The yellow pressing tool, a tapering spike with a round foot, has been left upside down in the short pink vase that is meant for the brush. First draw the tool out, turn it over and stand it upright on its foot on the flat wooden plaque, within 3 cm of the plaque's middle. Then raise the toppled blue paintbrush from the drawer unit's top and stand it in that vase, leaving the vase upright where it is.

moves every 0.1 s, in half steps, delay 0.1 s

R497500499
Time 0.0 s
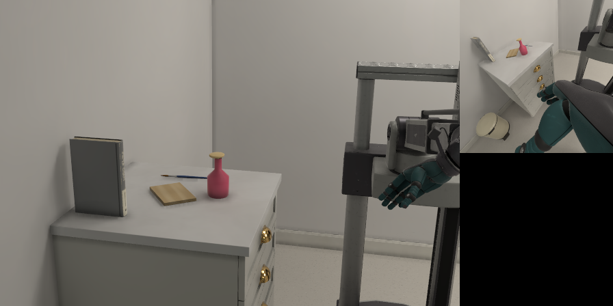C517 R594621557433567468484529594093t515490622i521603619m504605623r487605619l472601598e638587570

Rm500499500
Ri498500500m500485501r500493502l500498501
Ri496500500m500461494r500464501l501481507
Ri495500500m501442477r501441485l504457503
Rm502447465r503438464l509439482
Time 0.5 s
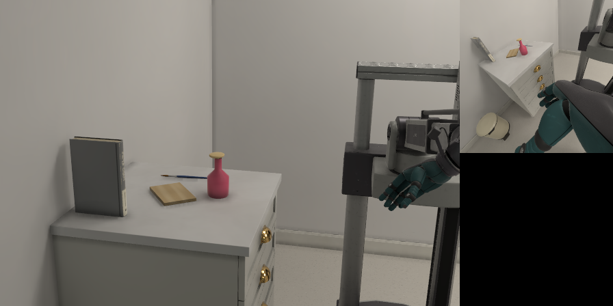C517 R594621557433567468484529594091t515490622i519603619m504590624r487595622l472597601e638587570

Rm502468470r505459461l509450468
Ri499500500m501488483r503483471
Rm501497493r501497489l503492483
Rr500499495l502498494
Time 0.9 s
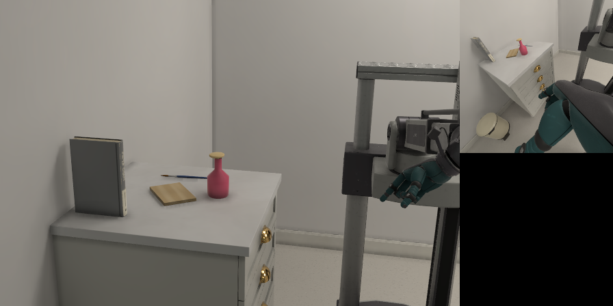C517 R594621557433567468484529594065t515490622i516603619m506537589r491532582l481534575e638587570

R493502504t500504500i500497501r500499497l501499497
R486502511502502503500t500508500i500494502r500499497
R468504524504506507500t500510500i499491503
R451506539505510509500t500511500i499490503
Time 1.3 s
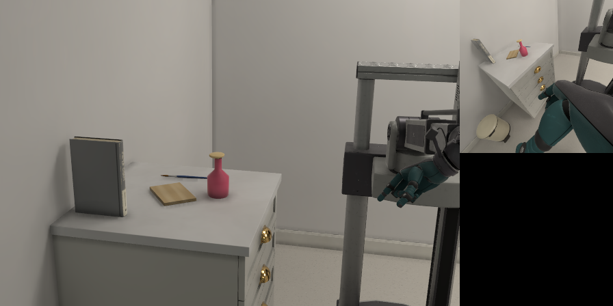C517 R592621559431566470485528595057t515495622i516599620m506537587r491532579l481532571e637588570

R437508553506512513500t500505500i500496501
R427510564508514516500t501520500i501481502m500499497r500499496l501500497
R425510570509514518500t500501500i500498500m500499500r500500499l501500500
R428508573509514518500t500501500m500500501
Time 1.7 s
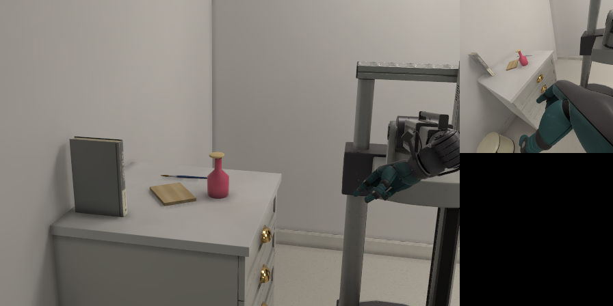C517 R577622571423560479491522597036t515509622i516585623m506536585r491531577l482532569e628593577

R430506576511516517500i499506499
R430506576511516517500
R431506578509516518500
R435504580509516518500
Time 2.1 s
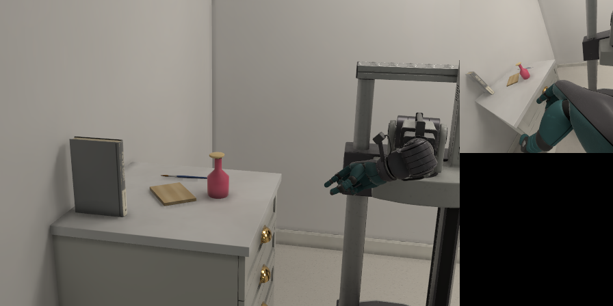C517 R561623588414550492500515599041t515506622i515589622m506536587r491532578l482532570e616600586

R437504584510518520500
R438504583510518520500
R440504582509516518500
R442506585509516518500
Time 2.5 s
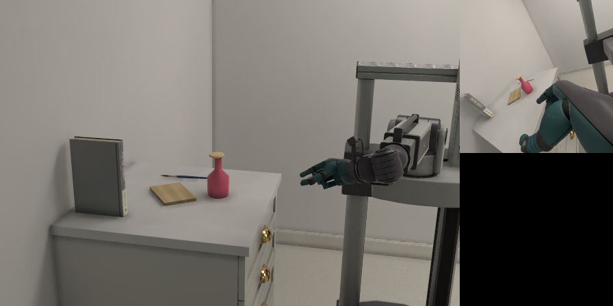C517 R547624607408538506510509599041t515506622i515589622m506536587r491532578l482532570e605607597

R443506587509516518500
R445504586509516518500
R446506588511516517500
R447508589512516519500
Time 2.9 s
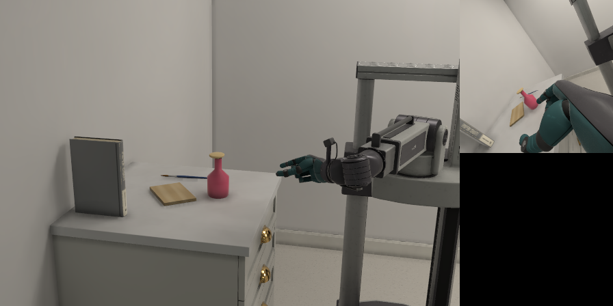C517 R534624627405524519521504598041t515506622i515589622m506536587r491532578l482532570e593614608

R448508591510516520500
R448508591509516518500
R450510590509516518500
R450512590509516518500
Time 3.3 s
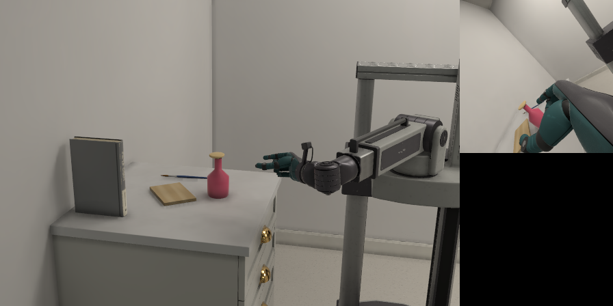C517 R523625648405509531531501595041t515506622i515589622m506536587r491532578l482532570e581622621

R450512590509516518500
R450514590508516516500
R454514582508514516500
R459514575507512515500
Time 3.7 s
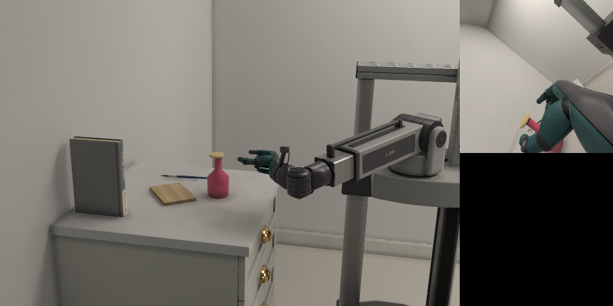C517 R512628668409495542542500591041t515506622i515589622m506536587r491532578l482532570e567630634

R468512558505510511500
R478508537504506507500
R487504517502504503500
hold
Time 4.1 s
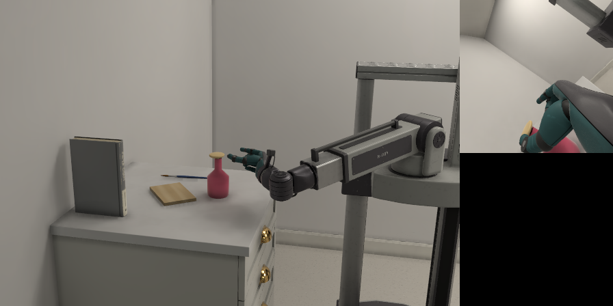C517 R506630680413486547547500588041t515506622i515589622m506536587r491532578l482532570e557636643

hold
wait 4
R500500496
hold
hold
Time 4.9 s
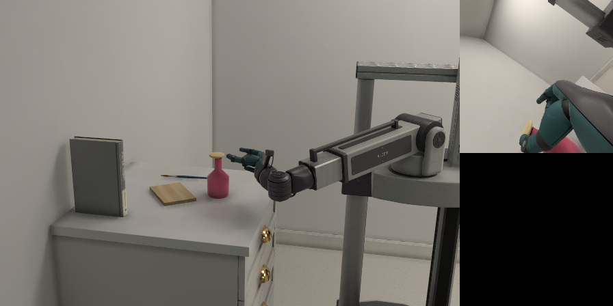C517 R505630680413486548548500588041t515506622i515589622m506536587r491532578l482532570e556636643

hold
R496504500
R488508503
R476514508
R469518510
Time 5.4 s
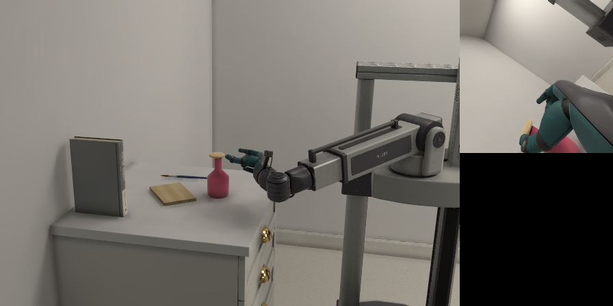C517 R504631680413486548548500588041t515506622i515589622m506536587r491532578l482532570e555637644

R463514513
R461506517
R464502518
R467500516
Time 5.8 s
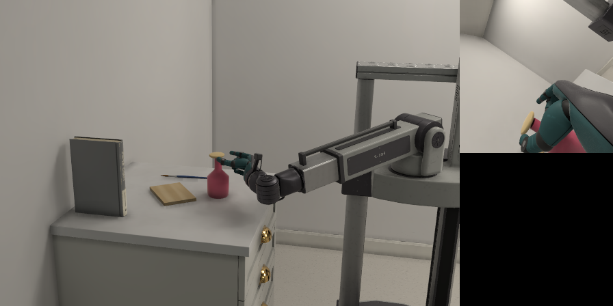C517 R496634684413486548548500588041t515506622i515589622m506536587r491532578l482532570e548640646

R477500512
R485500507
hold
R499498498
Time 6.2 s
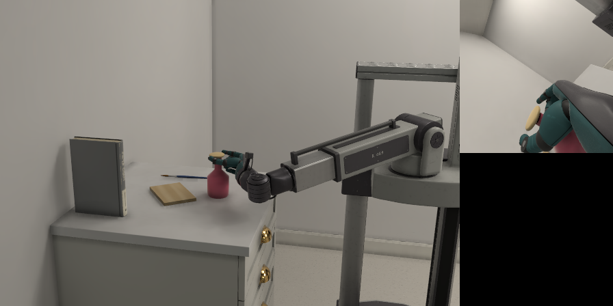C517 R491634687413486548548500588041t515506622i515589622m506536587r491532578l482532570e543640648

hold
hold
hold
R497502502t500503500i500489501
R494504506t500505500i500487501
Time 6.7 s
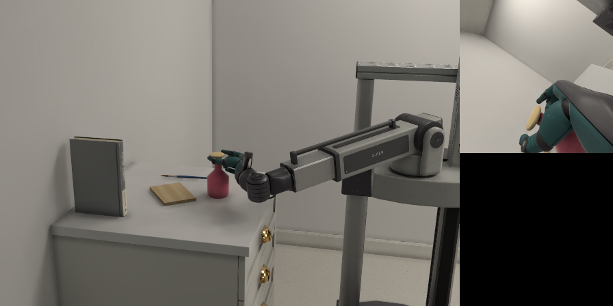C517 R490634687413486548548500588041t515506622i515589622m506536587r491532578l482532570e542640649

R495502503
Rt500502500i500493500
Ri500495500
R501500497t500501500i500495500
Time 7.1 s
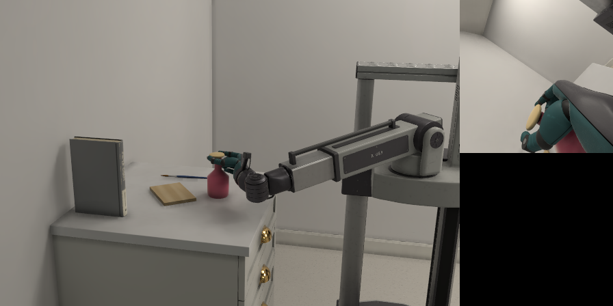C517 R489634688413486548548500588031t515511622i515577623m506536587r491532578l482532570e542640649

Rt500504499i500496500
Rt500506499i500498500
Rt500506500i500501500
Rt500503500i501496500m500500499
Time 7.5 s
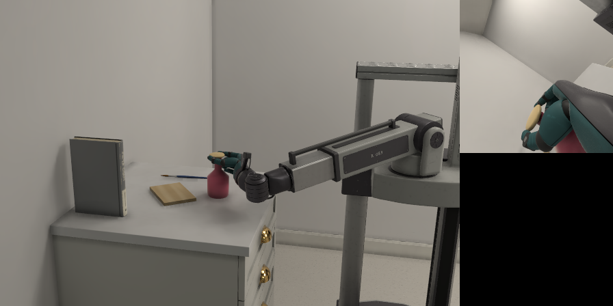C517 R489634688413486548548500588026t515513622i515573623m506536587r491532578l482532570e542640649

R501496497t500506499i501490499m500498496r500499496l501500497
R501492497i501489499l502499496
R501478497t500509499i501489499m500498496r500499496
R501460497i501490499m500498496r500499496l502499496
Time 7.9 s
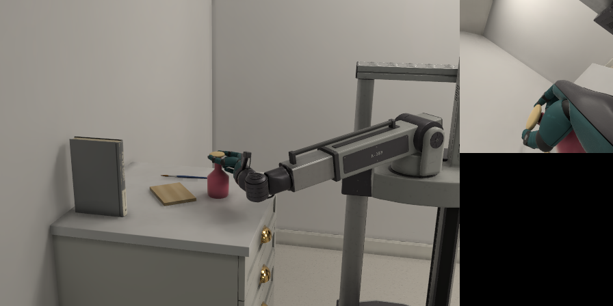C517 R489633688413486548548500588024t515514622i515573623m507535584r492531576l482532568e542640649

R501442497m500498496r500499496l501499496
R501422497m500499496r500499496
R501408497m500499496r500499496l501500497
R501402497t501509499m500499496r500499496
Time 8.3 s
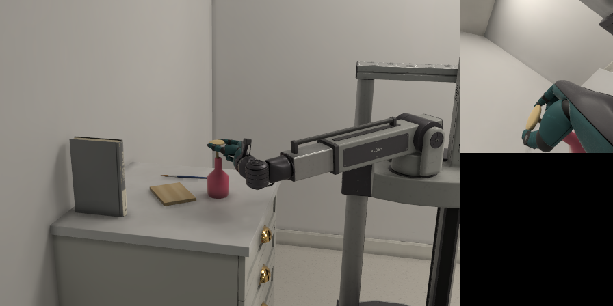C517 R489621688413487548548500588024t515514622i515572623m507533580r492530572l483530563e542629649

R501404497504500502500m500499496r500499496l501500498
R503408498507500503500
R503418498510500505500m500500497r500500496l500501499
R502430499517498508500
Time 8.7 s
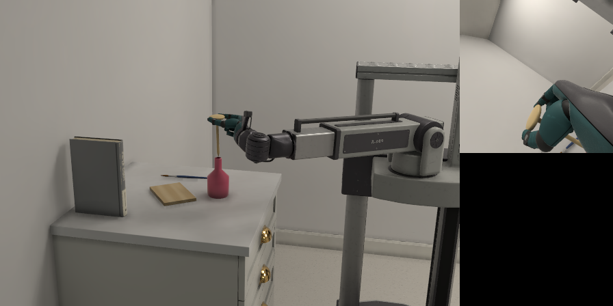C517 R490600688413486548548499588023t515514622i515572623m507532575r492529569l484530560e542612650

R502444499525498510500
R502456499533498512500
R503464501536498513500m500500499r500500497l501500500
R503468501538498512500
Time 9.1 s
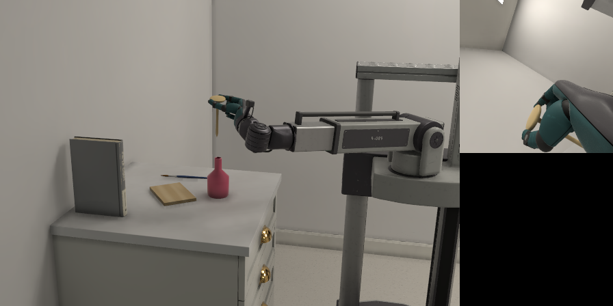C517 R490586688414472543548487587023t515514622i515572623m507532574r492529567l483531559e542609652

R502472499537498510500
R500474500537496510500
R499474503537498507500
R498476501537498507500
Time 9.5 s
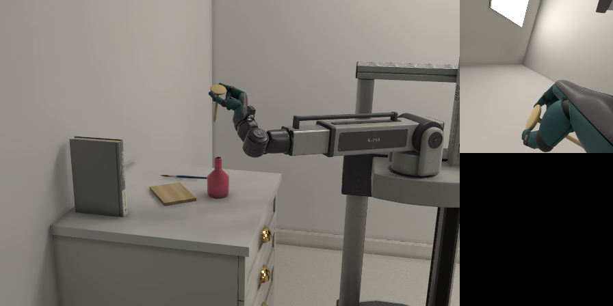C517 R490579688416455531548468582023t515514622i515572623m507532573r492529566l483531558e542614660

R497478499537498507500
R498480501536500506500
R498482501538500505500
R498484501538500505500
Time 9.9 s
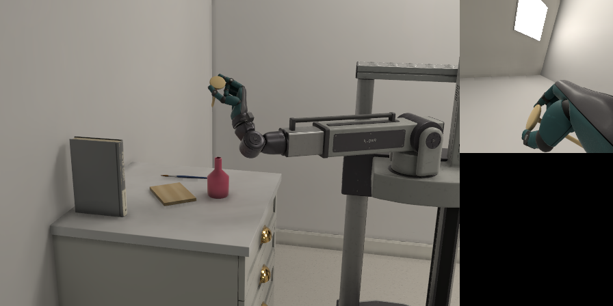C517 R490574689418446519549451572023t515514622i515572623m507532573r492529566l483531558e540618669

R496486500537502503500t502509499
R494488501537502503500
R494490501537502503500
R494492501537502503500
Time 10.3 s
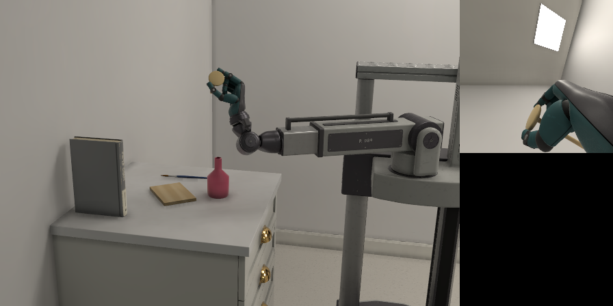C517 R489570689420440504552434555023t516514622i515572623m507532573r492529566l483531558e538620680

R493494500536502501500
R493498500536504501500
R493500500537504503500
R491502501537504503500
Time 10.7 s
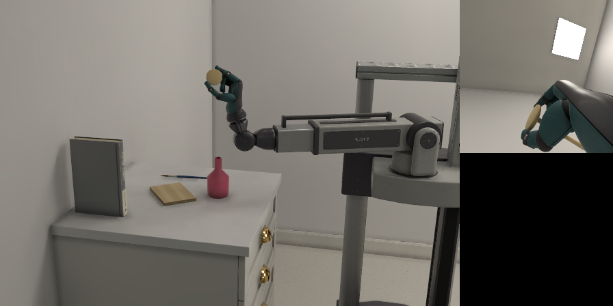C517 R487569689421440487554422531023t516513622i515572623m507532573r492529566l483531558e536621691

R491504501537504503500
R491508501537504503500
R490510499535504504500
R487512498534504502500
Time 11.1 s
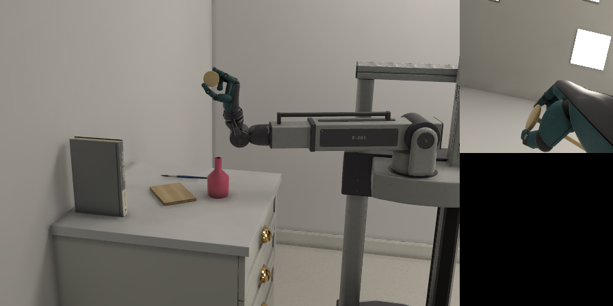C517 R485571689422444473557418506023t516513622i515572623m507532573r492529566l483531558e532621703

R487516498537504503500
R487520498537502503500t500510499
R486522500537502503500
R486524500537502503500
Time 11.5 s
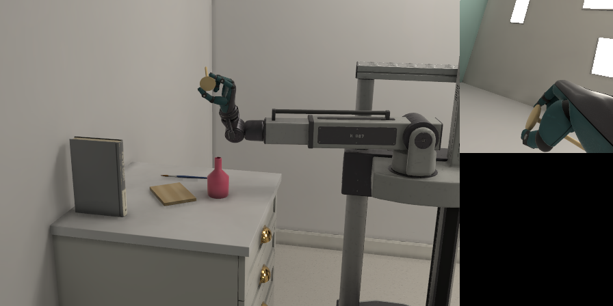C517 R482574689422450463558420485023t516513622i515572623m507532573r492529566l483531558e529620713

R483530499537502503500
R483534499537500503500
R483534499536500501500
R482538497536500501500
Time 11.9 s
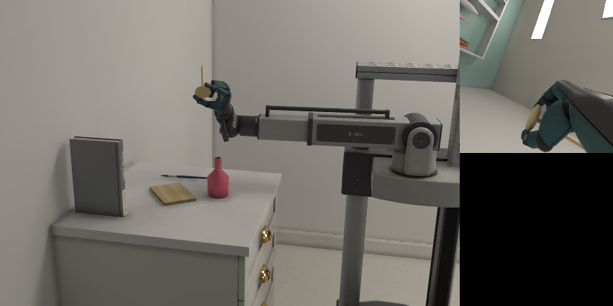C517 R478582688423461450560431461023t516513622i515572623m507532573r492529566l483531558e524618722

R482542497538498500500
R482544497538496500500
R480548498538496500500
R479550497537496498500
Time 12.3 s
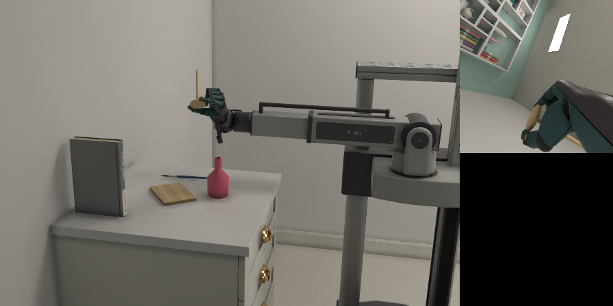C517 R474592688424475440562445444023t516513622i515572623m507532573r492529566l483531558e519617730

R478554495537496498500
R476558496537494498500
R476560499537494496500t499510499
R477562498536494494500
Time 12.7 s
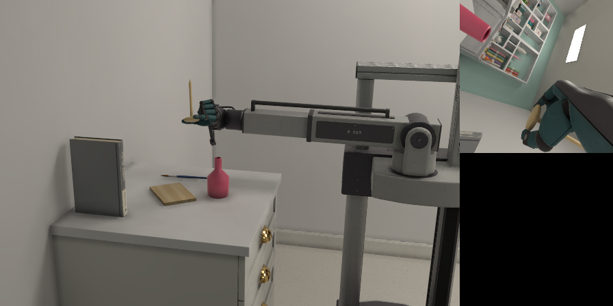C517 R469605687426492433564462433023t516513622i515572623m507532573r492529566l483531558e512616734

R476568496538492493500
R475572494537492491500
R472574494537492491500
R472576494536492490500
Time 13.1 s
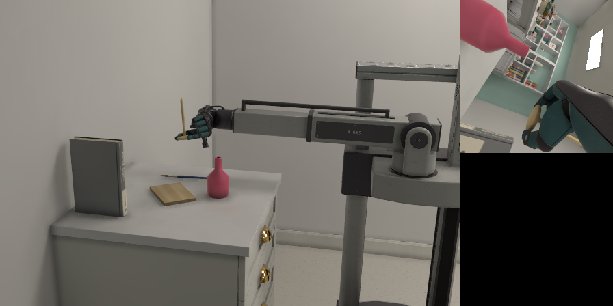C517 R463621687430514430567478429023t515514622i515572623m507532573r492529566l483531558e503617735

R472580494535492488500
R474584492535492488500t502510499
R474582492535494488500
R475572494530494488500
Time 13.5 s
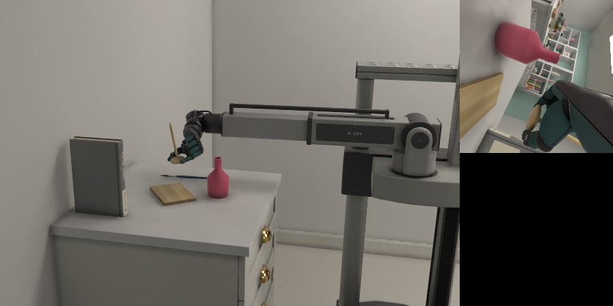C517 R457641686436537433570492429023t515514622i515572623m507532573r492529566l483531558e493620733

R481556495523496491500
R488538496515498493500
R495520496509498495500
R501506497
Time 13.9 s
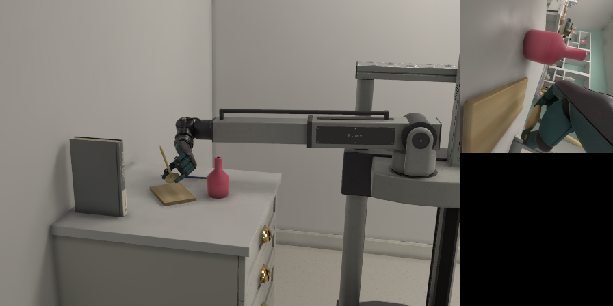C517 R453654686442553438572499431023t516514622i515572623m507532573r492529566l483531558e485624729

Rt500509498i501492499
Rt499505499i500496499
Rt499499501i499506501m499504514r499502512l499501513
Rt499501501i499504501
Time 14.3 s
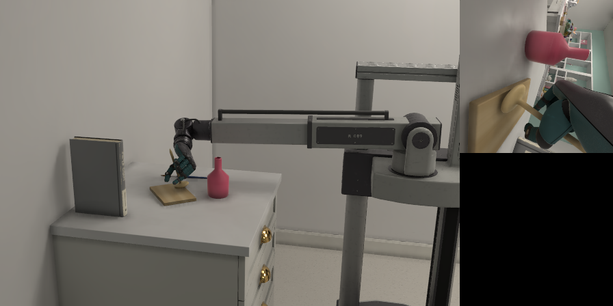C517 R453655686443554439573499431007t516524621i516562622m507532573r492529566l483531558e484624729

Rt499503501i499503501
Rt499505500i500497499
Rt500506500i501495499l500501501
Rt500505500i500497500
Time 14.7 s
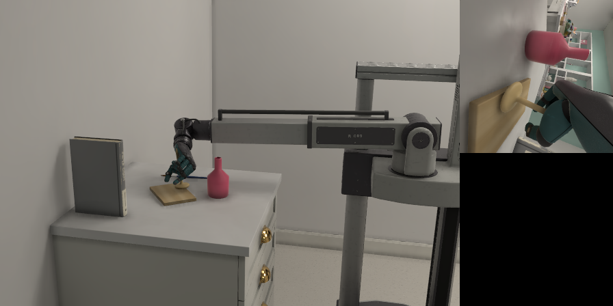C517 R453655686443554439573499431010t515526622i515566623m506536586r491531578l482532570e484624729

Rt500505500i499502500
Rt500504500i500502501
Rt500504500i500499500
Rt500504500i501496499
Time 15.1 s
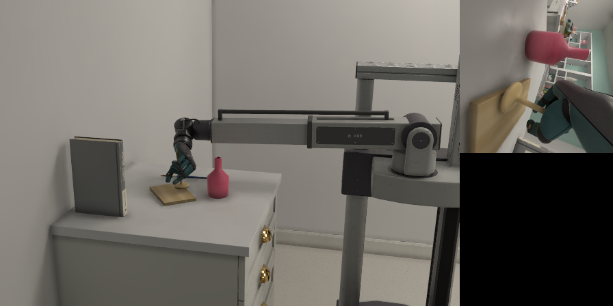C517 R453655686443554439573499431003t515532622i516564622m506536587r491531578l482532570e484624729

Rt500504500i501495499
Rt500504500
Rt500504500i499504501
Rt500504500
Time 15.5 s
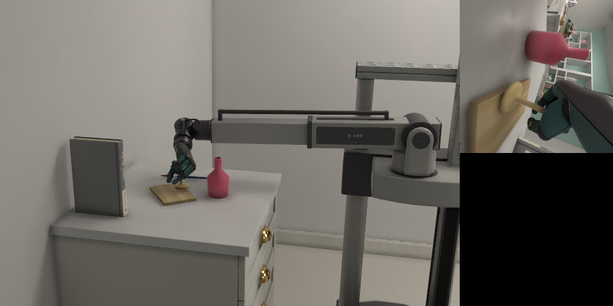C517 R453655686443554439573499431000t515537622i517559622m506536587r491531578l482532570e484624729

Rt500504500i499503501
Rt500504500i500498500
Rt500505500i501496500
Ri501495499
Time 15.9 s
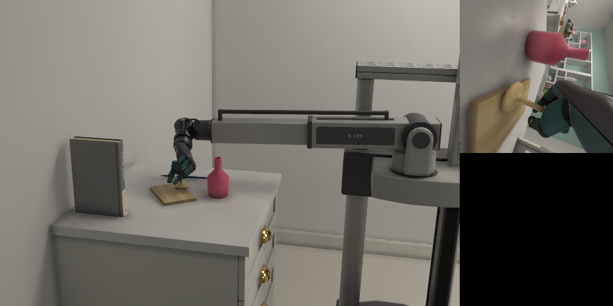C517 R453655686443554439573499431000t515540622i516563622m506537587r491531578l482532570e484624729

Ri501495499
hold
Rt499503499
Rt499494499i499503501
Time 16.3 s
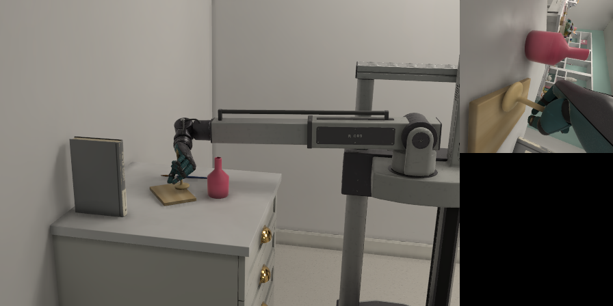C517 R453655686443554439573499431000t516541623i517558621m506537587r491531578l482532570e484624729

Rt499491499i499507501
Rt499488499i498510502
Rt500488499i499511501
Rt500488500i499511501
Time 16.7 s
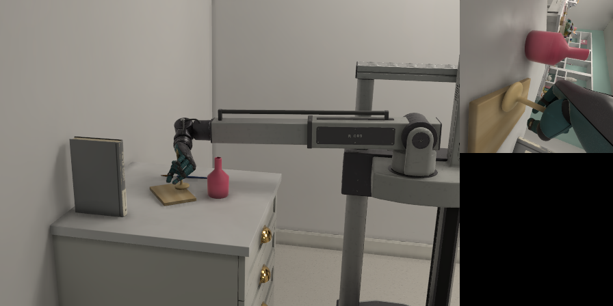C517 R453655686443554439573499431001t515533622i516563622m506537587r491531578l482532570e484624729

Rt500488500i500511500
Rt500491500i500508500
Rt500494500
hold
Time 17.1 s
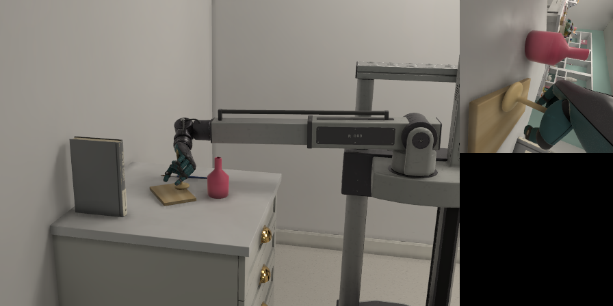C517 R453655686443554439573499431021t515520622i515576623m506537587r491531578l482532570e484624729

hold
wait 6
R502496499
R502492499
R501488497
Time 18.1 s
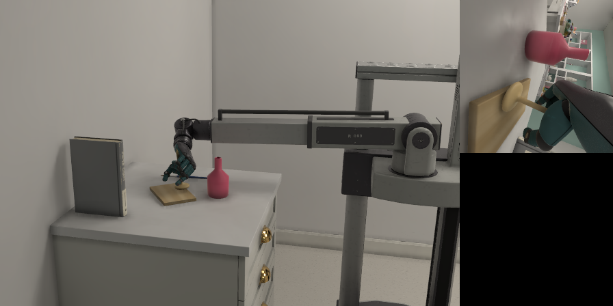C517 R453655686443554439573499431025t515517622i515577623m506537587r491531578l482532570e485624729

R502480496
R502468496
R502454499
R502446499
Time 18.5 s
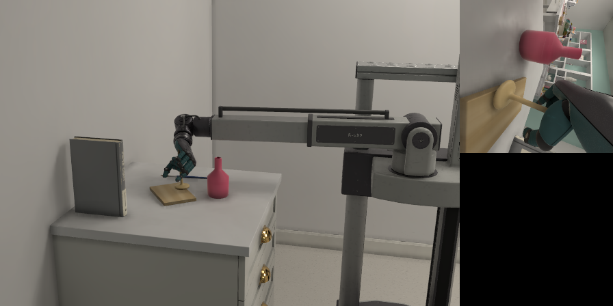C517 R453652686443554439573499431025t515517622i515577623m506537587r491531578l482532570e485620729

R501438497
R502438499
R507444503499500503500
R513456513496500505500
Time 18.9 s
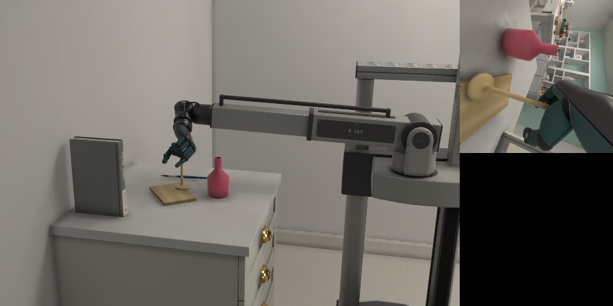C517 R453638686443554439573500431025t515517622i515577623m506537587r491531578l482532570e485609729

R520476525493500507500
R525492534492500510500
R529502536490500511500
R528504534491500508500
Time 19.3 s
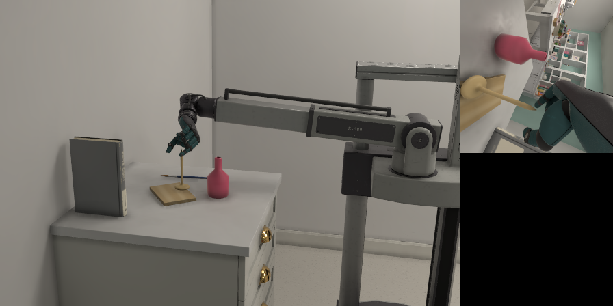C517 R457632691440549437573500431025t515517622i515577623m506537587r491531578l482532570e490606735

R519504523494500506500
R510502513498500504500
R506500501498500501500
hold
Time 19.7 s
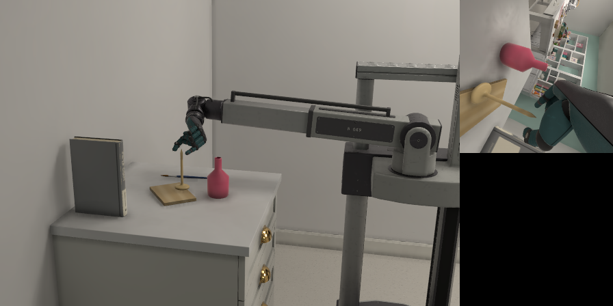C517 R461633697437542435572500431025t515517622i515577623m506537587r491531578l482532570e495609741

hold
R501506497t500502500i500498500
R500514496t500506500i500494500
R499526494
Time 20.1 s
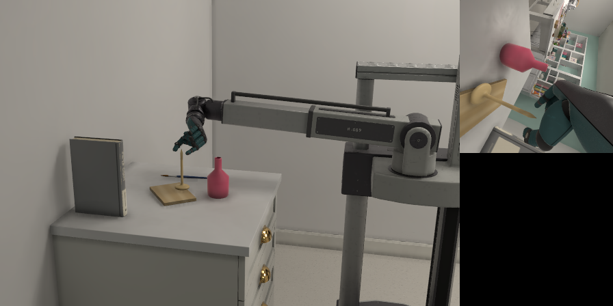C517 R461634697437542434572500431024t515517622i515577623m506537587r491531578l482532570e495610741

R497536492t500505500i500493500
R497542492t500504500i500493500
R497544492t500504500i500494500
R499536494t500504500i500494499
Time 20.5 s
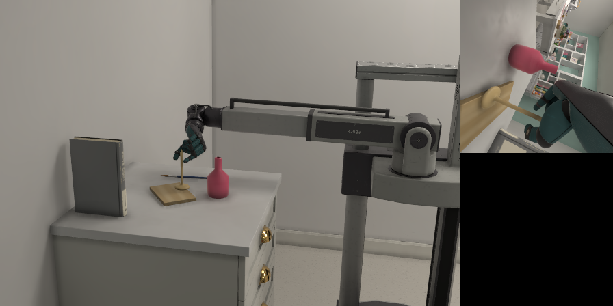C517 R460641696438542434572500431014t515523622i515569623m506536587r491531578l482532570e494617740

R500530496t500505500i500495499
R501518497t500505500
R502510499t500505500i500501500
Rt500505500
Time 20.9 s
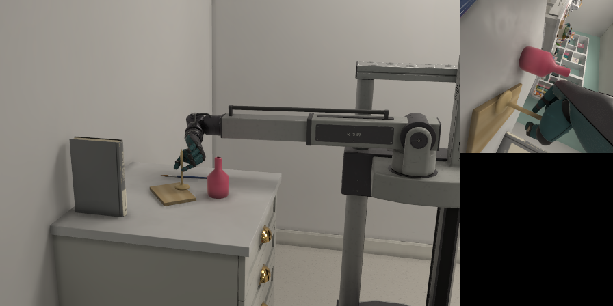C517 R460648696437542434572500431006t515529622i516562622m506536587r491531578l482532570e494623740

Rt500505500
Rt500505500i500502501
Rt500505500i500503501
Rt500505500i500506501
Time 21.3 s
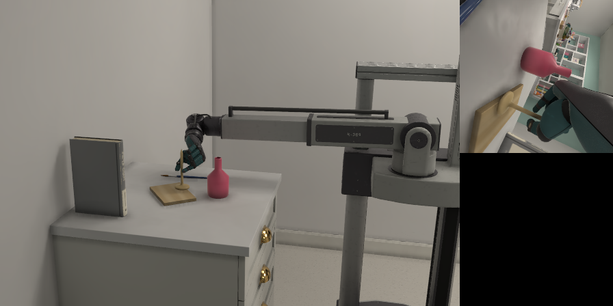C517 R460649696437542434572500431001t515534622i516564622m506536587r491531578l482532570e494623740

Rt500505500
Rt500505500
Rt500505500
Rt500503500i500498500
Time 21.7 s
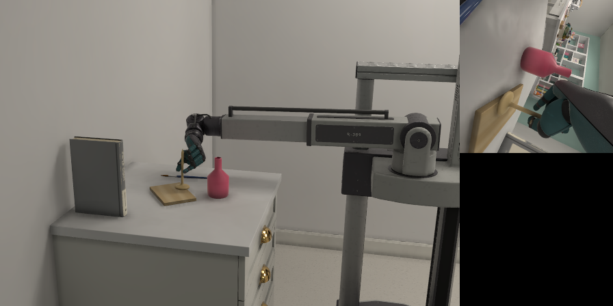C517 R460649696437542434572500431000t515539622i516570623m506536587r491531578l482532570e494623740

Rt500505498i500491499m500499498r500500498l501500499
Rt500502499i500496500m500499500r500500499l501500501
Rt499503499i500495499
Ri500495499
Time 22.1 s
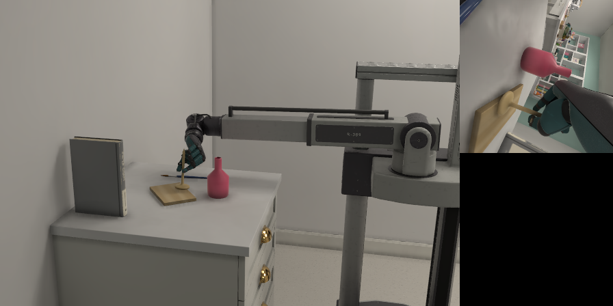C517 R460649696437542434572500431000t516541622i516564623m506537587r491531577l482532570e494623740

Ri500497500
Ri500501500
Ri500502500
Ri500498500
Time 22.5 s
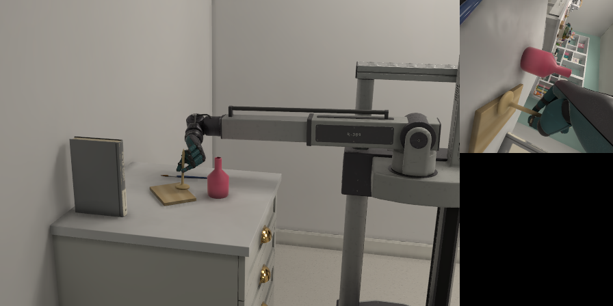C517 R460649696437542434572500431000t516541623i516562622m506537587r491531578l482532571e494623740

hold
Ri500502500
Ri500501500
Ri500497499
R501494497t499501499i500496499
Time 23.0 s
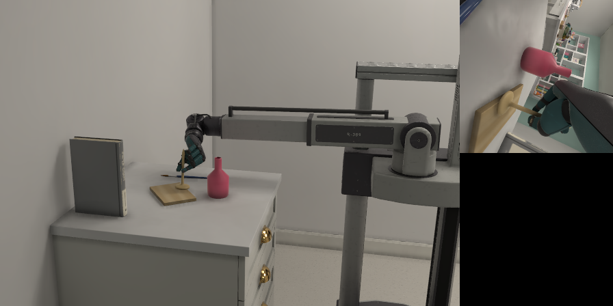C517 R460649696437542434572500431000t516540623i516562622m506537587r491531578l482532571e494623740

R501490497i500502500
R502484496i499505501
R502484496
R501486497t500501500i500503501
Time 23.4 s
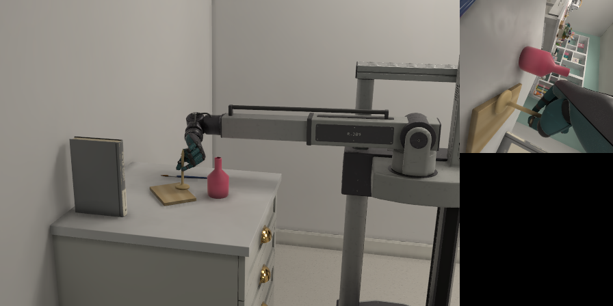C517 R460647696437542434572500431000t515540622i516562622m506536587r491531578l482532571e494622740

Ri500499500
R502496499
Ri500496499
Ri501495499
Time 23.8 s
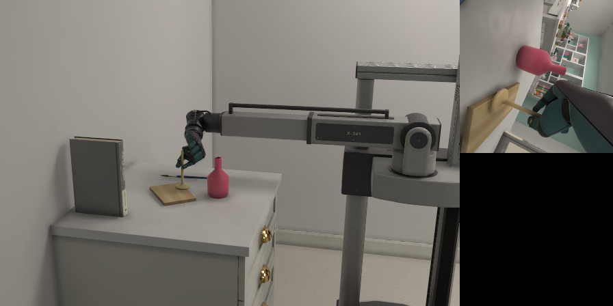C517 R460646696438542434572500431000t515539623i516563622m506536587r491531578l482532571e494620740

hold
Ri500503501
Ri499504501
hold
Ri500498500
Ri501496499
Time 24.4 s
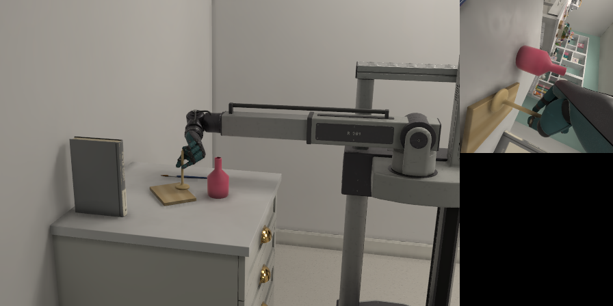C517 R460645696437542434572500431000t516539623i516562622m506536587r491531578l482532571e494620740

Ri501495499
hold
Ri499504501
hold
Ri499503500
Ri500497499
Ri500497499
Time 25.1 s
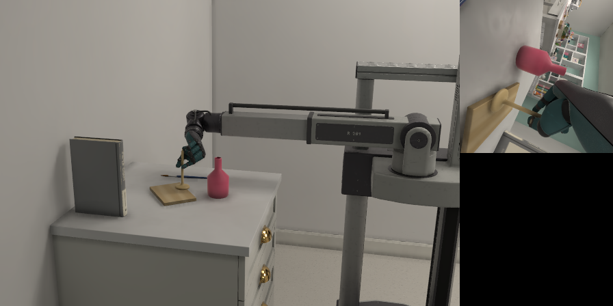C517 R460645696437542434572500431000t516539623i516562622m506536587r491531578l482532571e494620740

Ri499503501
Ri499505501
hold
Ri500499500
Ri501496499
Ri501495499
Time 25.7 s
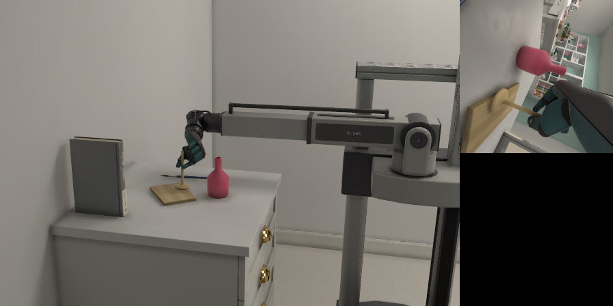C517 R460645696437542434572500431000t516539623i516564622m506536587r491531578l482532571e494620740

hold
Ri499503501
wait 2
Ri500498500
Ri501496499
Ri501495499
R501496497
R501494497i499504501
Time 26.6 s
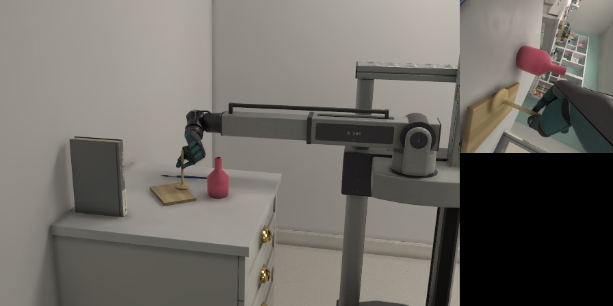C517 R460645696437542434572500431000t516539623i516559622m506536587r491531578l482532571e494620740

R502490496
R502484496i499503501
R502484499i500498500
R502488499i501496499
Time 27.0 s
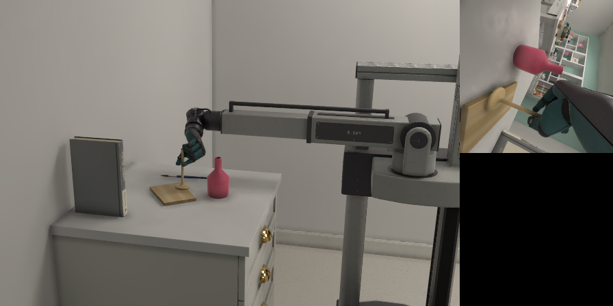C517 R460643696437542434572500431000t516539623i516563622m506536587r491531578l482532571e494618740

R501492497i501495499
hold
Ri499504501
hold
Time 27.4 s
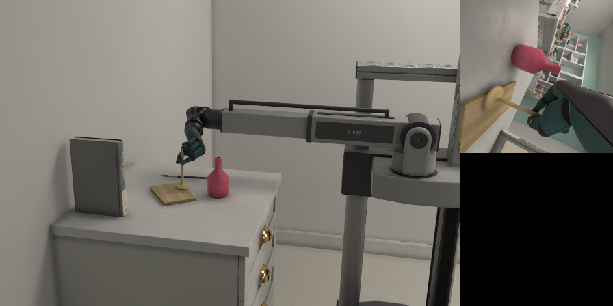C517 R460642696438542434572500431000t516539623i517558621m506536587r491531578l482532571e494617740

Ri499502500
Ri500496499
Ri500497499
Ri499503501
Ri499505501
hold
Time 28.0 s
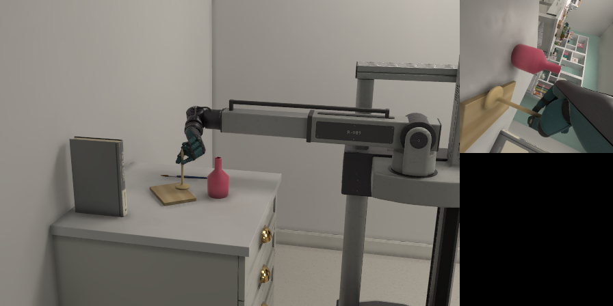C517 R460642696437542434572500431000t516539623i516561622m506536587r491531578l482532571e494617740

Ri500499500
Ri501496499
Ri501495499
hold
Ri499504501
hold
Ri499503501
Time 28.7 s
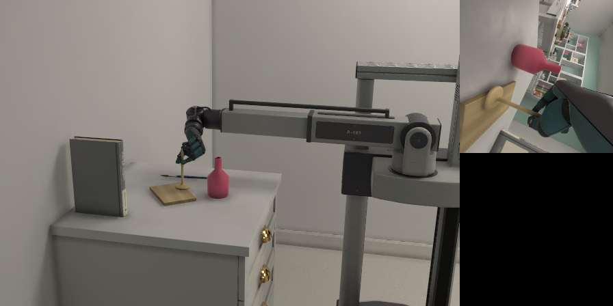C517 R460642696437542434572500431000t516539623i516559622m506536587r491531578l482532571e494617740

Ri500498500
Ri501496499
Ri501495499
hold
Ri499504501
hold
Ri499503501
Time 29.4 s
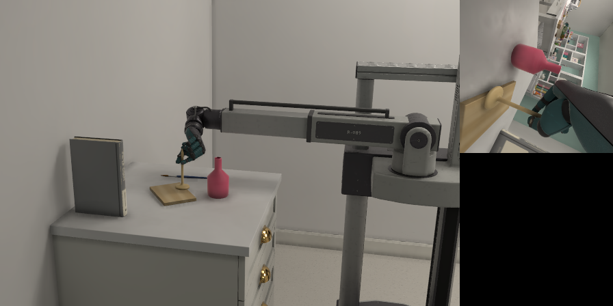C517 R460642696437542434572500431000t516539623i517558621m506536587r491531578l482532571e494617740

Ri500497499
Rt499496499i500497499
Rt500493499i500501500
Rt499490499i499506501
hold
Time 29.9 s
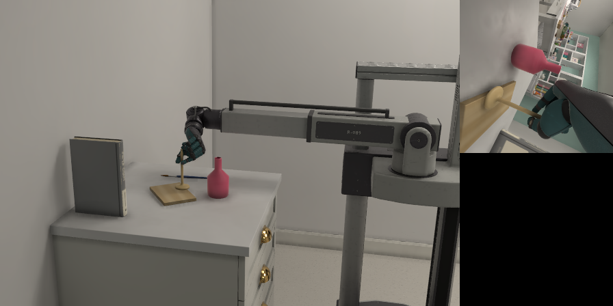C517 R460642696437542434572500431000t515536622i516560622m506536587r491531578l482532571e494617740

hold
R502502499
R503506501
R503512501
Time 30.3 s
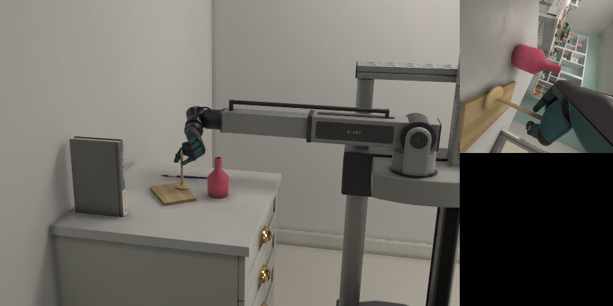C517 R460642696437542434572500431006t514529622i515565623m506536587r491531578l482532571e494617740

R504516500
R504514500
R503510501
R503506501
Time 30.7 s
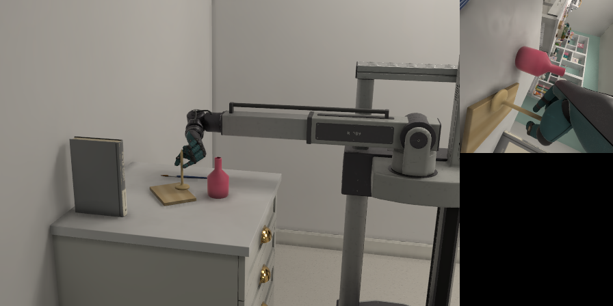C517 R460645697437542434572500431007t514529622i515565623m506536587r491531578l482532571e494620741

hold
hold
Rt501501500i500502500
R504498500t500505500i500499500
hold
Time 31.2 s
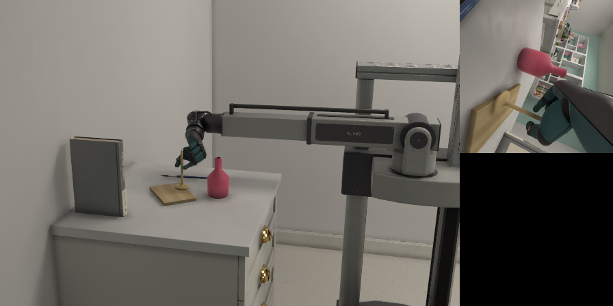C517 R460646697437542434572500431007t515529622i515566623m506536587r491531578l482532571e494621741

hold
R501498497t500504500i500497499
Rt500504500i500496499
Ri500498499
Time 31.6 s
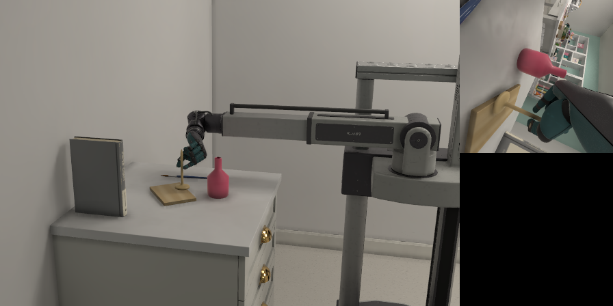C517 R461646697437542434572500431000t515535622i516563622m506536587r491531578l482532571e495621741

Rt500503500i499502500
Rt500503500i499504501
Rt500504500i499504501
Rt500504500
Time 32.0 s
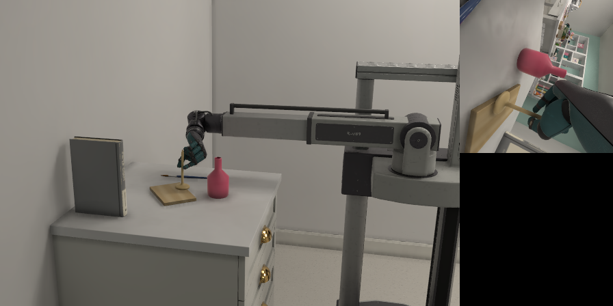C517 R461646697437542434572500431000t515538622i515565622m506536587r491531578l482532571e495621741

Rt500504500i500498500
Rt500505500i501495500
hold
Ri501495499
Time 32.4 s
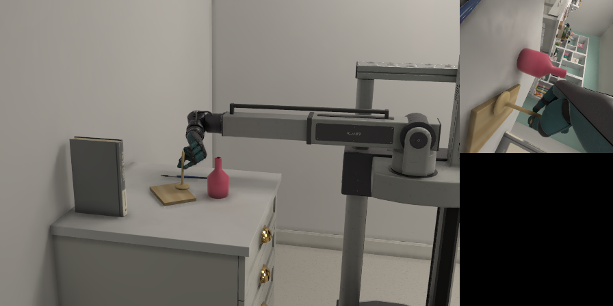C517 R461646697437542434572500431000t515540623i516564622m506537588r491531578l482532571e495621741

Ri501495499
R501496497t500503498i500499500
R501494497t501510496i501495499m501499497r500500498l500500499
R502490499t501515494i501491498m501498496r500499496l501499497
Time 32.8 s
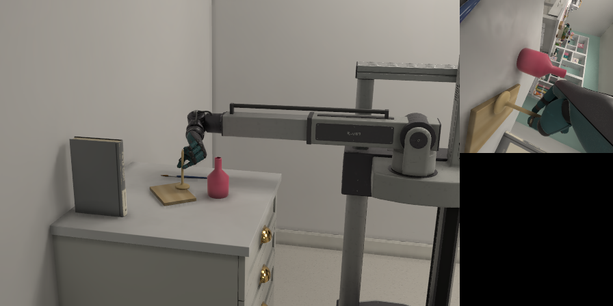C517 R460646697437542434572500431000t515540623i516561622m506537588r491531578l482532570e495621741

R502486499t501516493i501487496m501498496l502499496
R501486497i502487496m500498496r500499496l502500496
R502488496t501516493i502487496m500498496r500499496l502500496
R502492496t501517493m500498496r500499496l501499496
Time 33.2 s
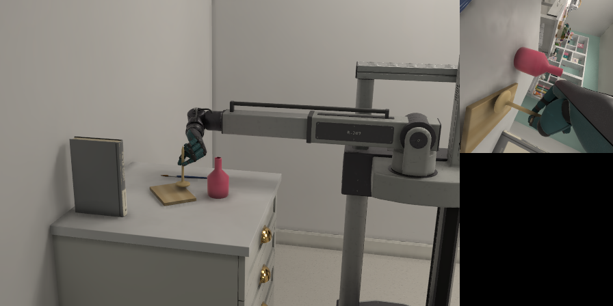C517 R460644697437542434572500431000t516541622i516559622m506537586r492530575l483531566e495619741

Rm500498496r500499496l501499496
Ri502487496m500498496r500499496l501499496
Rm500498496r500499496l501500497
Rm500498496r500499496l501500497
R500498496m501498496r500499496
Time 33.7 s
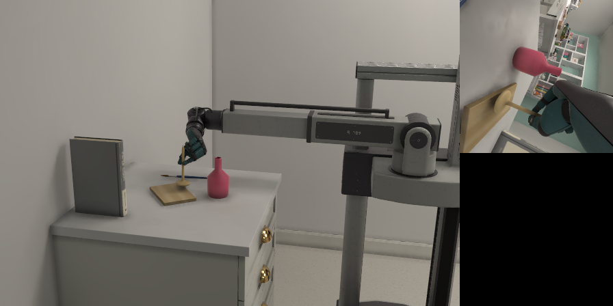C517 R461643697437542434572500431000t516542622i516559622m506536584r492529569l484530560e495618741

R496498493
R491498485m501498496r500500496l500501499
R484500474
R478500469
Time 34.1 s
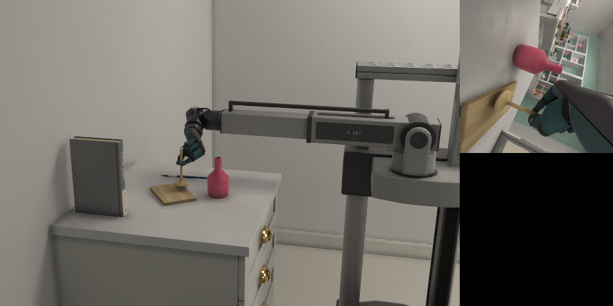C517 R459643695438542434572500431000t516542622i516559622m507536582r492528566l483530557e494618740

R476500468
R477502470m500499496r500501498
R483504476
R489508483
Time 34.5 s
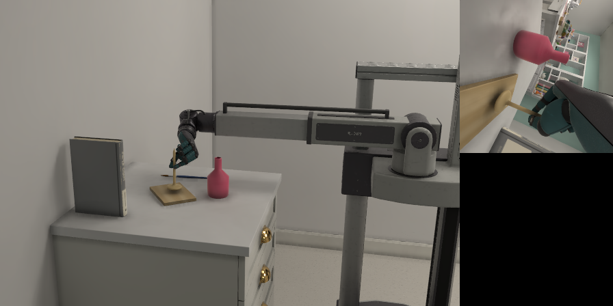C517 R454644689438542434572500431000t516542622i516559622m507536582r492528565l483531557e488619734

R497510492i502486496m500499496
R502510496
R502508496m500499496
R501504497t501516493m500499496
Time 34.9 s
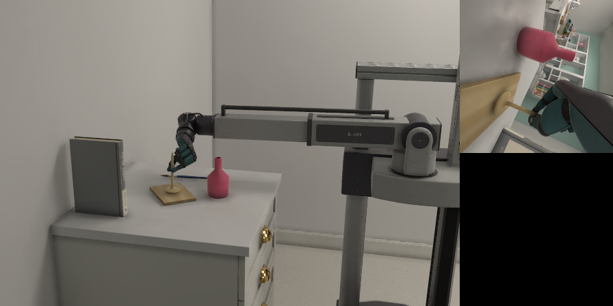C517 R453646687438542434572500431000t515542622i516558622m506536579r492529564l483531557e487621733

hold
Rm501499496
hold
Rm500499497
Ri502489497m500499498
Rt500505498i500501500m500499500
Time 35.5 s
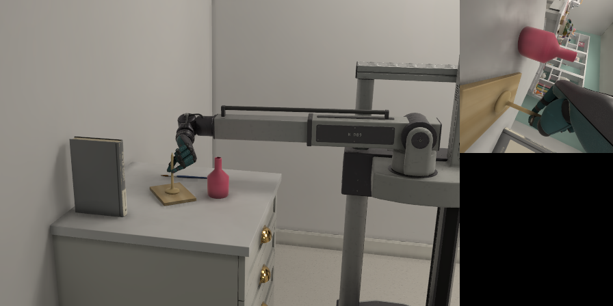C517 R452647687437542434572500431000t515542622i516558621m507534573r492529564l483531557e487621733

Rt499483503i499515502m500500505r499500502l500500502
Rt498460502i498535499m500501506r499499505l500500506
Rt498453500i499539497m500501508r499501509l500501510
Rt501465498i500528496m500502506r500501506l500501507
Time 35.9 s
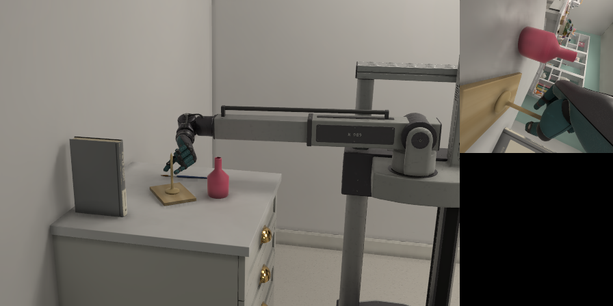C517 R452647687437542434572500431010t514528625i515572623m507534577r492529567l483531558e487621733

Rt502482497i501515496m499502507r500501504l500501505
Rt502491498m499501506r500501503
Rr500501503l500501502
Rm500500502r500501503l500501502
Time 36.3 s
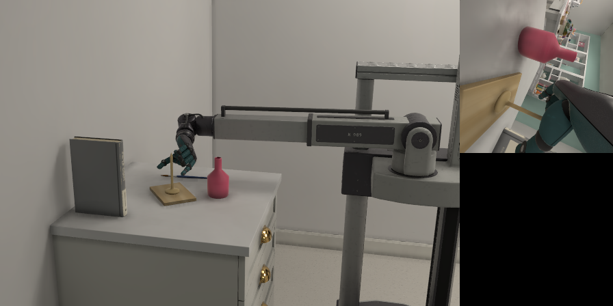C517 R452647687437542434572500431062t515492623i515602619m506536586r492530575l482532566e487621733

Rl500501505
Rr500501502
Rl500500502
Rl500500501
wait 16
R507494503t500503500i500487500
R514490510t500507500i500480493
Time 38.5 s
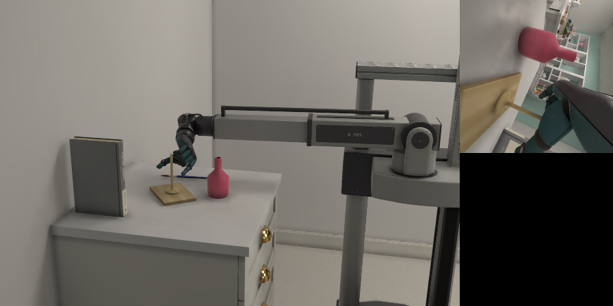C517 R452647687437542434572500431065t515490622i516603618m506536587r492532579l482532570e487621733

R524486520499500498500t499510500i500479488
R531482530501502497500t500511500i501485487
R529482536502508492500t500510498i502489492
R522488536503514486500t500511491i502490497
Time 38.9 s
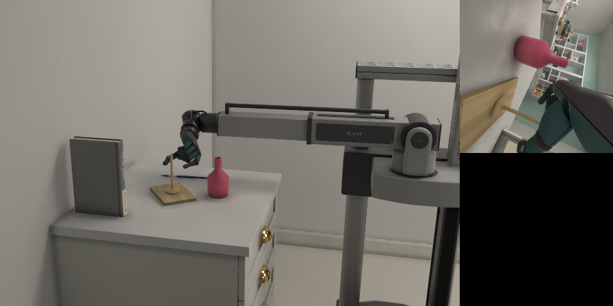C517 R456644691438542434572499431046t515498622i515582611m506536587r492532579l482532570e491619737

R512496530503518482500t500510487i501491499
R502502527505522478500t500511487
R498506527506526475500t501510490i500496499
R497506525506528475500t501510494i500498500
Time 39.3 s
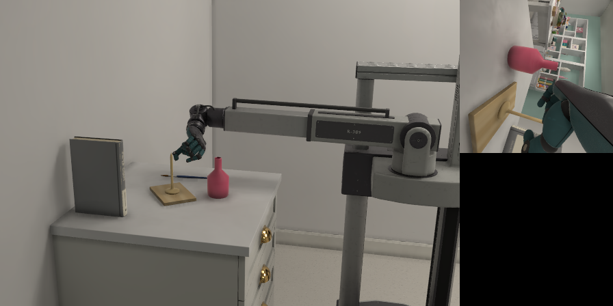C517 R460643699436551443563493423027t515511613i517570606m506536587r492532579l482532570e497616742

R497506525506528475500t501510496
R496508524506526475500t501505499i500499500
R496510524506526475500i501496499m500500499r500499498l500500499
R494510525505528474500t500499500i500499500m500501500r500500499l500500501
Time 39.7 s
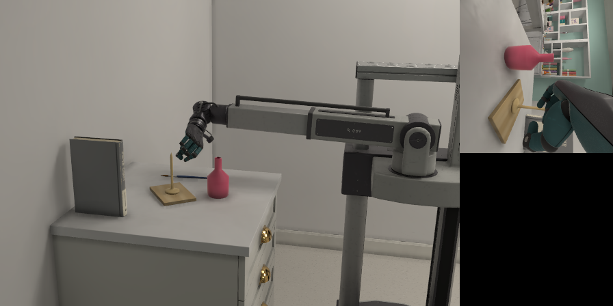C517 R458646707438568461541486410012t517524604i517568605m506536587r492532579l482532570e500614743

R494508525506528475500t501502499
R495510522506526475500t500502499i500500499m500500501l500500501
R495510522506526475500t501505498i501496498m500499498r500499497l501500498
R493510523506526475500t500502500i500501500m500500501r499500500l500501500
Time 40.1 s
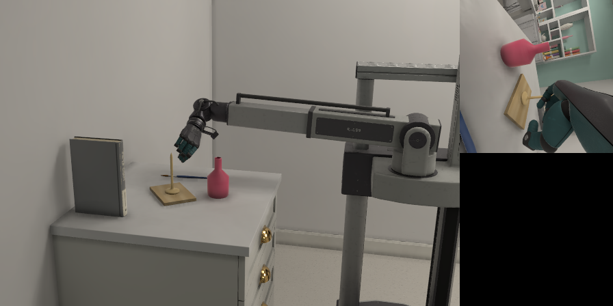C517 R457649713446581476519483403011t517526604i518567605m506537587r492532578l482532571e500612745

R493512523506526475500l500500501
R493514523506526475500t500500501m500501501r500500501
R493514523506528475500
R494514525508528474500
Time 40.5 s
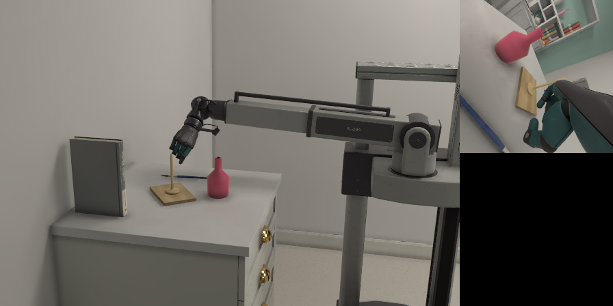C517 R456653720459591489496486401009t517528604i518567605m506537587r491532578l481532571e498610745

R494516525508526474500
R491518524506526475500
R492516521505524478500
R495512519505520481500
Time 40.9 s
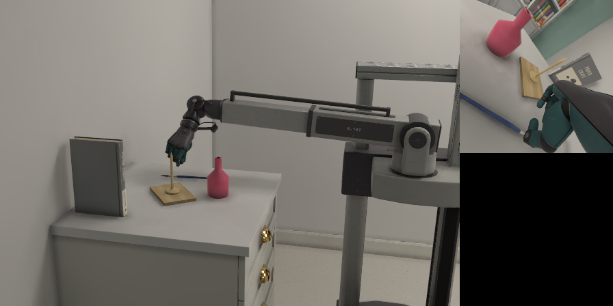C517 R454657726477597500473494404009t518528604i518567605m506537587r492531579l482532571e494610746

R498508513503514486500
R499506506502510492500
R500502500
hold
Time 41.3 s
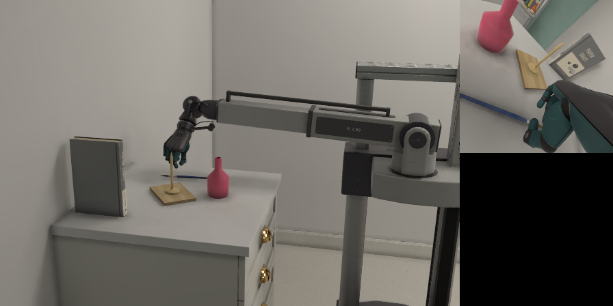C517 R454659730488599504462499408009t518528604i518567605m506537587r492531579l482532571e491610747

R502498499
hold
hold
R501506497
R502518499
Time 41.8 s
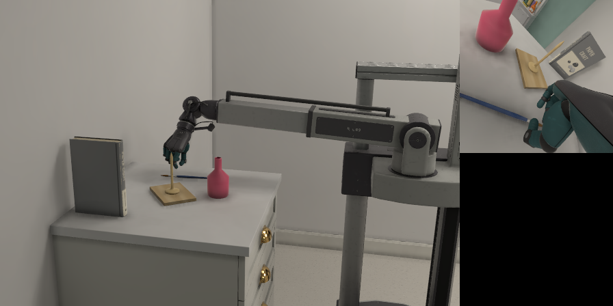C517 R454660730488599504461500408009t518528604i518567605m506537587r492531579l482532571e491610747

R504530500
R504538500
R502536499502502499500
R502528499
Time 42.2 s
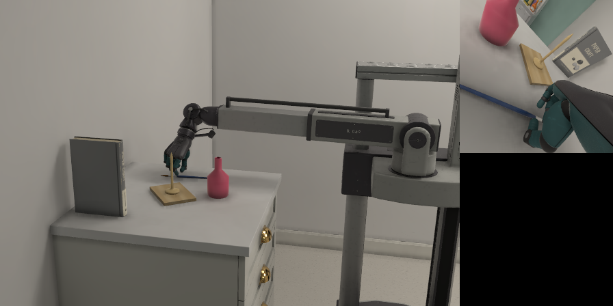C517 R454666730488599504461499408009t518528604i518567605m506537587r492531579l482532571e491616747

R502518496500500500500
R501510497
R502508499
hold
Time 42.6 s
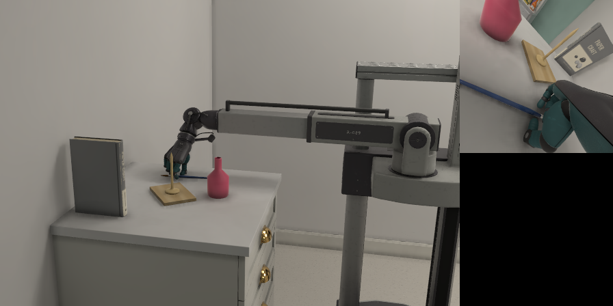C517 R454670730489599504461499408008t518528604i518566604m506537587r492531579l482532571e491619747

hold
R502502499t500504500i500498501
R502500499t500505500i500497501
hold
Rt500503500i500496500
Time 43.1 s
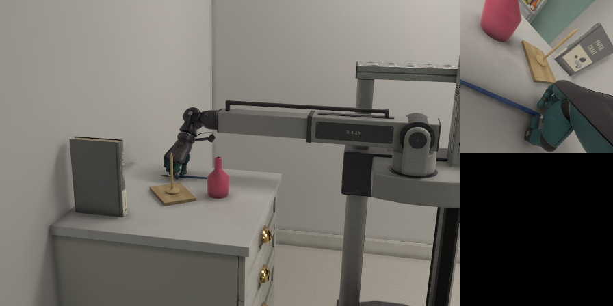C517 R454670730489599504461499408004t518531604i518565604m506537587r492531579l482532571e491619747

Ri501496500
Rt500502500i501496500
Rt500502500i501496500
Rt500503500i500496500
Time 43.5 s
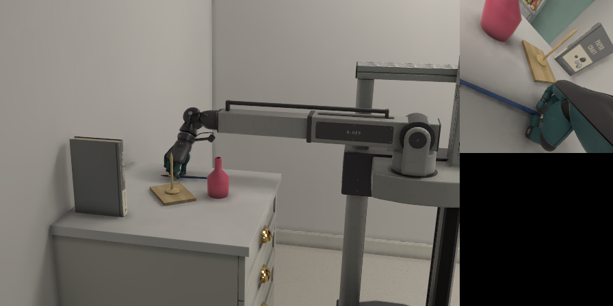C517 R454670730489599504461500408000t518534604i519561604m506537587r492531579l482532571e491619747

Rt500503500i500496500
Rt500503500i500496500
R502498499t500503500i501496499
Rt500500499i500499499
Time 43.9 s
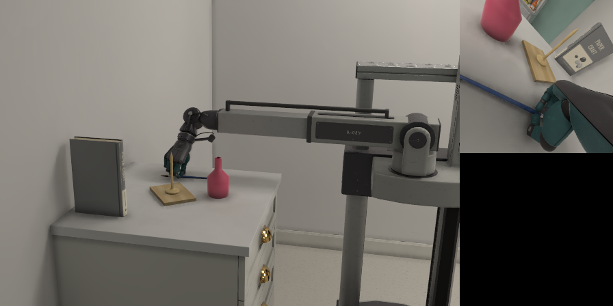C517 R454670730489599505461500408000t517537604i519557604m506537587r492531579l482532571e491619747

R501498497t501504496i501495496m500498497r500499496l501500497
Rt501508494i501492494m500498496l502499496
Rt501510494i502491495m500498496r500499496
Rt501510495i502491495m500498496r500499496l502500496
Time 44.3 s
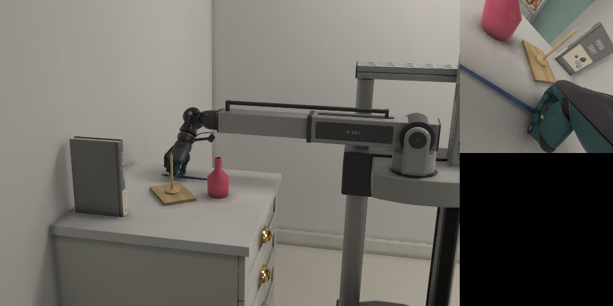C517 R454670730489599505461500408000t518538603i519555602m506535585r492531576l482532568e491619747

Rt501510495m500498496r500499496l502500496
Rt501511494i501491494m500499496r500499496
R502496499m500499496r500499496l501499496
R502494499i502490494m500499496r500499496l500499496
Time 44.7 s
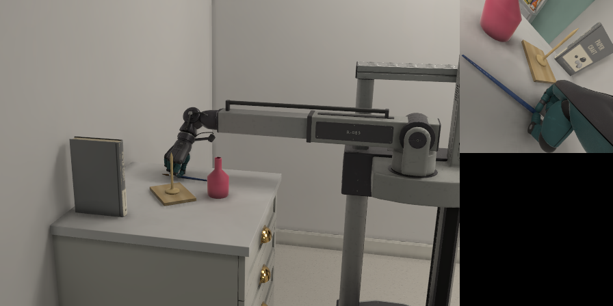C517 R454670730489599505461500408000t518539603i520555603m506533580r492530572l484531563e491619747

R501490497m500499496r500499496
R502486496m501499496r500499496l500500497
R502482496m501499496r500499496
R502478499
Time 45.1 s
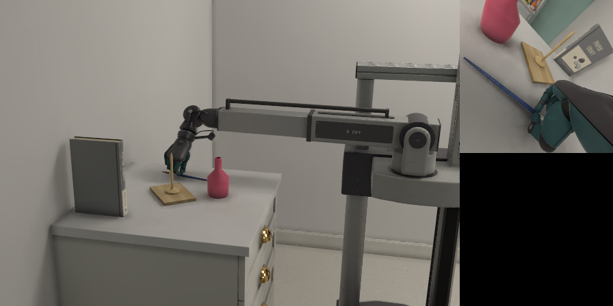C517 R454668730489599505461500408000t518539604i520555603m507532575r492528568l483530559e491618747

R502472499m500500497r500500497l500501499
R501466497
R501472497
R501480497m500501498r500501498
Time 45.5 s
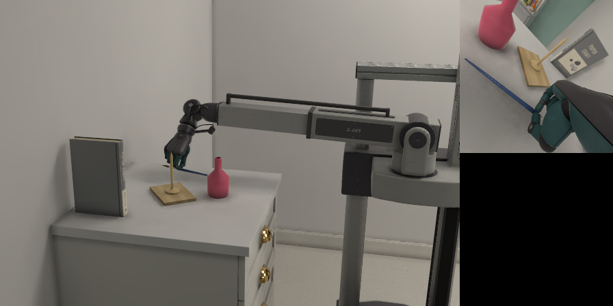C517 R454662730489599505461500408000t518539604i520555603m507532571r492528565l483531557e491613747

R501488497
hold
hold
R503490498
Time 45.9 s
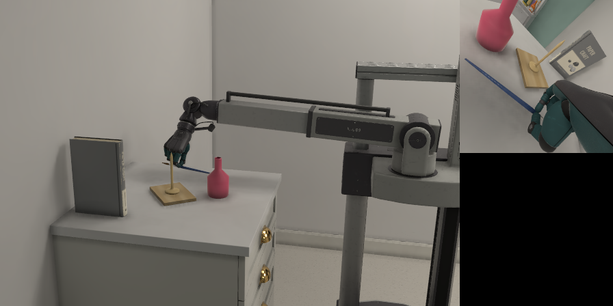C517 R454660730489599505461500408000t518539604i520555603m507533570r492529564l483531557e491611747

R504480495499498503500
R508466490500496507500
R514452484500494514500
R521438477499490522500
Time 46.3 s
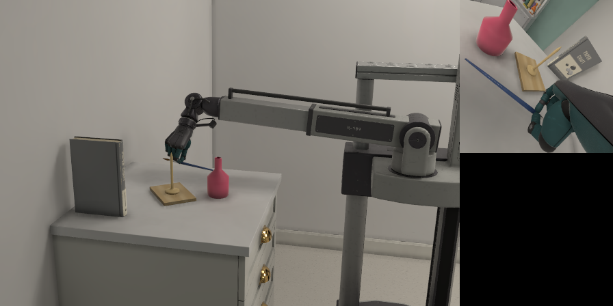C517 R455656730486599504462499407000t518539604i520555603m507533570r492529564l483531557e493607747

R526428470498486527500
R529426468497486530500
R529428468497486533500
R529430468497484533500
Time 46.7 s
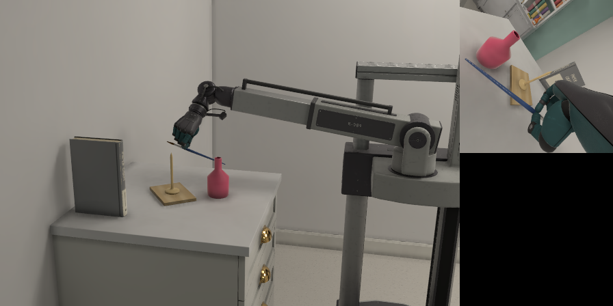C517 R460639723464593500473490404000t518539604i520555603m507533570r492529564l483531557e504598744

R528428466497484533500
R528432466497484530500
R528432466498484532500
R528436466497484533500
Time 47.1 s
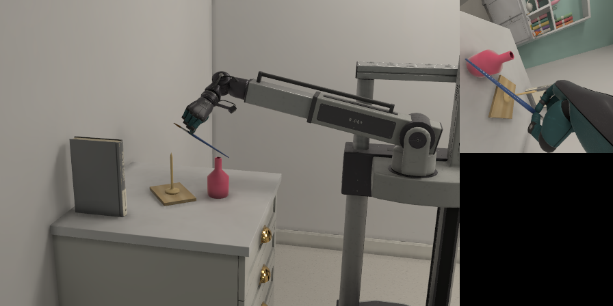C517 R465623716443582493488483402000t518539604i520555603m507533570r492529564l483531557e516590740

R529438468497484533500
R529444468496484531500
R528444466496484531500
R527448467497484533500
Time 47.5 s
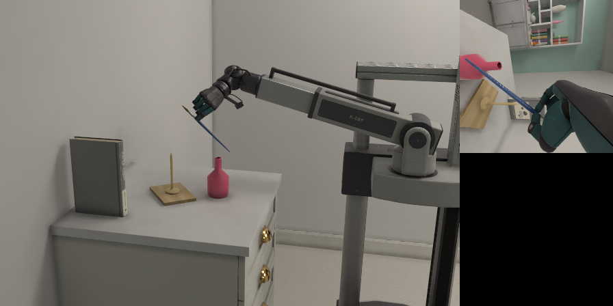C517 R470611710428568484503480402000t518539604i520555603m507533570r492529564l483531557e526586738

R527454467497484533500
R527458467497484533500
R525462468497484533500
R525466468497484533500
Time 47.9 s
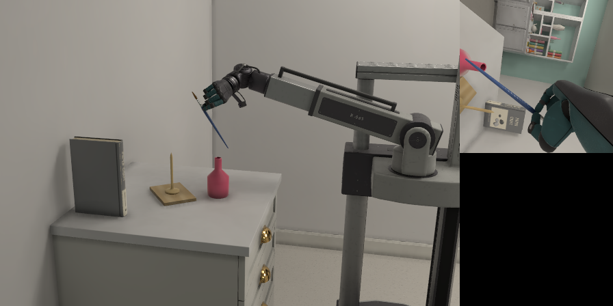C517 R476599702415545472521481404000t518539604i520555603m507533570r492529564l483531557e534584735

R527472467497484533500
R526478465498484532500
R524482466498484532500
R523490469497484533500
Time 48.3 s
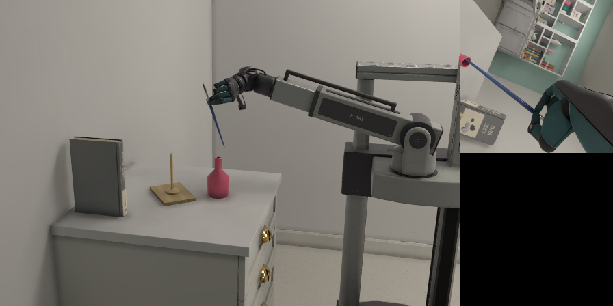C517 R481593695411525462535485408000t518539604i520555603m507533570r492529564l483531557e538587733

R523496469496484531500
R522500470496486528500
R517502475499488524500
R512504481499492517500
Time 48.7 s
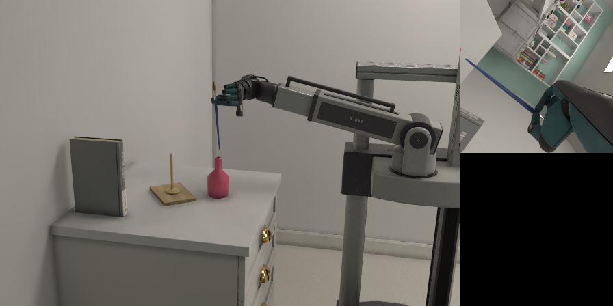C517 R487591688413501451549493413000t518539604i520555603m507533570r492529564l483531557e540592731

R508502486499494510500
hold
hold
hold
R501502497
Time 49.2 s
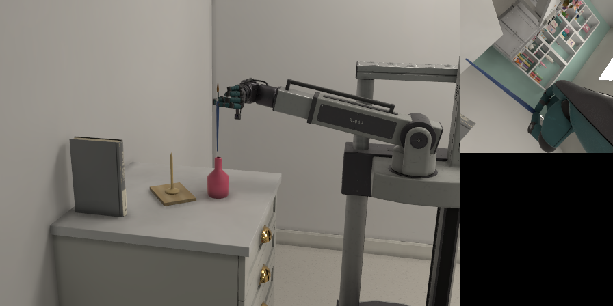C517 R488591686415495448552496415000t518539604i520555603m507533570r492529564l483531557e540595729

R503506498503500501500
R503512498
R503518498
R503522498502500499500
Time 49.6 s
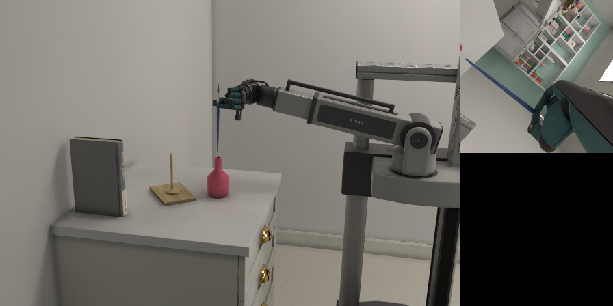C517 R489592686415496448552497415000t518539604i520555603m507533570r492529564l483531557e540596730

R502524496
R501530497
R501536497
R501546497
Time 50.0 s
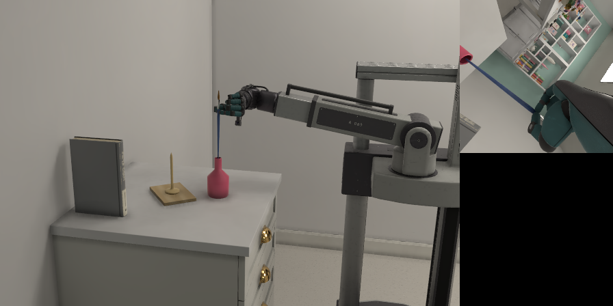C517 R489598686415496448552497415000t518539604i520555603m507533570r492529564l483531557e541601729

R501554497
R501562497
R501564497
R501562497
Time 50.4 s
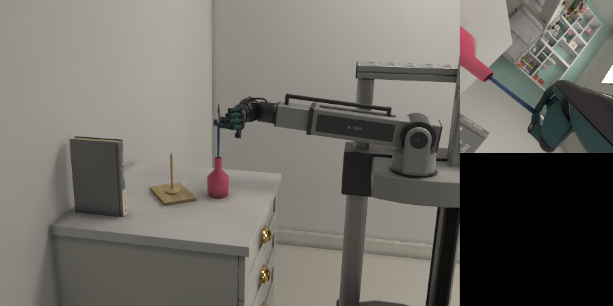C517 R489610686415496448552497415000t518539604i520555603m507533570r492529564l483531557e541611729

R501558497
R501548497
R501536497
R501522497
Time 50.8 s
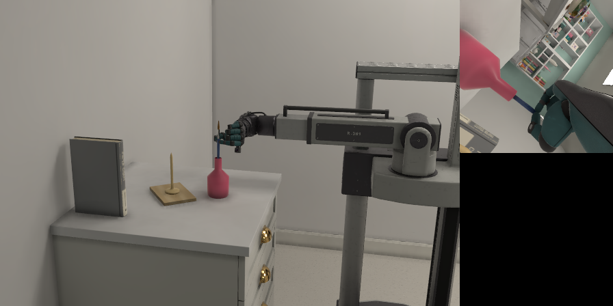C517 R489623686415496448552497415000t518539604i520555603m507533570r492529564l483531557e541621729

R501512497
hold
hold
R502500499
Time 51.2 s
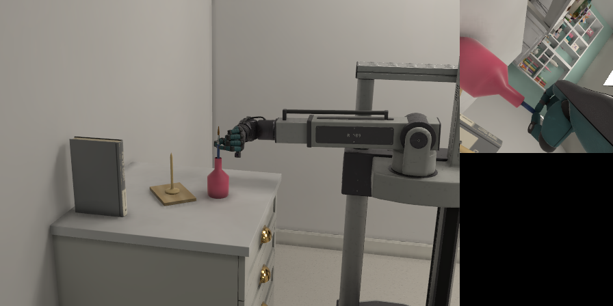C517 R489626686415496448552497415000t518539604i520555603m507533570r492529564l483531557e541624729

hold
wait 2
R501500497t501506497i501495497
R501502497t500499500i500499500r500500499
R499504498i500501500r500499500
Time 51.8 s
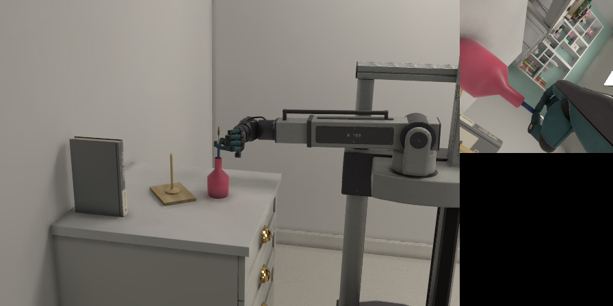C517 R489627686415496448552497415000t518539604i520555603m507533570r492529564l483531557e541624729

R501504497r499500500
R507500500t500499500i500502501r500501500
R516494507t500495501i499506501m500501508r500501505l500500506
R527486514t500492501i499509502m499501511r500500506l500500509
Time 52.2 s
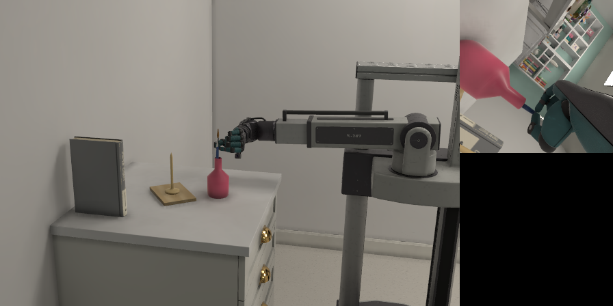C517 R489627686415496448552497415000t518538604i520555603m507533570r492529565l483531557e542625730

R539482521t499489500i498511501m499502511r499500504l500500506
R550478528t498489500i498511501m499503509r499500505l500501507
R556474529t498489502i498511500m500502506l500501506
R553476528t499489502i499511500m500501504r500501503l500501506
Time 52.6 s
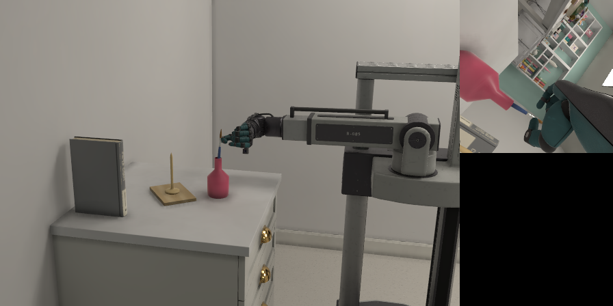C517 R497624692415496448552497415008t517527604i518567605m506535582r492529571l482531564e549621733

R545480524t499488505i498511503m500501502r500501503
R530486514t499488509i498510508m500501502r500501502
R517492508t499492507r500501502l500501502
R507496503t499497503i499504505
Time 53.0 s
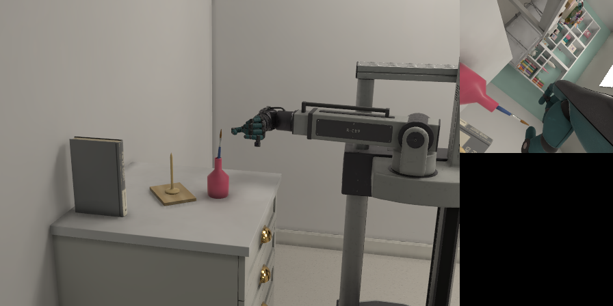C517 R507620697415497448552497415027t516515608i516579607m506536586r492530576l482532569e558618738

Ri500502502
R501498497t500500499
hold
hold
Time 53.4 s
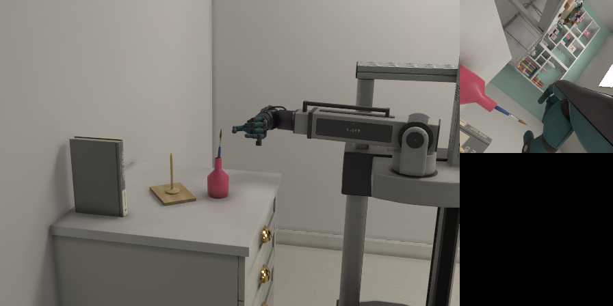C517 R508619698415496448552497415035t515510613i515585614m506537587r492531578l482532570e559618738

hold
hold
hold
hold
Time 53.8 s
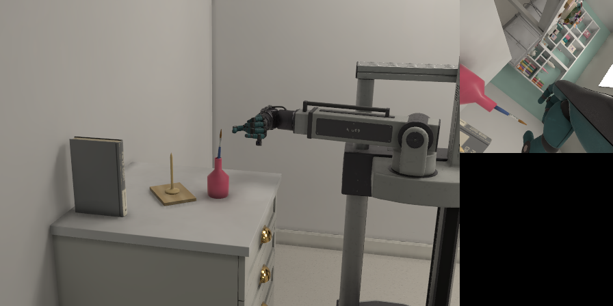C517 R508619698415496448552497415036t515510613i515585614m506537587r492531578l482532570e559618738

hold
hold
hold
hold
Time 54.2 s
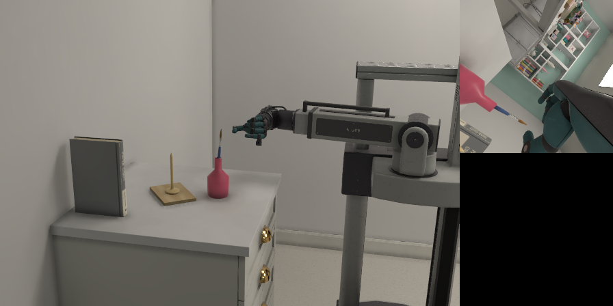C517 R508619698415496448552497415036t515510613i515585614m506537587r492531578l482532570e559618738

done
